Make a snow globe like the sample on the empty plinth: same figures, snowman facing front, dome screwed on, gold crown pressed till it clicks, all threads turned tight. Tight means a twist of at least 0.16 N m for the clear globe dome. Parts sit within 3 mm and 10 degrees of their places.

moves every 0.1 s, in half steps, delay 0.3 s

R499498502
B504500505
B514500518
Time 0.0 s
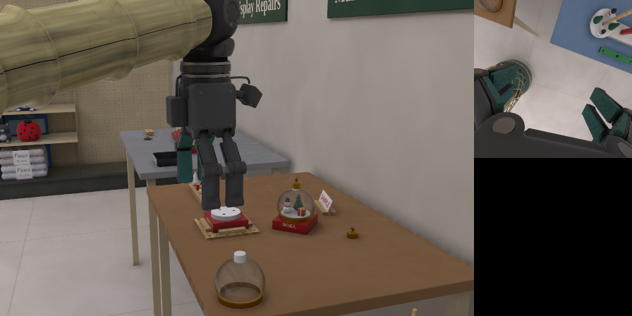C514 R492553405500600500534499406112e420517311

B526501534
R510506509 B537502549
R508504513 B545502558
B550503563
B550503564
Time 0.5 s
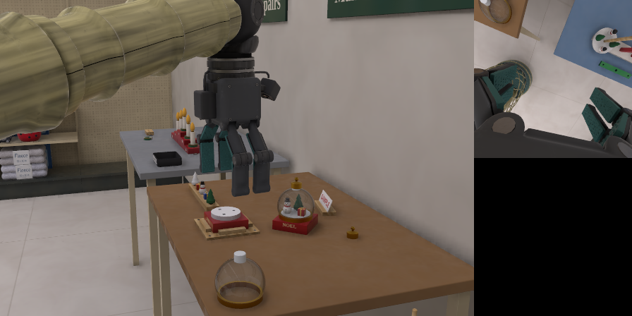C514 R507553426501600500543500410112e444517326

B547503559
B539502548
B528501534
B515500519
R488494496
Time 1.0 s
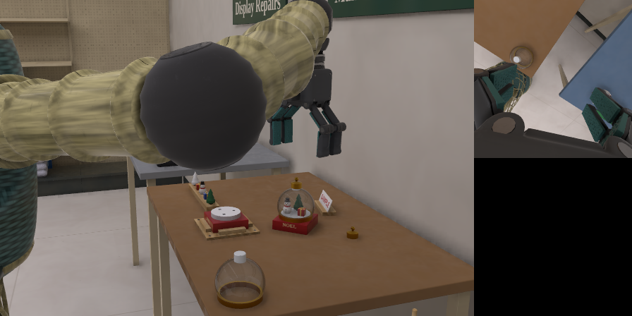C514 R534553477500600500561500421112e490515364

R493498490
hold
R513508492
hold
hold
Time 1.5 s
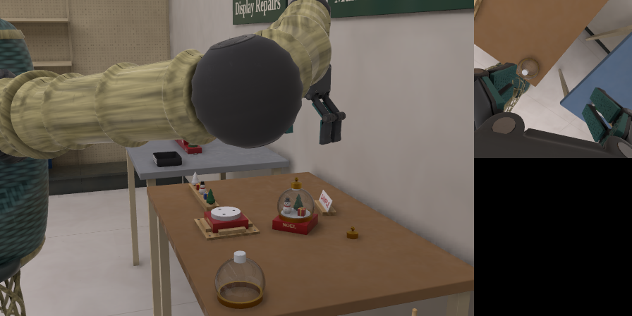C514 R535551491501600499565499424112e503516377

hold
hold
hold
R492498511
R489498519
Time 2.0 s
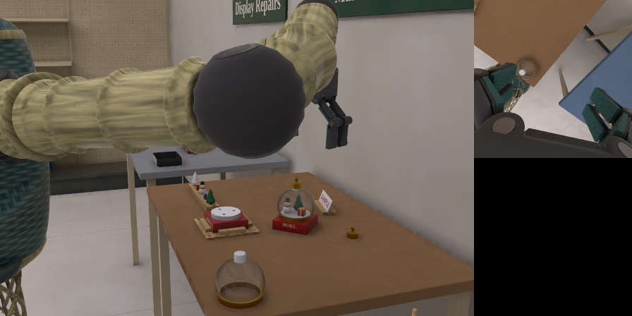C514 R538553489500600500565500424112e503516377

R486500534500502500495
R481502558500504500500
R477502574500506500490
R473500586500506500500
R471500592502506501496
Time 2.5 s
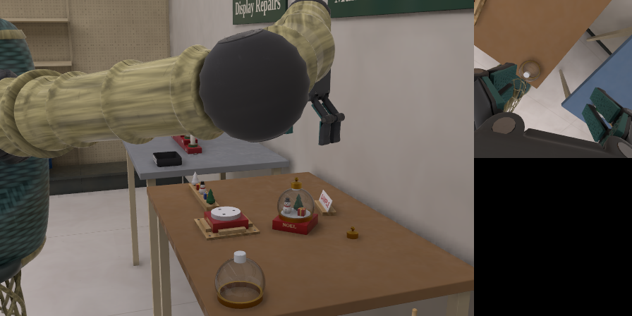C514 R534552497501600500564499423107e506511382

R469502596502506501500
R466500599502506501495
R463498604502506501500
R461498603501506498496e526460595
R463498601501506498500e523462599
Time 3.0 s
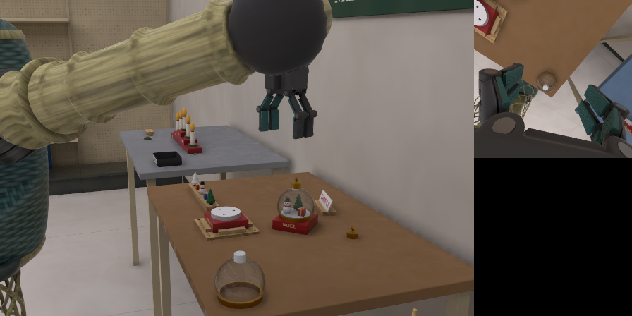C514 R526553523500600499559499419093e514495403

R465500600502506501495
R466500603502506501500
R464498602502506501496
R464498602501506498500
R465498601501506498495
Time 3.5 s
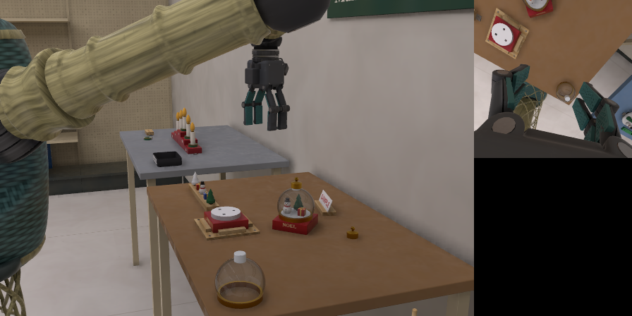C514 R516553551500600499554499416084e520484432

R465498600502506501500
R464500602502506501496
R464500602501506498500
R464498602503506500495
R464498602503506500500
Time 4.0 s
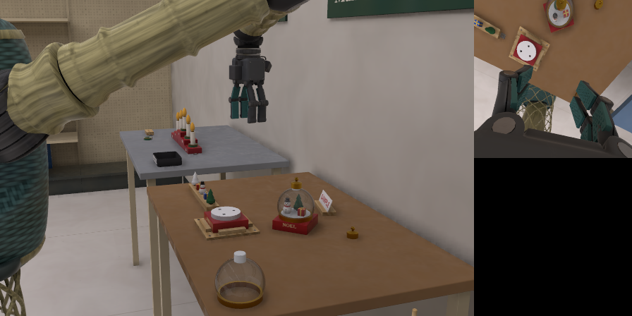C514 R507553579500600499549499413070e519477461

R467498602501506498496
R467500602500506500500
R464500602502506501496
R465498600503506500500
R465498600501506498495
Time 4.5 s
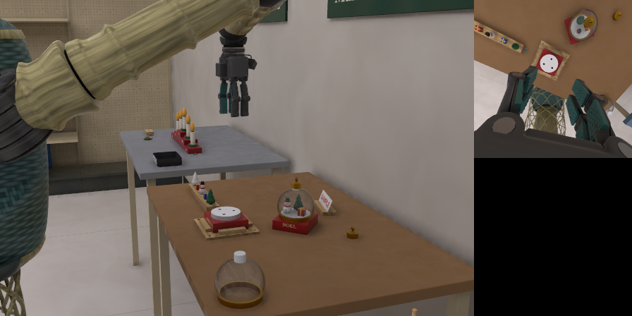C514 R498553604500600499545499411061e515475484

R465500600501508498500
R466500603503506500496
R467502602503506500500
R467504602501506498495
R466514599500506500500
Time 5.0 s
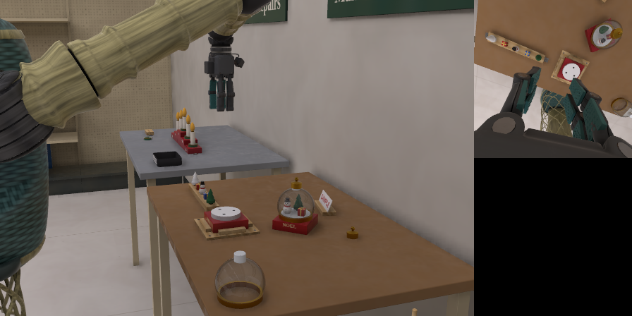C514 R488553632500600499539499408049e506477512

R466524599502506501496
R469538596503506500500
R472548588501506498500e441544583
R473562579501506498500
R476574571
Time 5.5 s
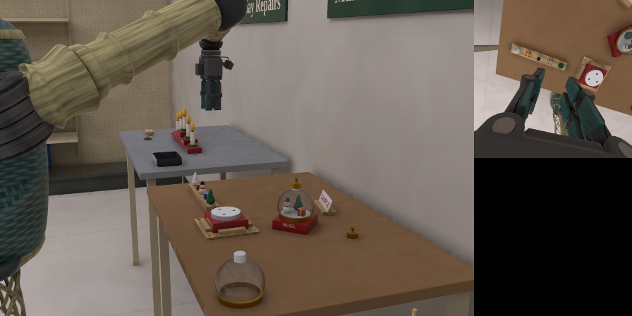C514 R479557659499600499534499406038e493485538

R482584560
R487592550503500500497
R489598539501500498497
R492600529
R494602523
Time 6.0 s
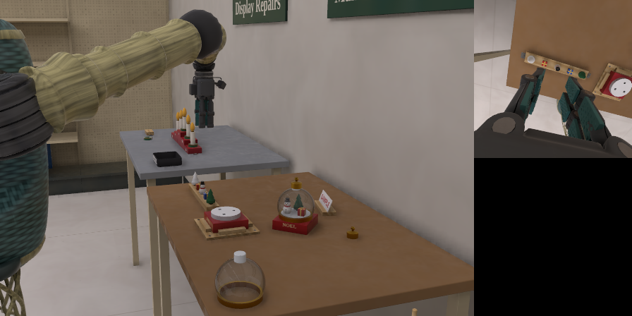C514 R472580680499600499531499405038e476505561

R498604516e484560516
R499596509e487552511
R499580504e493548507
R499558502e495536504
R500536500e497520500
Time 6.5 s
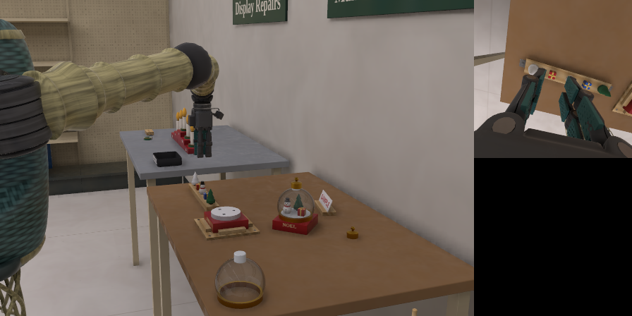C514 R470605686500600499531499405035e471520568

R501516498
hold
hold
hold
R498510499
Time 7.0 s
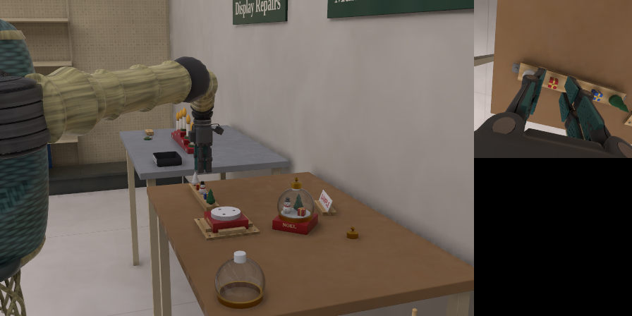C514 R470617686500600499531499405035e469529570

R497522498500502500500
R496538495
R496548495
R498548496
R498540499
R500530500
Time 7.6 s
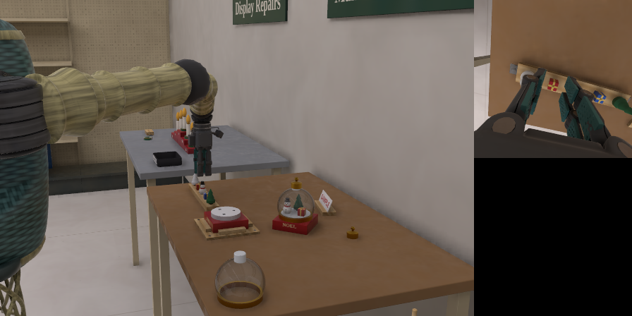C514 R470623685500600499530499405035e469533570

R500522500500500500495
R500512500
R498508499
hold
hold
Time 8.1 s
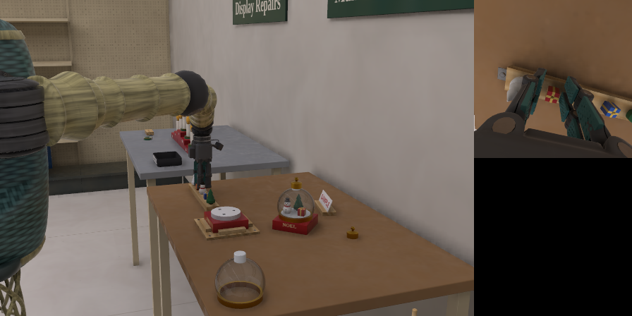C514 R470631685500600499530499405034e468538570

R500500500501500498470
hold
R499500504502500501500
hold
R498500503
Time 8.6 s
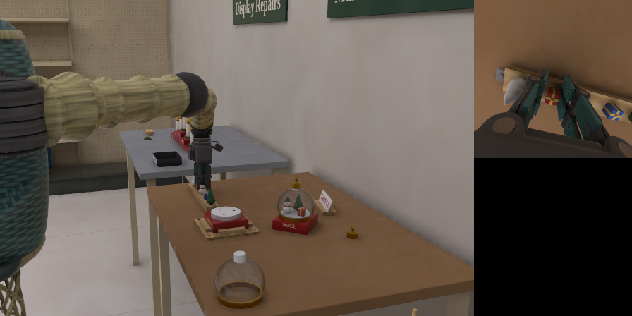C514 R470632685501600499530499405019e469538570

hold
hold
R498484503
R498464503
R498436503
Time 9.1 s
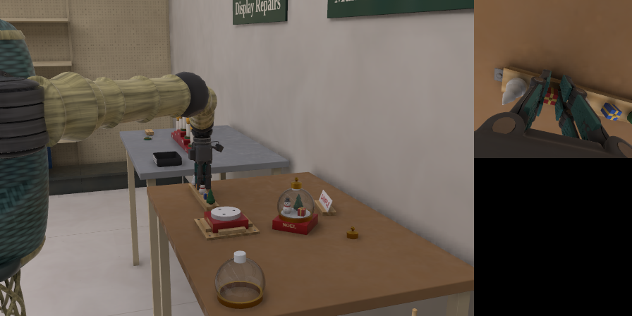C514 R470632685500600499530499405019e468539570

R501420496
R512434459e550428464
R522458425
R530476403
R531488397
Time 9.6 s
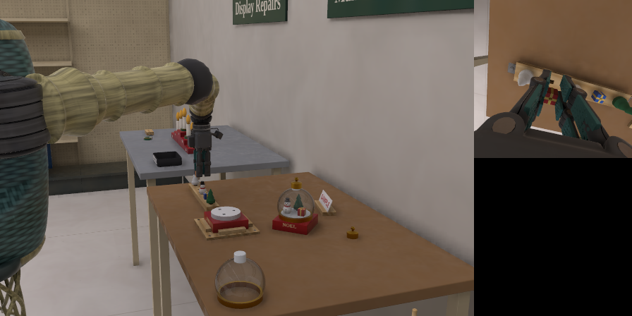C514 R470618682501600500530500405019e475526566

R529492398
R528494399e565454423
R529498398e558456421
R531500397
R531500397
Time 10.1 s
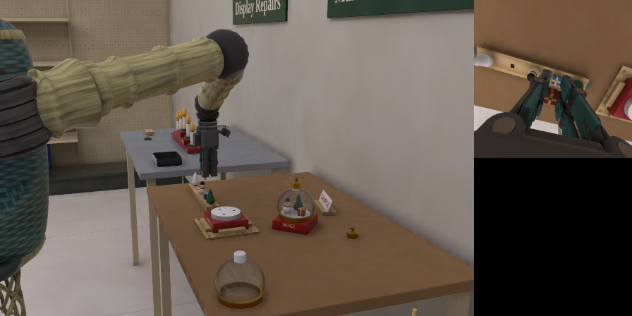C514 R477614658501600501530500405019e493513549

R530500396
R530502396
R530506399
R531506397e535476419
R530510399
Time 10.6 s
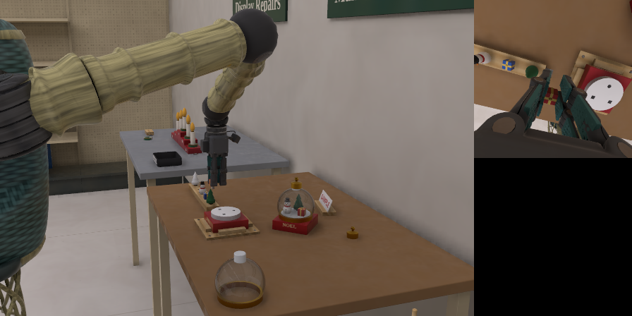C514 R486613629500600501530500405019e509502526

R527512411
R522518425
R514522453
R508522479
R500514493
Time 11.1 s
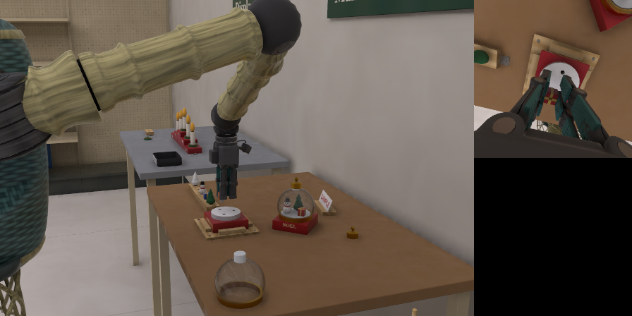C514 R494617601500600500530500405019e520497501

hold
hold
hold
R499502492
R498504486
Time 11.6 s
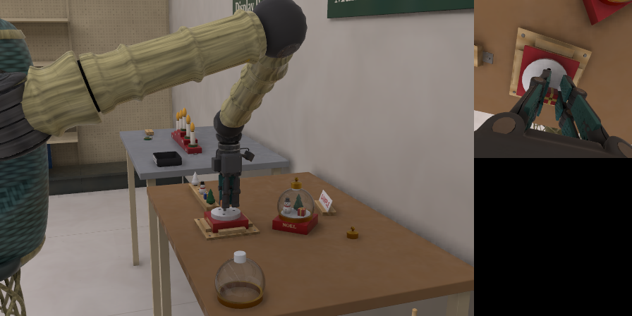C514 R495620598500600500530500405019e521498499

R498504489
R501504496
R500508500
R500510500
R500512500
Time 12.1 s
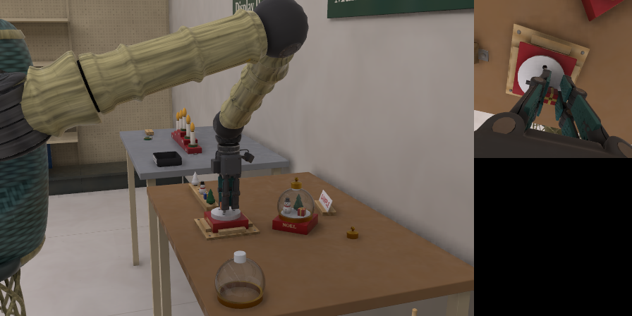C514 R495621596500600500530500405019e521498498

R500512500501500498500
R500514500
R499510502
R499506502
hold
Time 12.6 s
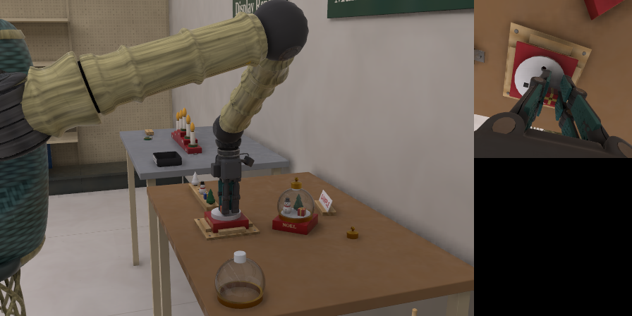C514 R495624596500600500530500405019e521499499

hold
R500504500500500500510
R500504500500500500508
hold
hold
R498490499
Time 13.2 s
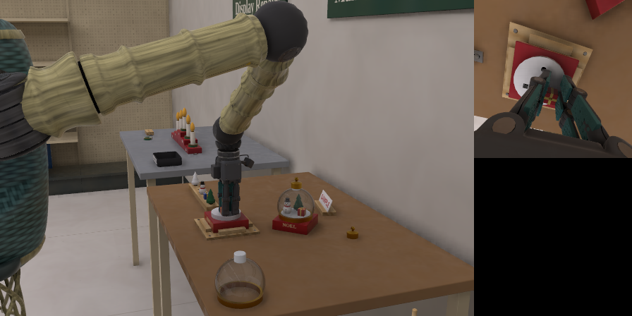C514 R495625596500600500530500405029e521500499

R498476499
R499452502
R498430503500498500500
R490434527500492500500
R480462567500482500500
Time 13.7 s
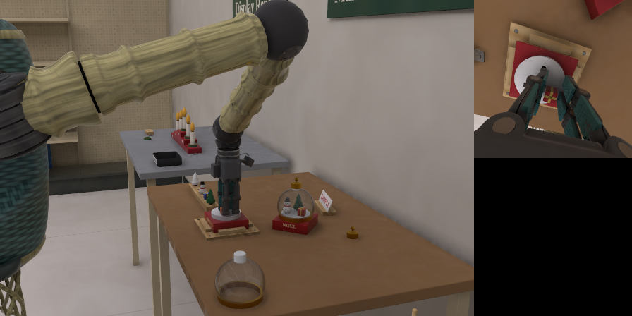C514 R495622596500600500531500405027e521499498

R473488596497476500503
R469496606499474502500
R469498603500474500504
R469498598501474498500
R470498601503474500500
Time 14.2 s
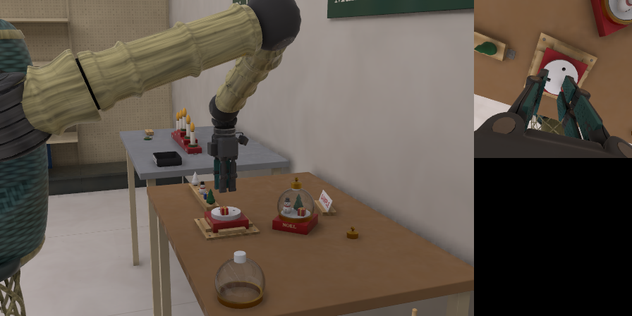C514 R491610612500600499544499410030e516497510

R470502604503474500500e458532583
R470504604501474498504e452530581
R470504601503474500500e450536580
R470504601503472500500e446540579
R471510602501472498500
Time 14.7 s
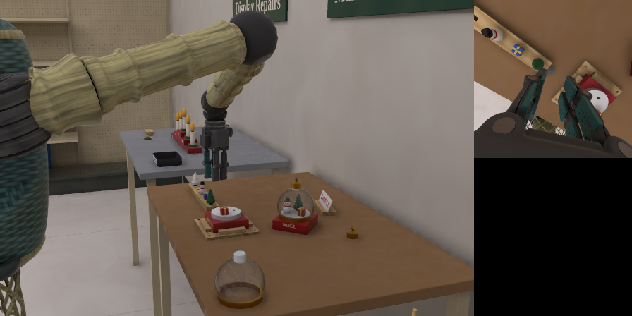C514 R483609637500600499563499422031e507504529

R474516595501476498500
R478522583503478500500
R484524560503484500503
R490526535
R497520515501498498500
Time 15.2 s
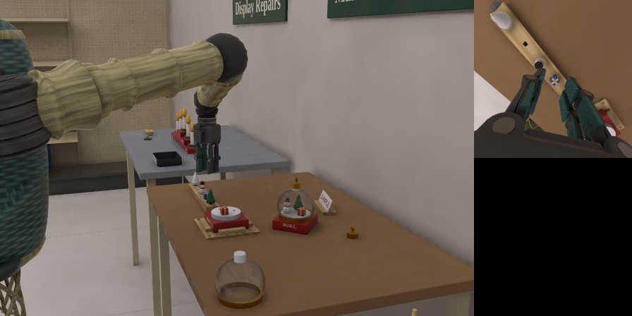C514 R475612664500600499580499440035e491516552

hold
hold
hold
hold
hold
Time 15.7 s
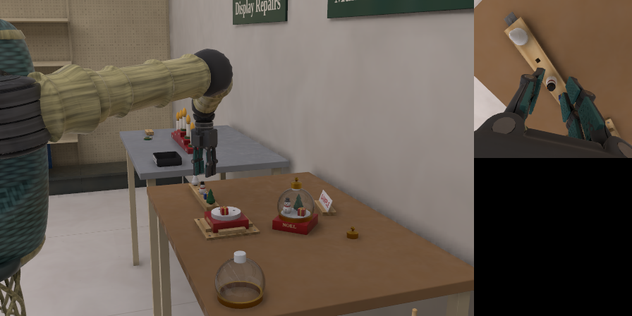C514 R472617673500600499585499447038e484524559

R500510500
R500522500
R500536500
R501546498
R498546499
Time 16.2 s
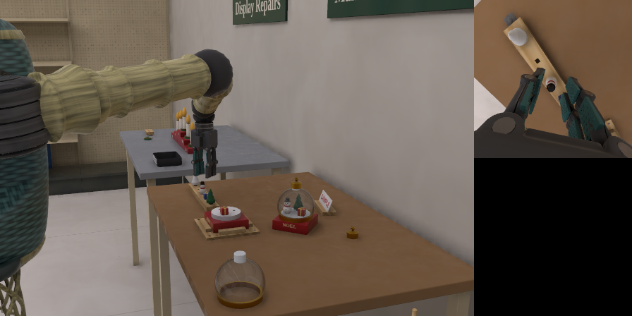C514 R472619673500600499585499447038e484525559

R500536500
R500530500
R498522499500500500496
R500514500
R500508500
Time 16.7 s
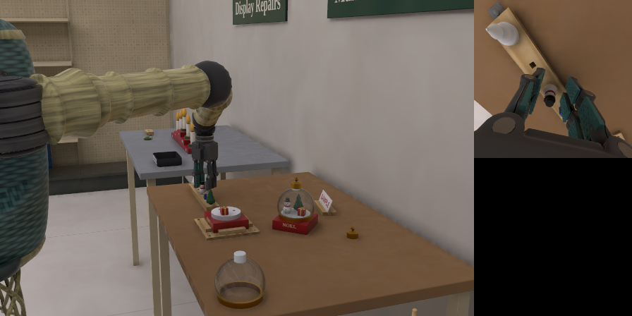C514 R473630673500600499585499447038e483532560

hold
hold
hold
R501500498500500500466
hold
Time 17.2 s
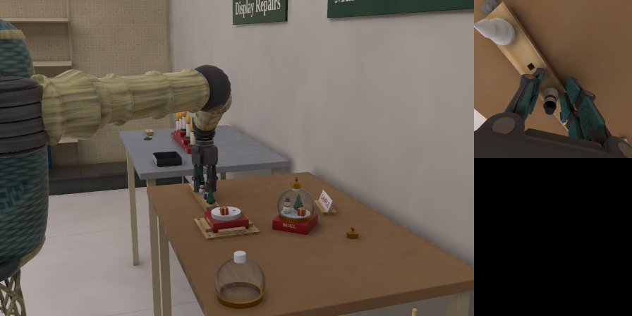C514 R472632673500600499585499447035e483534561

hold
hold
hold
R499482502
R500464497e505468493
R503444485
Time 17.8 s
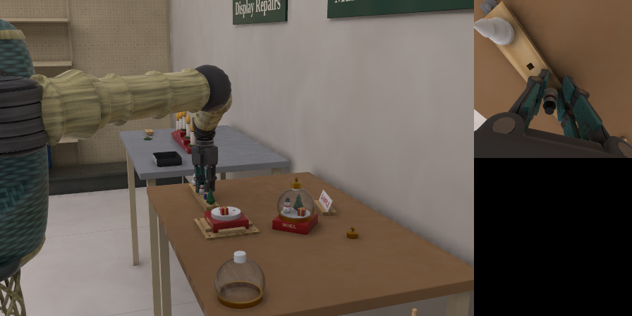C514 R473632673500600499585499447024e483534560

R507432466
R516436440
R524448419
R526462405
R525474403499500502500
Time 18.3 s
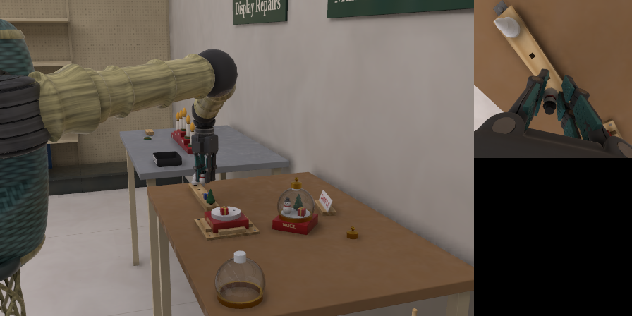C514 R474620668501600500585499447024e487524557

R526484401e556456417
R528488399e551460418
R527492397e549464414
R527496397e546472415
R527502397
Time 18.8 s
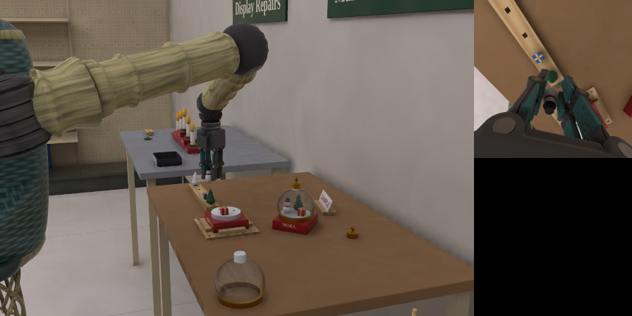C514 R482611639501600501585500447024e507507531

R526506401
R522524417
R517538438
R508538469
R504530491
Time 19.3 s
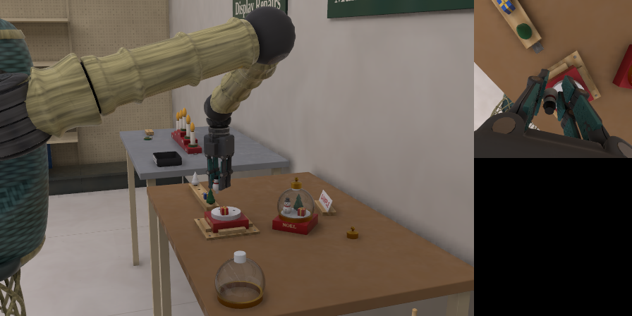C514 R488612615500600500585500447024e517502512

R500516497
R498506499
hold
hold
R500502503
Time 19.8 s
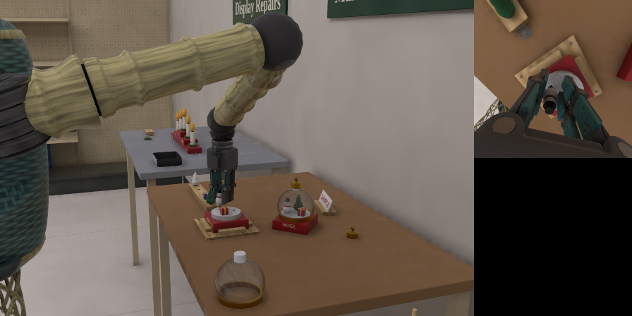C514 R490620608500600500585500447024e520505506

R500506503
R500508503
R500510500
R500512500
R500512500
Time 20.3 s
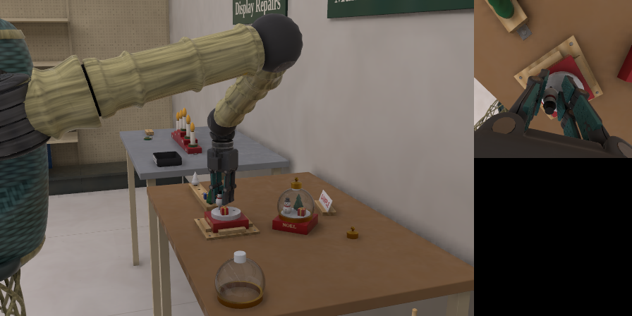C514 R490621609500600500585500447024e520506507

R500512500
R500510500
R500506500
hold
hold
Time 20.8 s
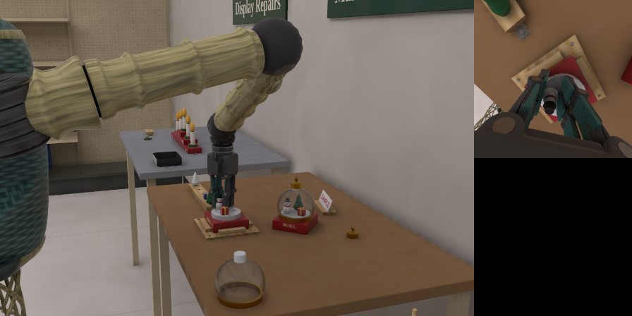C514 R490624609500600499585500447024e520508508

R500504500500500500510
R500504500501500498508
hold
hold
R497490500
R499476502
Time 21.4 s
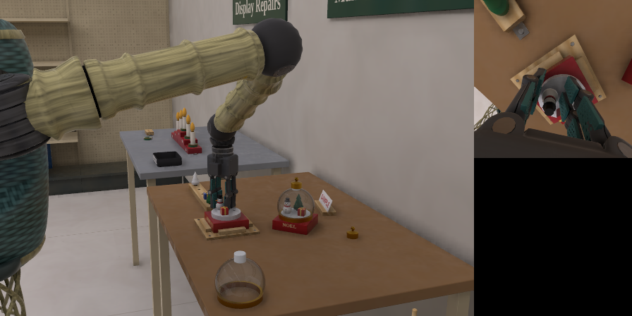C514 R490625609501600500585499447033e520508508

R500456500
R498436499
R496428517499506502503
R488440548499520502500
R483464576500530500504
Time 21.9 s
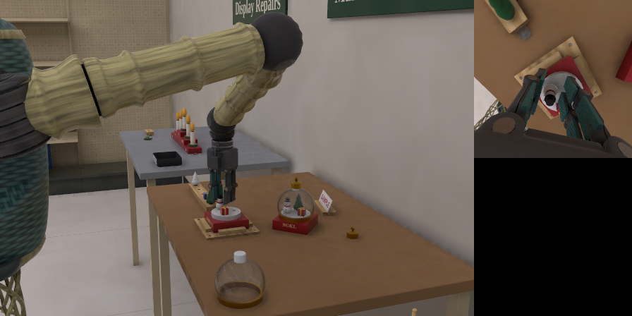C514 R490618609501600500585499447033e520505507

R478490593500532500500
R478506597500532500503
R479514595500532500500
R481522589501528498500
R482534573501522498500
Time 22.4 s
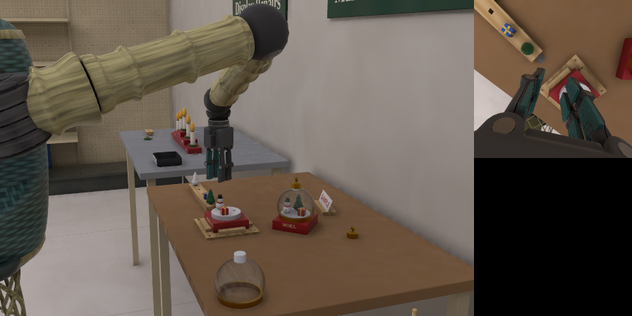C514 R486607626500600500571500429040e514500517

R490538549501514498500
R497534522e484516526
R501520506503502500500e495508511
R500508500
hold
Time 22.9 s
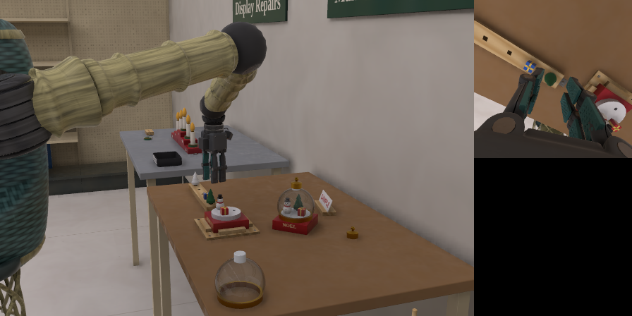C514 R482615645500600499555499416041e504509536

R500500500
hold
R500504500
R501516498
R501530498
R500542500
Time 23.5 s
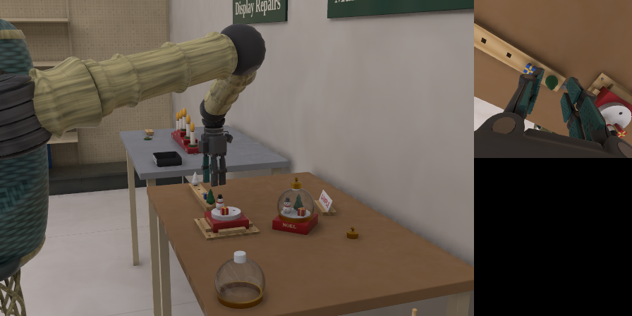C514 R482617646500600500554500416041e503510537

R499546502
R500540500
R498534499
R498524499
R500518500500500500497
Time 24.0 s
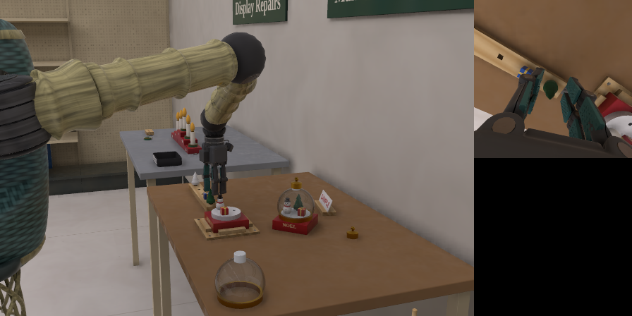C514 R482627646500600500554500416041e503517539

R500512500
hold
R500500500
R500500500500500500462
R500500500
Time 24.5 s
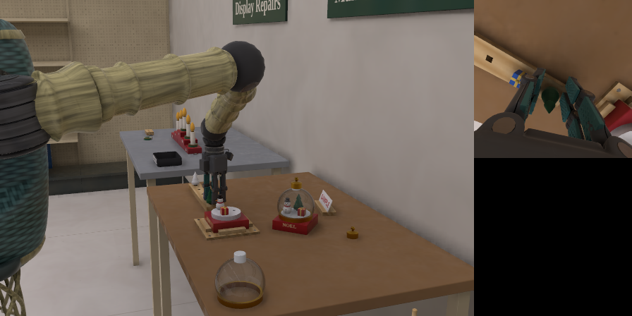C514 R482632645500600500554500416038e503519540

hold
hold
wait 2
R500482500
R502464494
R514454470
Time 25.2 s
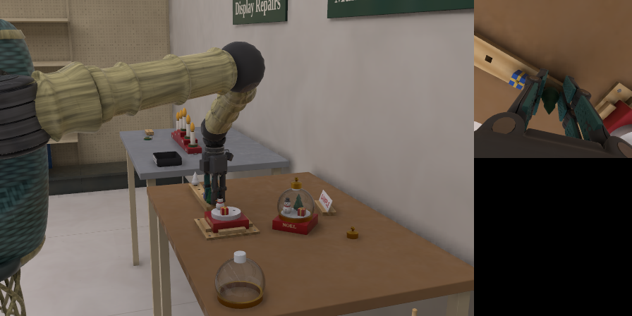C514 R482632645500600500554500416028e503520540

R525456444e530454448
R538464422e540454430
R543476408e544460418
R547486403e545472412
R547490403e542476410
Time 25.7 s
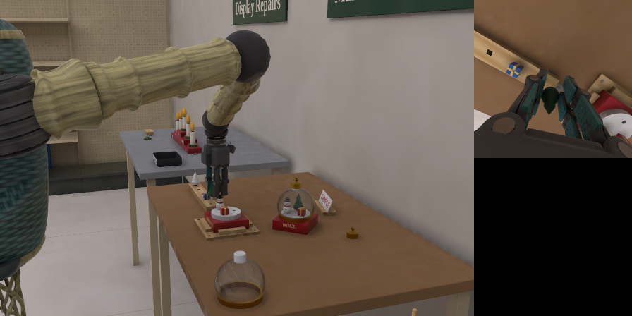C514 R485624639501600500554500416028e507512533

R542494410
R537496423
R527500445
R517500466
R506500485
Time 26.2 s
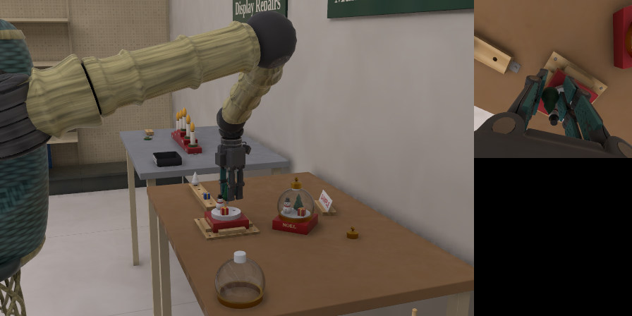C514 R499619612500600501554500416028e519503506

hold
hold
R500500500
hold
R500504500
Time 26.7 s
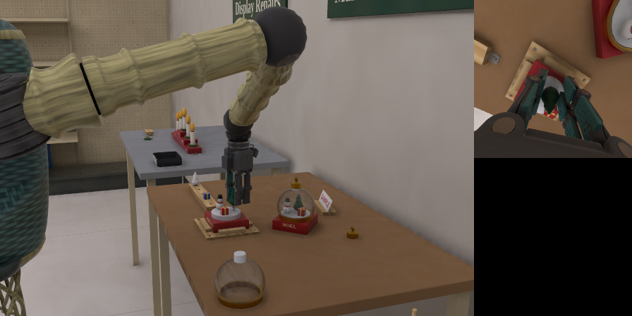C514 R502619605500600500554500416028e521502502

R500506500
R502510501
R502510501
R500512500
R500514500
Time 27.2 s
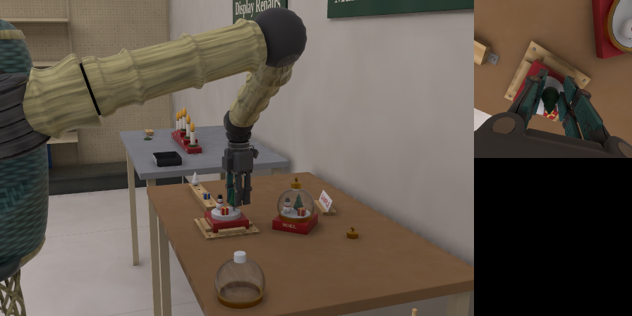C514 R502620605500600500554500416028e521503502

R500512500
R500510500
R500506500
hold
hold
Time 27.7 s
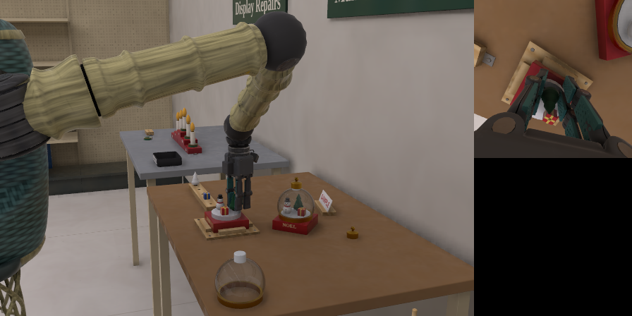C514 R502624605500600500554500416028e521505503

R500506500500500500510
R500506500500500500508
hold
hold
R497488500
R497472500
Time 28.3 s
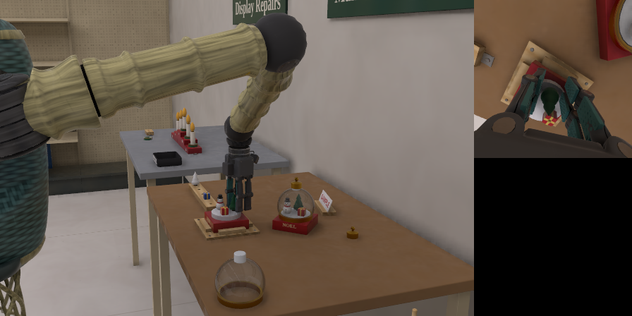C514 R502625605500600500554500416037e521506503

R500450500
R500426500
R500420483
R498434452500498500500
R500456424500496500500
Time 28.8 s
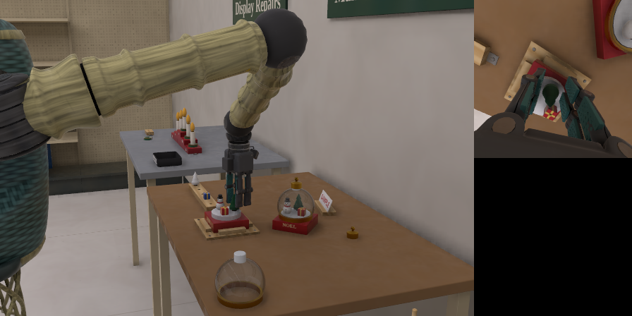C514 R502617605500600500554500416037e521500500

R501478402500496500500
R501490392500496500500
R500496390497496500500
R499498391497496500500
R501500392499496502500
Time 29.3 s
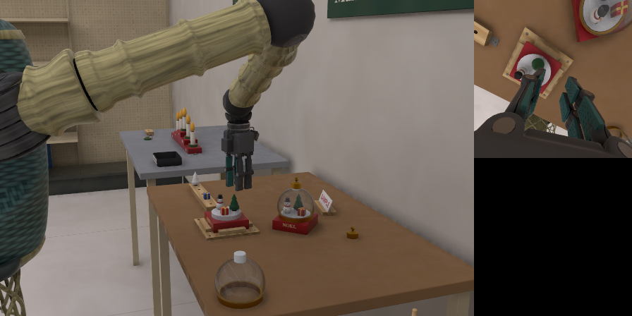C514 R502603587500600501556500417037e524491477

R500500390499494502500
R501500388
R500500390498496499503
R499500391498496499500
R499502391497496500500
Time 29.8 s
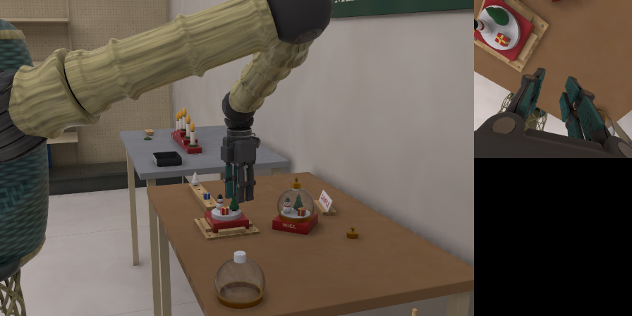C514 R503603560500600501560501420037e525491454

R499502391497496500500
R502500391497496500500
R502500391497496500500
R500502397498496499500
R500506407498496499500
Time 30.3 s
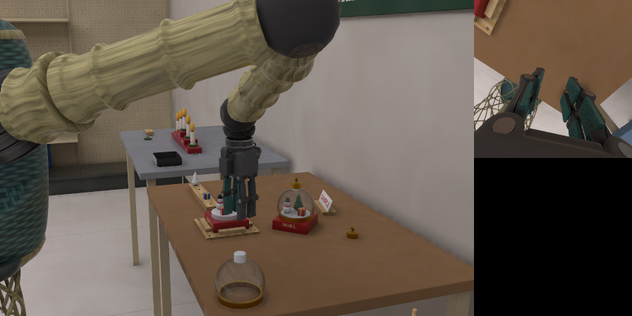C514 R503603529500600501563500422040e521496420

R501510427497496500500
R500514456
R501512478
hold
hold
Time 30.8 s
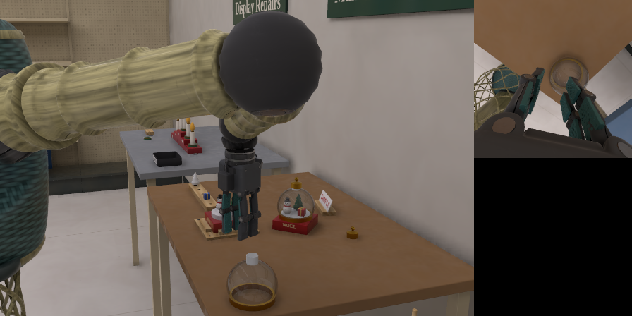C514 R503604503500600501566500425040e509511387

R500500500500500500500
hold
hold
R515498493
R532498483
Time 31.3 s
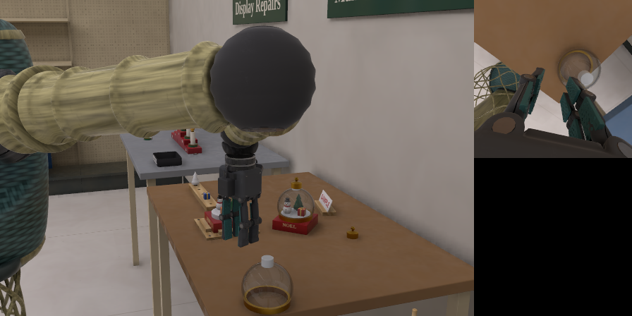C514 R503605500500600500566500425040e508514384

R547500472
R558500467
R549500473
R532500483
R515498493
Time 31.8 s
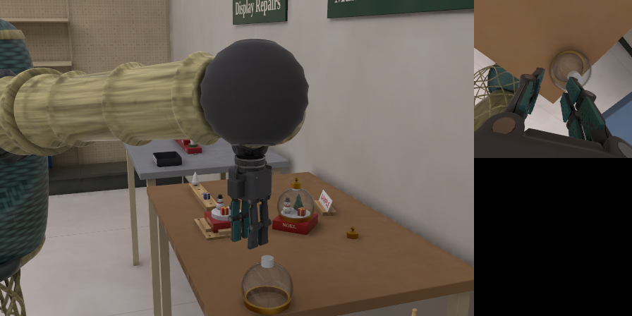C514 R511605495500600500566500425040e503520377

R503498500
hold
hold
R500510500
R498522499
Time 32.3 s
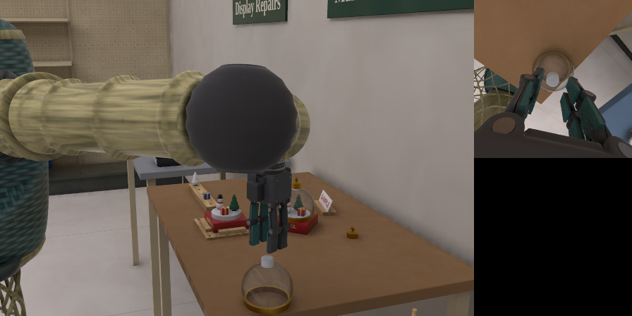C514 R517605492500600500566500425040e502523375

R497532500
R499536502
R499528502
R500520500500500500496
R500514500
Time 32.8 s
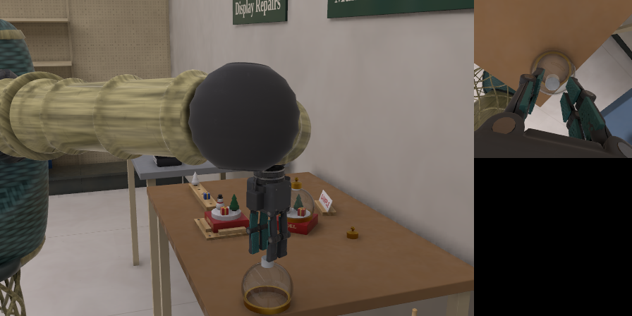C514 R517611491500600500566500425040e503522376

R499508502
hold
hold
R498498499500500500464
hold
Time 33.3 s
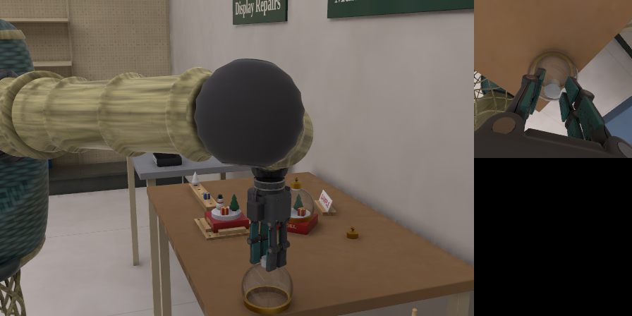C514 R517616492500600500566500425036e504522377

R499500502
hold
hold
hold
R498482499
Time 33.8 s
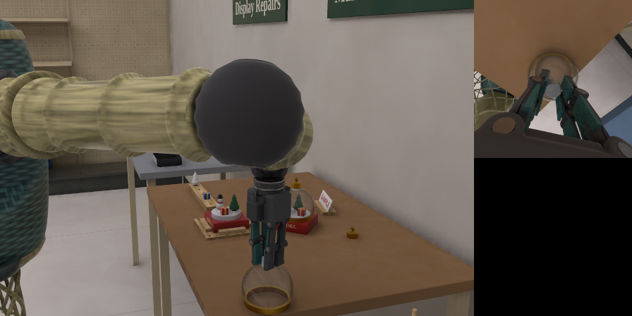C514 R517615492500600500566500425023e504522378

R499462502500498500500
R497438508500492500500
R495418514500488500500
R492408531500484500500
R488408548500482500500
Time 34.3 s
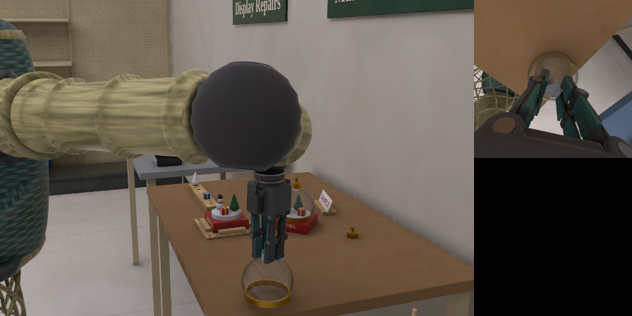C514 R517608492500600500568500427023e503522376

R484418567498484499500e530420561
R480432579500484500500
R479448591500484500500
R480460597500484500500
R477472601502484501500
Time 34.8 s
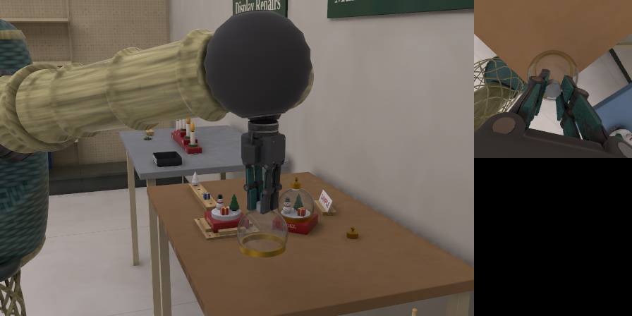C514 R514585507501600500578499438023e508504388

R476480606502482501500
R477488604502482501500
R477494604503484500500
R476498606503484500500
R476500606502484501500
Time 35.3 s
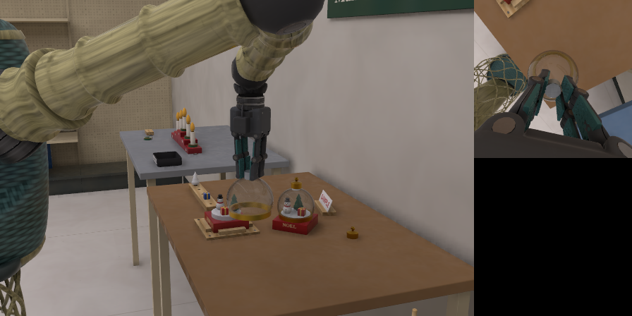C514 R508578531500600499587499450023e515487413

R476500606500484500500
R478500607501484498500
R476500606503484500500
R477500604503484500500
R479500605503484500500
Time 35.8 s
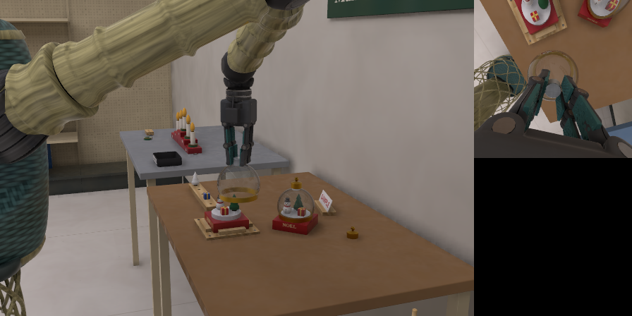C514 R501577564500600499594499466023e519477453

R480504604503484500500
R481522599500484500500
R483542586500488500500
R490560559503494500500
R496570529
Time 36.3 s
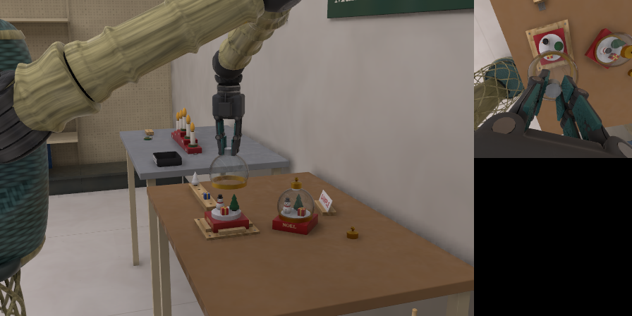C514 R495578590500600499598500479023e518477477

R501560508
R503538502
R502518501
hold
hold
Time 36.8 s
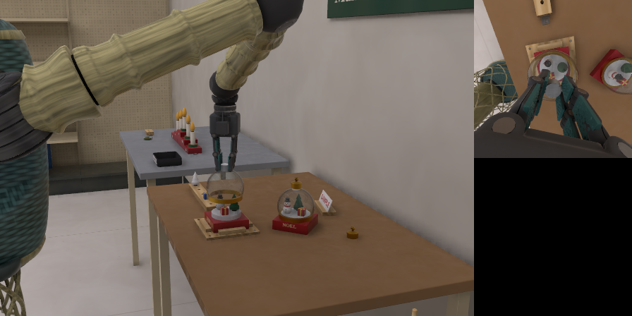C514 R493594601500600500599500484023e518487494

hold
R501508498500502500500
R500518500500504500500
R502522501500506500500
R502522501500506500500
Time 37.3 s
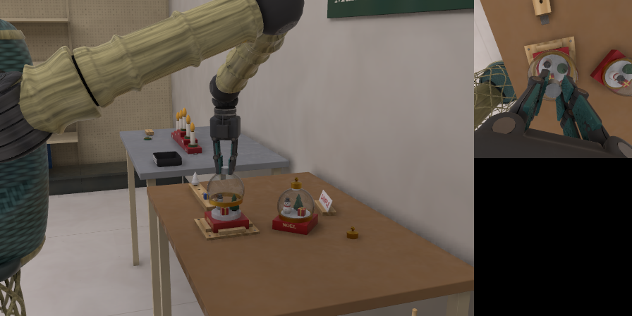C514 R493595601500600500599500483023e518487494

R500518500
R500516500
R500514500
R500512500
R498512499
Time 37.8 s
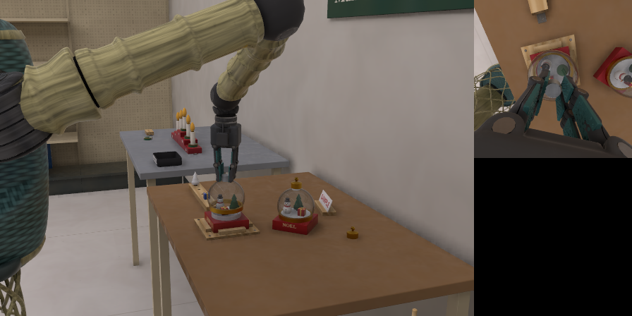C514 R493601601500600500598500480023e519490496

R498512499
hold
R500502500
hold
hold
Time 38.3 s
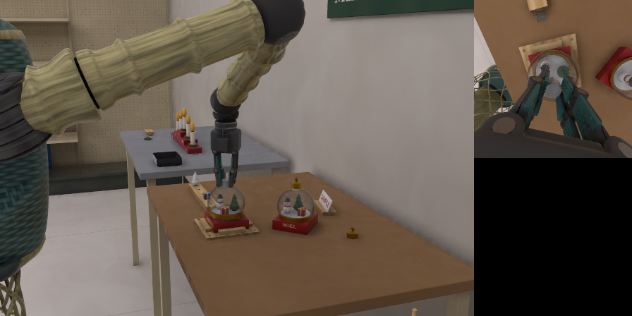C514 R493604601500600500598500480023e519492497

R502502501500528500500
R502502501500558500500
R500502500500580500500e487476511
R500502500500596500500
R500502500500604500500
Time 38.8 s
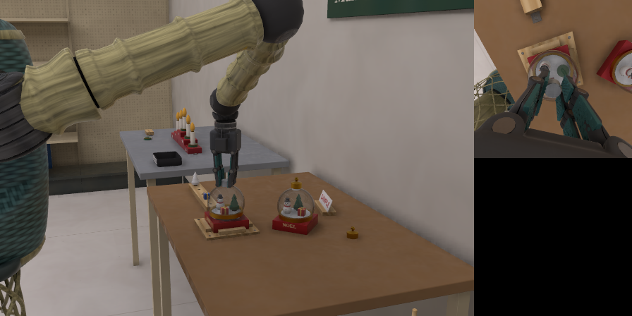C514 R493605601500600500594500466023e519491497

R500502500500606500500e477466518
R500502500500604500500
R500502500500604500500e474466523
R500502500499604502500
R500502500497604500500e466460527
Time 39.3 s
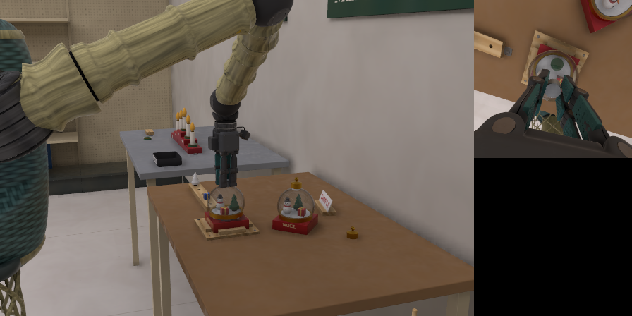C514 R493605601500600500528500404023e514483501

R500502500497602500500
R499502502497602500500
R499502502497604500500e457460536
R500502500497606500500
R499502502497604500500e449460540
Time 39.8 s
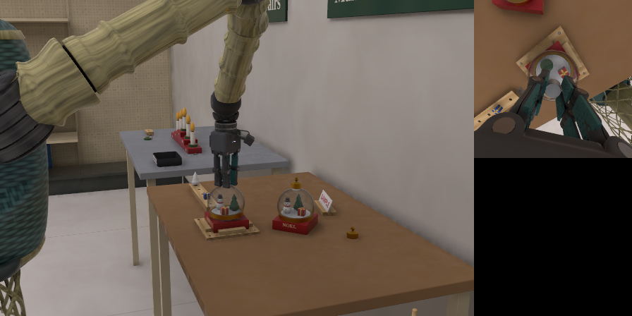C514 R493605601500600501428501431023e504471508

R499502502497604500500
R500502500497604500500
R500504500497604500500e439466545
R500504500497604500500
R499504502496604499500
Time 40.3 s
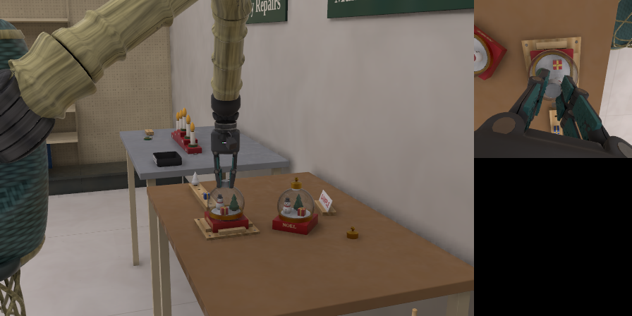C514 R493605601500600501401500515023e494462516

R500504500497604498500e432476550
R500504500497602498500
R499504502496600499500e432484550
R500504500497600500500e443490543
R500504500496600499500
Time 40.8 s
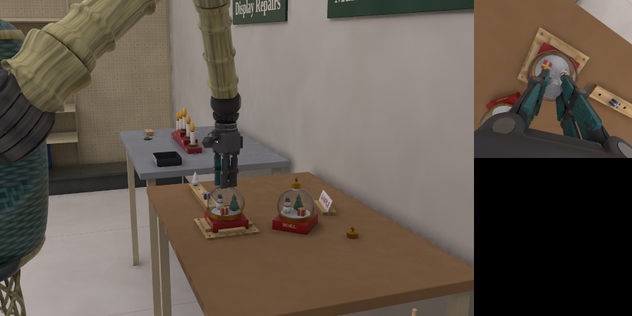C514 R493605601500600501459499591023e478453527

R500504500496598499500
R500504500497586500500
R500504500497570500500
R500504500497542500500
hold
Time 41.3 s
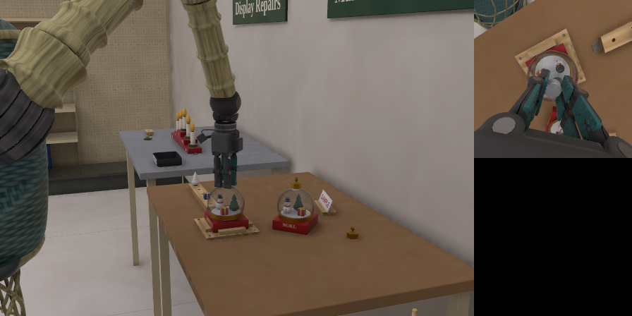C514 R493605601500600501556499583023e467450534

hold
R500504500499500502511
hold
hold
hold
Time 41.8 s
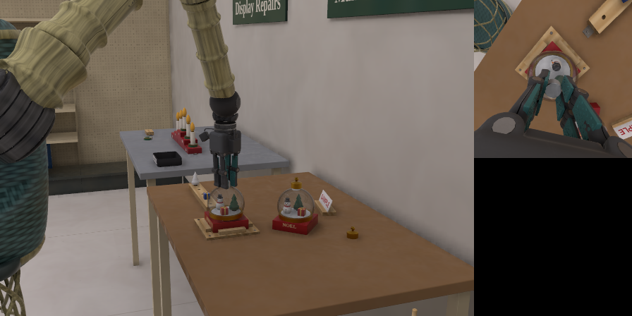C514 R493605601501600501571499570023e466450534

hold
hold
R499498502500496500500
R497498500500476500500e535508478
R498500499500450500500e574518452
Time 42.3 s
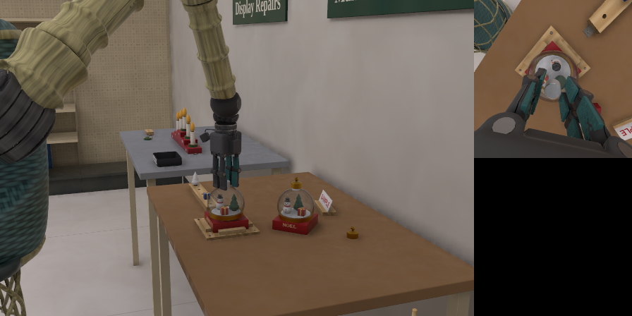C514 R493606601500600500571500570034e467451534

R501500498500426500500e583526446
R503500500500408500500
R499498502500398500500
R497498500502396501500e559532459
R500500500502396501500
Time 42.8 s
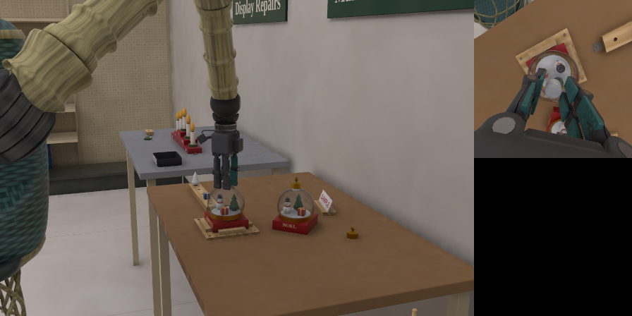C514 R493606601500600500525500597034e483456524

R501500498502396501500
R501500498500396500500
R500500500501396498500e546538466
R497500500502396501500
R497498500502396501500e541540470
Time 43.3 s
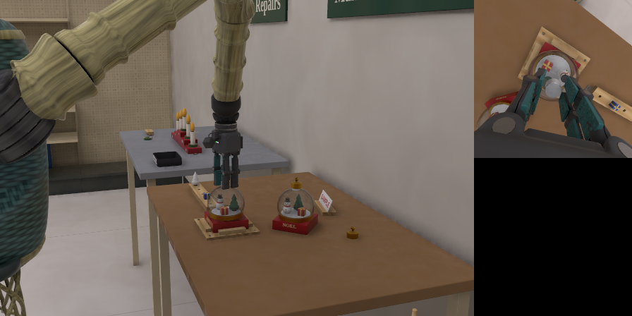C514 R493605601500600500432500573034e499466513

R500500500500398500500
R500500500500398500500
R500500500502396501500
R500498500502396501500e528536478
R500498500500396500500
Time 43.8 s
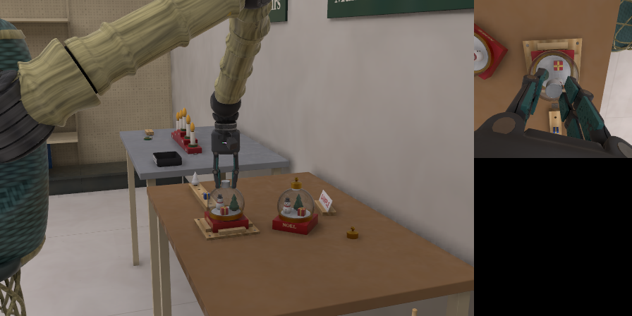C514 R493605601500600500401500483034e510477505

R497500500500396500500
R499500502500410500500
R500500500500428500500
R500500500500458500500
R498500499500484500500
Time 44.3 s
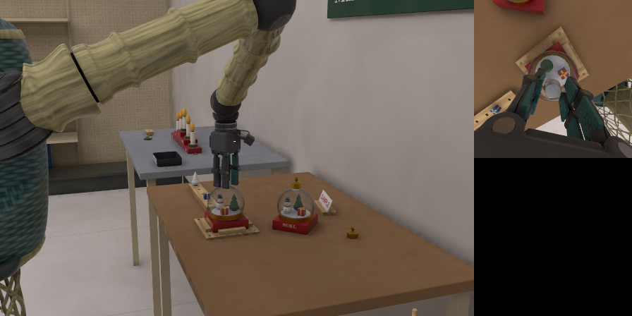C514 R493605601500600500458500409034e516487500

hold
R500500500500502500466
R500500500
hold
hold
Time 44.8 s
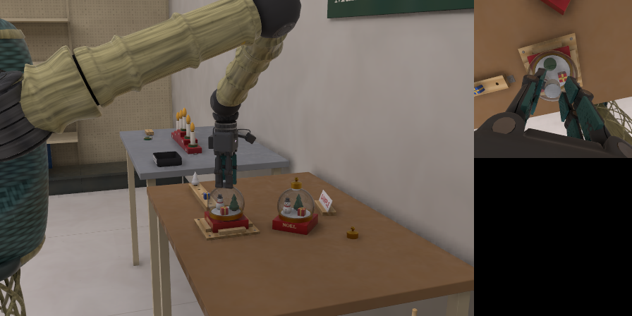C514 R493605601500600500476500403032e517489499

hold
R499500502500522500500
R499500502500550500500
R499500502500574500500e484474513
R499500502500594500500
R499500502500602500500
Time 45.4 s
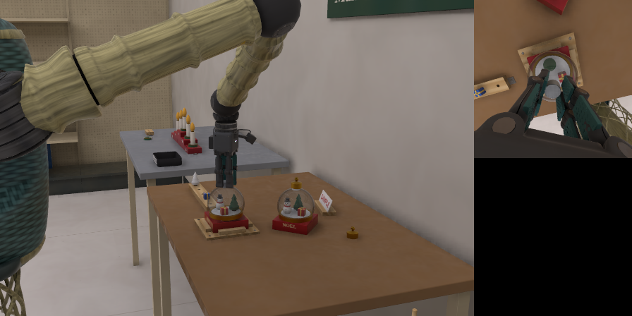C514 R493605601500600500469500405024e517488499

R499500502498604499500
R499502502498604499500e470460525
R500502503498604499500
R500502503500606500500
R500502503500604500500e458456531
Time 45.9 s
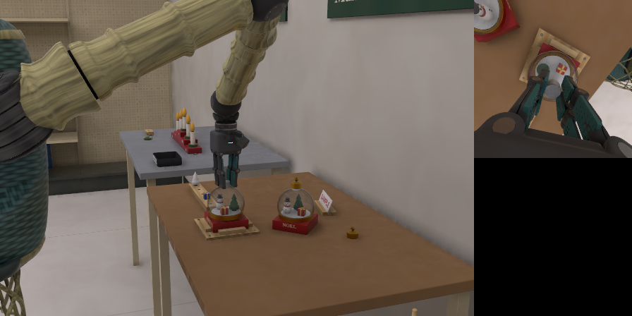C514 R493605601500600500407500462024e512480503

R500502503498606499500
R500502503498604499500
R502502504498604499500
R503502502498604499500
R503504502497606498500e436458548
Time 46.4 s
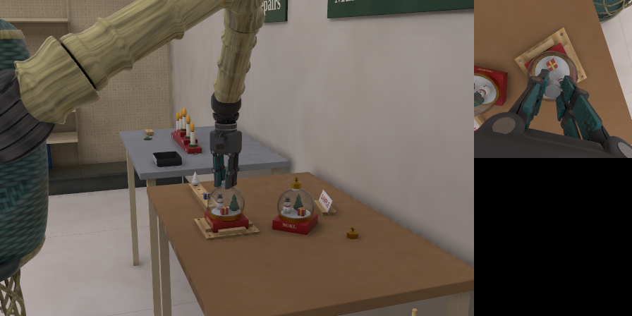C514 R493605601499600500418499557024e502469510

R502504501497604498500
R502504501497604498500
R502504501498604499500
R503504500497604500500e431474549
R503504500497604500500
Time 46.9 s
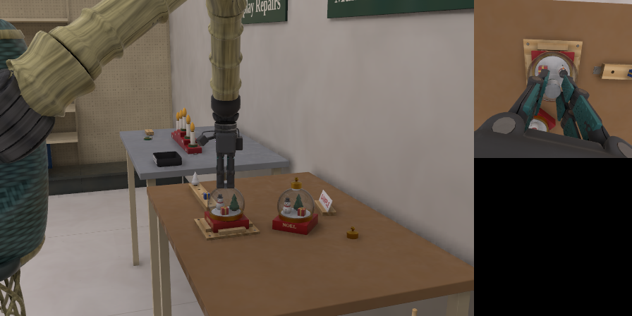C514 R493605601500600501514499599024e485457522

R502504501497590498500e458490531
R501504498497574498500e491500509
R501504498498556499500e510504497
R501504498500540500500e511506495
R500504500500522500500
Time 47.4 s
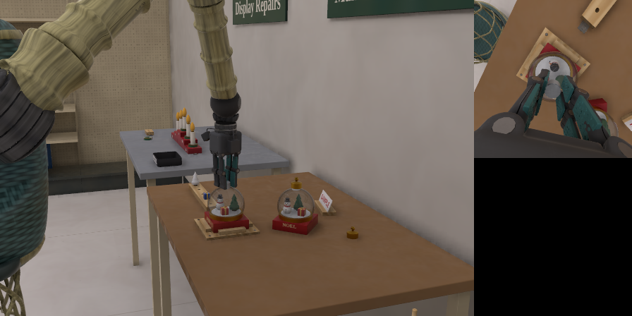C514 R493605601500600500587500549024e473452530

hold
hold
R500504500500514500500
R500504500500524500500
R500504500500516500500
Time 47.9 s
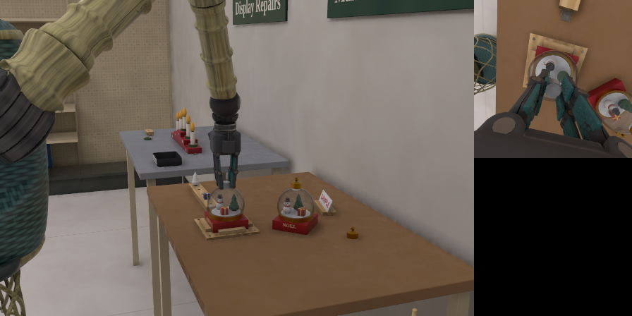C514 R493606601500600500597500525023e474453529

hold
hold
R502504501500514500500
R502504501500524500500
hold
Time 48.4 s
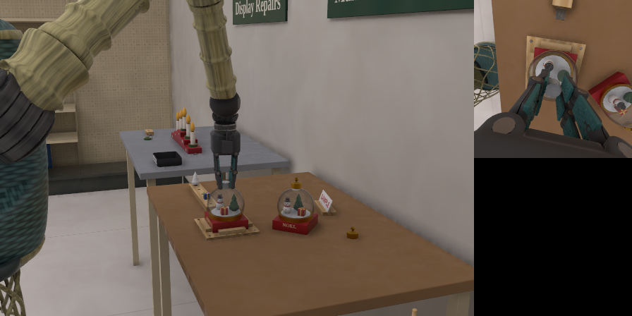C514 R493606601500600500599500515023e473452530

R500504503500506500500
hold
hold
R502504501500502500513
hold
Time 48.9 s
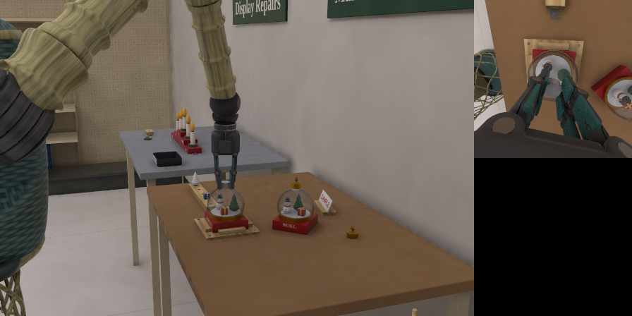C514 R493606601500600500600500505023e471452532

hold
hold
R497490500
R497476500
R508460499500494500500
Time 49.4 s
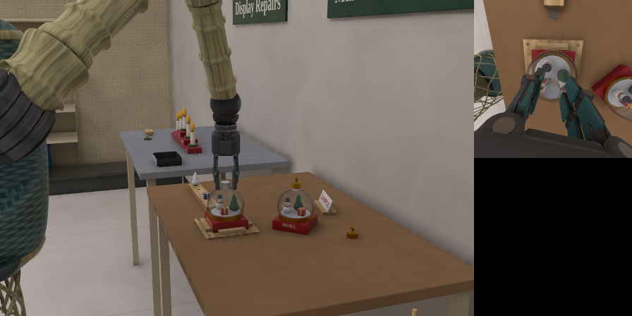C514 R493606601500600500600500504036e471452532

R526446494500484500500
R551448490500476500500
R578464484499470502500
R596480482499466502500e593532428
R600490483500464500500e594542430
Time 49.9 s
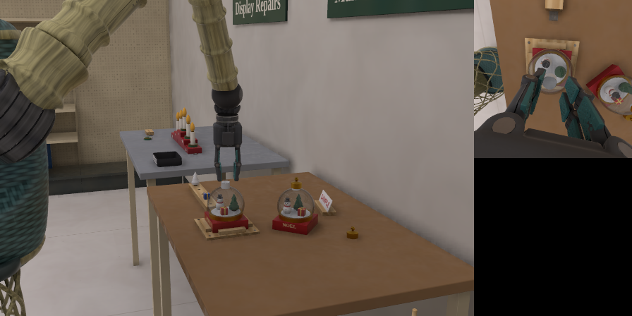C514 R497596600501600500599499512036e474448523

R602492481501464498500e573540442
R599494482501464498500e561540452
R598496484500464500500e557542457
R599498482500464500500e552544461
R600504480501466498500
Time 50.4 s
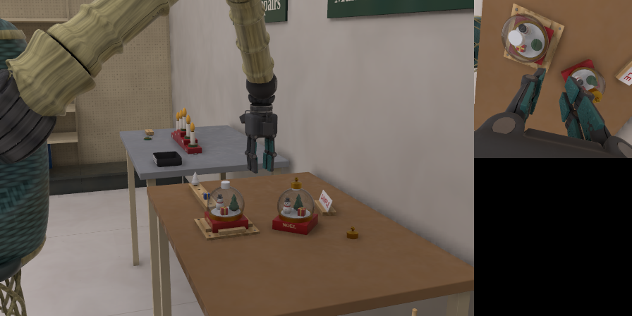C514 R521592596500600500591500541036e493455509

R599510482501466498500
R598514484501464498500
R595524484501464498500
R593538483501464498500
R586550485501466498500
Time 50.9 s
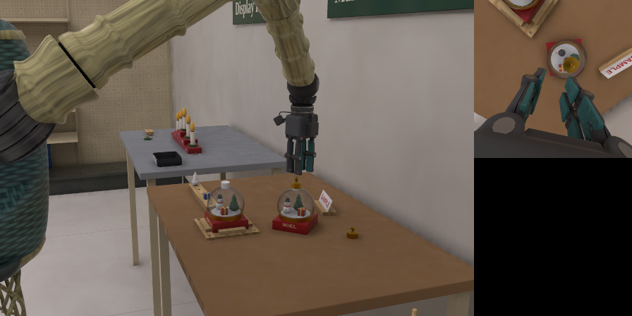C514 R551592590500600500570500572036e510472497

R573562488500476500500
R559576490
R542584493501498498500
R524580497
R510562500
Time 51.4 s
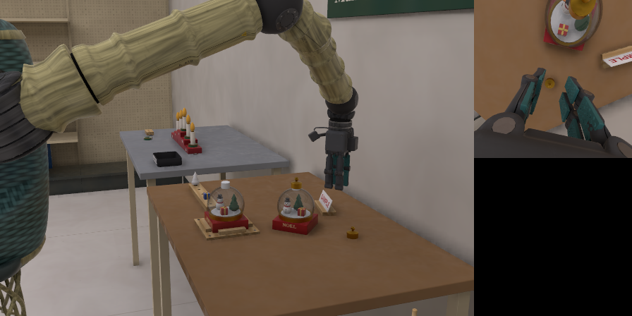C514 R573603586499600500548501588036e519489496

R500542503e500520517
R496522502e499508512
R496506502
hold
hold
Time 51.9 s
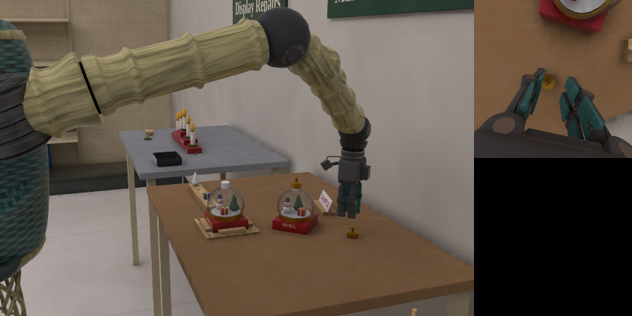C514 R580623585499600500547500588036e522503500

R499508492500500500488
R498518486
R498530489
R501536496
R500532500
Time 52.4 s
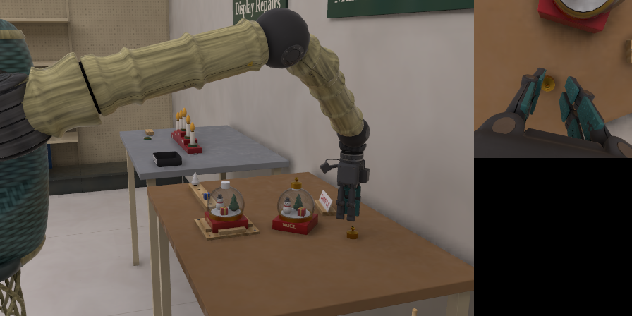C514 R580624584500600500547500588031e522503499

R499522502498500499496
R497512500
R497508500
hold
hold
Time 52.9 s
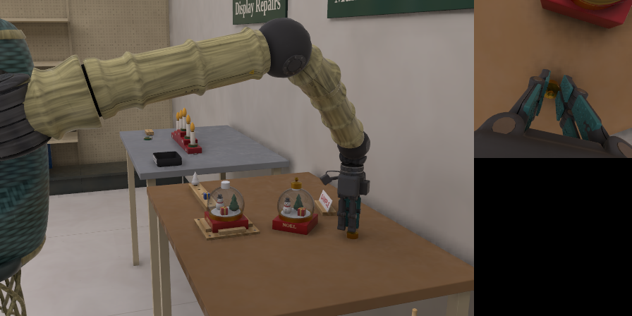C514 R580632583500600500547500588020e523508500

R500500500500500500480
hold
hold
hold
hold
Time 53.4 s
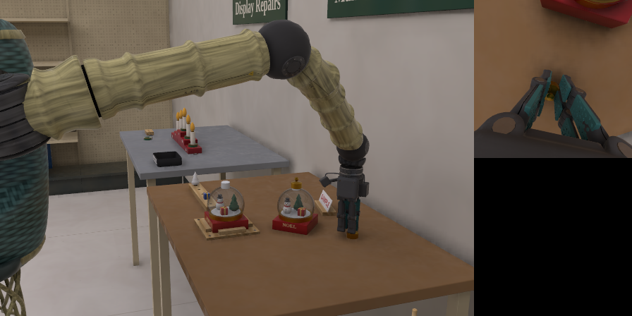C514 R580633583500600500547500588011e523509500

hold
R500484500
R497466500
R493440503
R488420504
R477406505
R463404508e480426483
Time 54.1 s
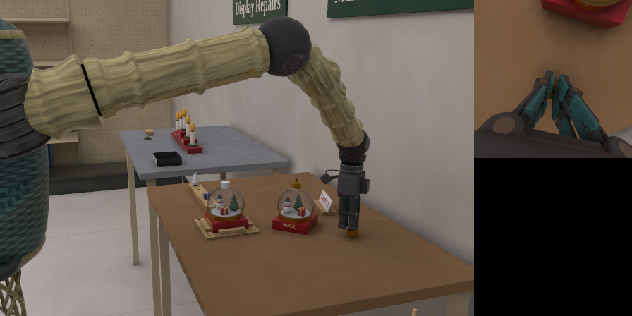C514 R580629583500600500547500588010e522504499

R447410512e476424488
R432422516e474428489
R419436521e472434495
R409448521e470438498
R403460522e470444504
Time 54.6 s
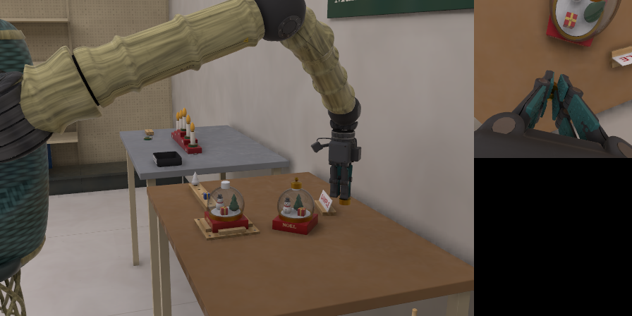C514 R572606584501600500547500588010e518488495

R401472522e470450508
R398482523e468456514
R398490523e467462518
R398494523e468466524
R398498523e467468528
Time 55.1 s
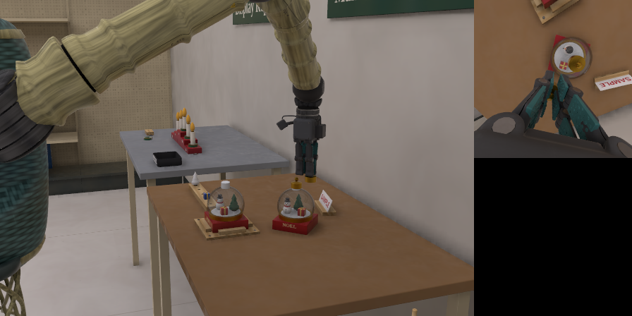C514 R545593590501600500547500588010e508468496

R398498523e465468532
R395500523e462470532
R395500523e461472534
R399500521e460476535
R410500519
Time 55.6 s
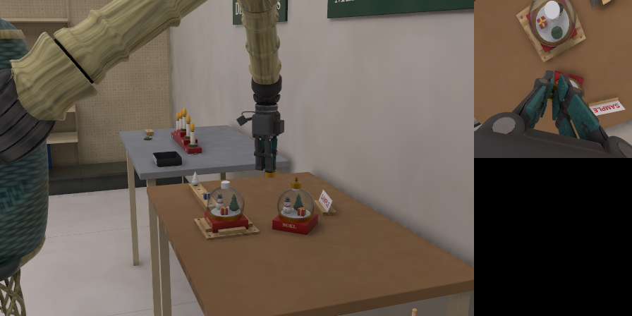C514 R516592597501600500547500588010e498459504

R424504517
R450510511
R474514506
R490510500
hold
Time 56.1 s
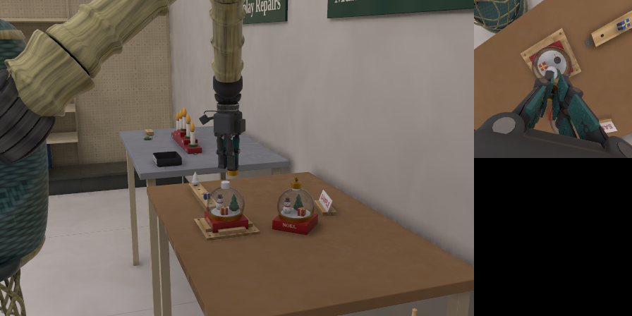C514 R493592602501600500547500588010e489454512

hold
hold
R500508503
R500518503
R500518503
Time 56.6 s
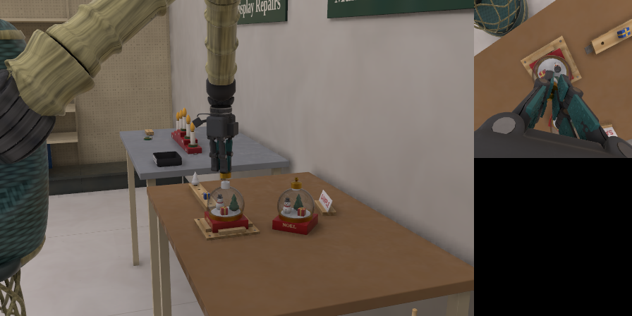C514 R490594602500600500547500588010e488454514

R502514501
R500512500
R498512499
R500514500
R500512500
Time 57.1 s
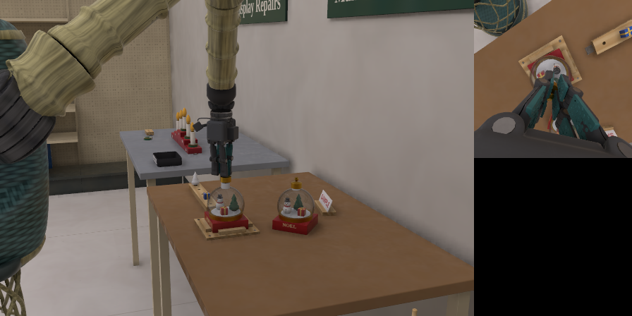C514 R490598603500600500547500588010e489457516

R500506500
hold
hold
R499508502
R500514500
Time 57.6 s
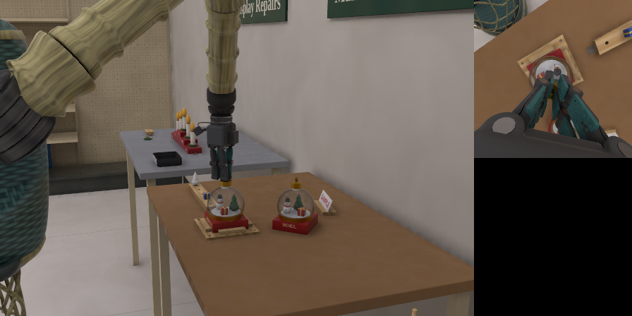C514 R490600603500600500547500588010e489458517

R500520500
R500524500
R500530500
R502532501
R502534501
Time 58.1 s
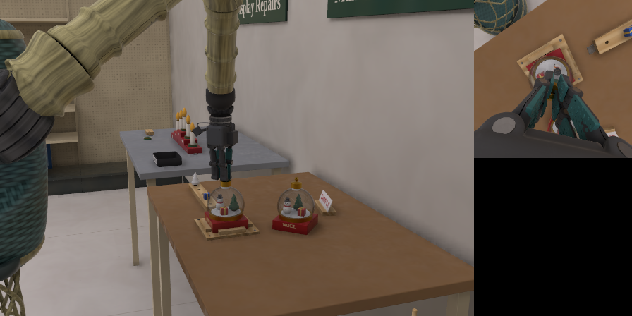C514 R490601603501600500547499588010e489458518

hold
hold
R502520501
R502510501
R502502501
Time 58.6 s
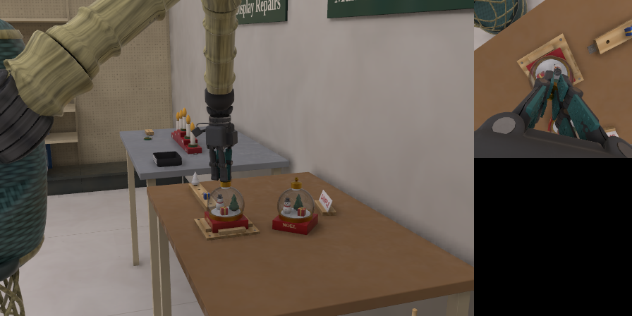C514 R490601603502600500547500588010e488458519

R502496501
hold
hold
hold
hold
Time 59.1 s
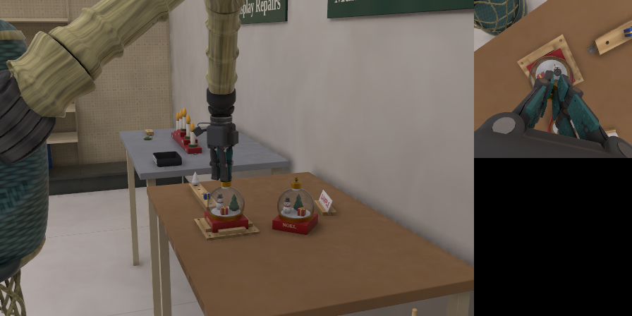C514 R490601603500600500547500588010e489458517

R499500502500500500516
hold
R500502500
hold
R498498499
R498486499
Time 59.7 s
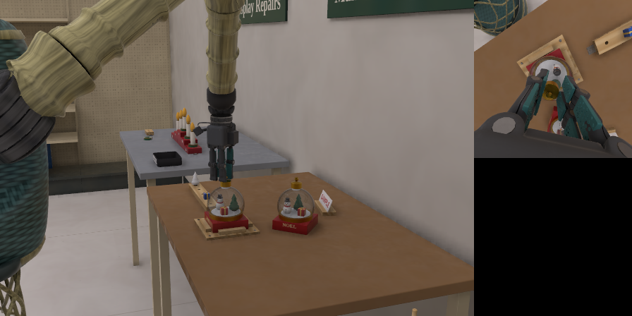C514 R490601603500600500547500588026e490458517

R498472499500500500507
R498454496
R494438491500500500520
R483432476
R471436458500498500512
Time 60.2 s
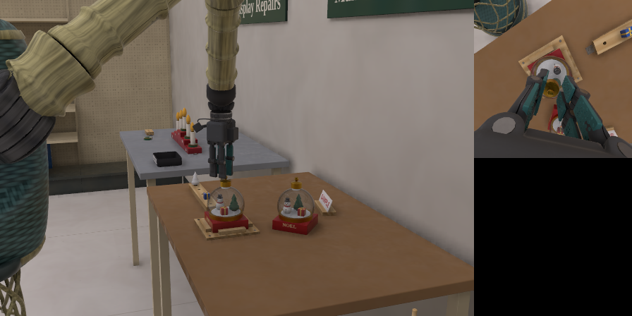C514 R490595602500600500547500588033e489455514

R469450451e478450452
R472466453500500500504
R480482466
R486490478
hold
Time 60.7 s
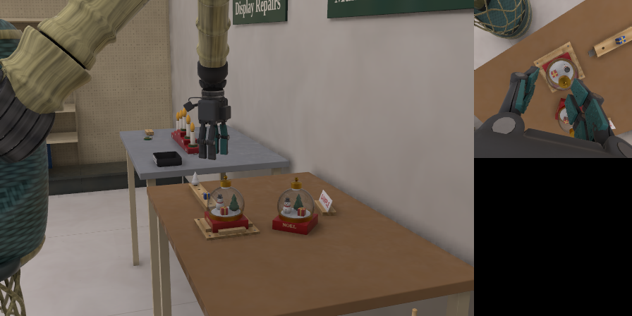C514 R483580592500600501546499589060e484442501

R498498499
hold
hold
hold
hold
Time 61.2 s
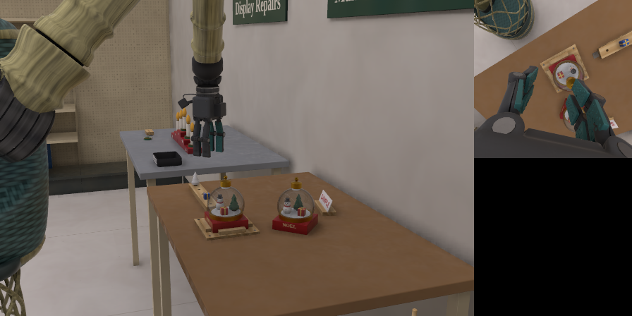C514 R482578589500600501546499589060e483440499

hold
hold
hold
hold
hold
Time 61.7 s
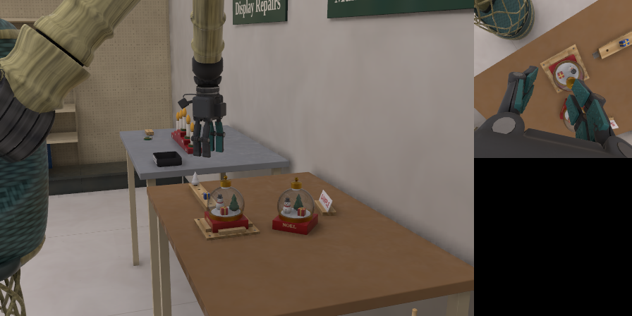C514 R482578589500600500546500589060e483440499

hold
hold
hold
hold
hold
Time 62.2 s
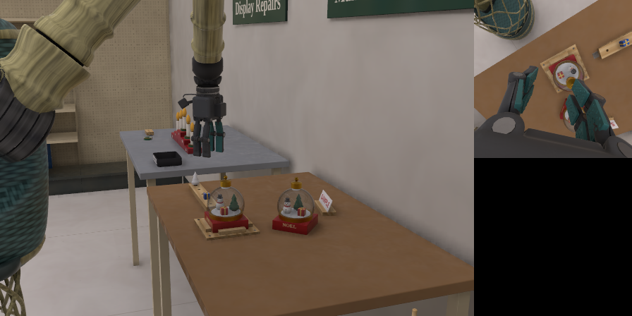C514 R482578589500600500546500589060e483440499

done
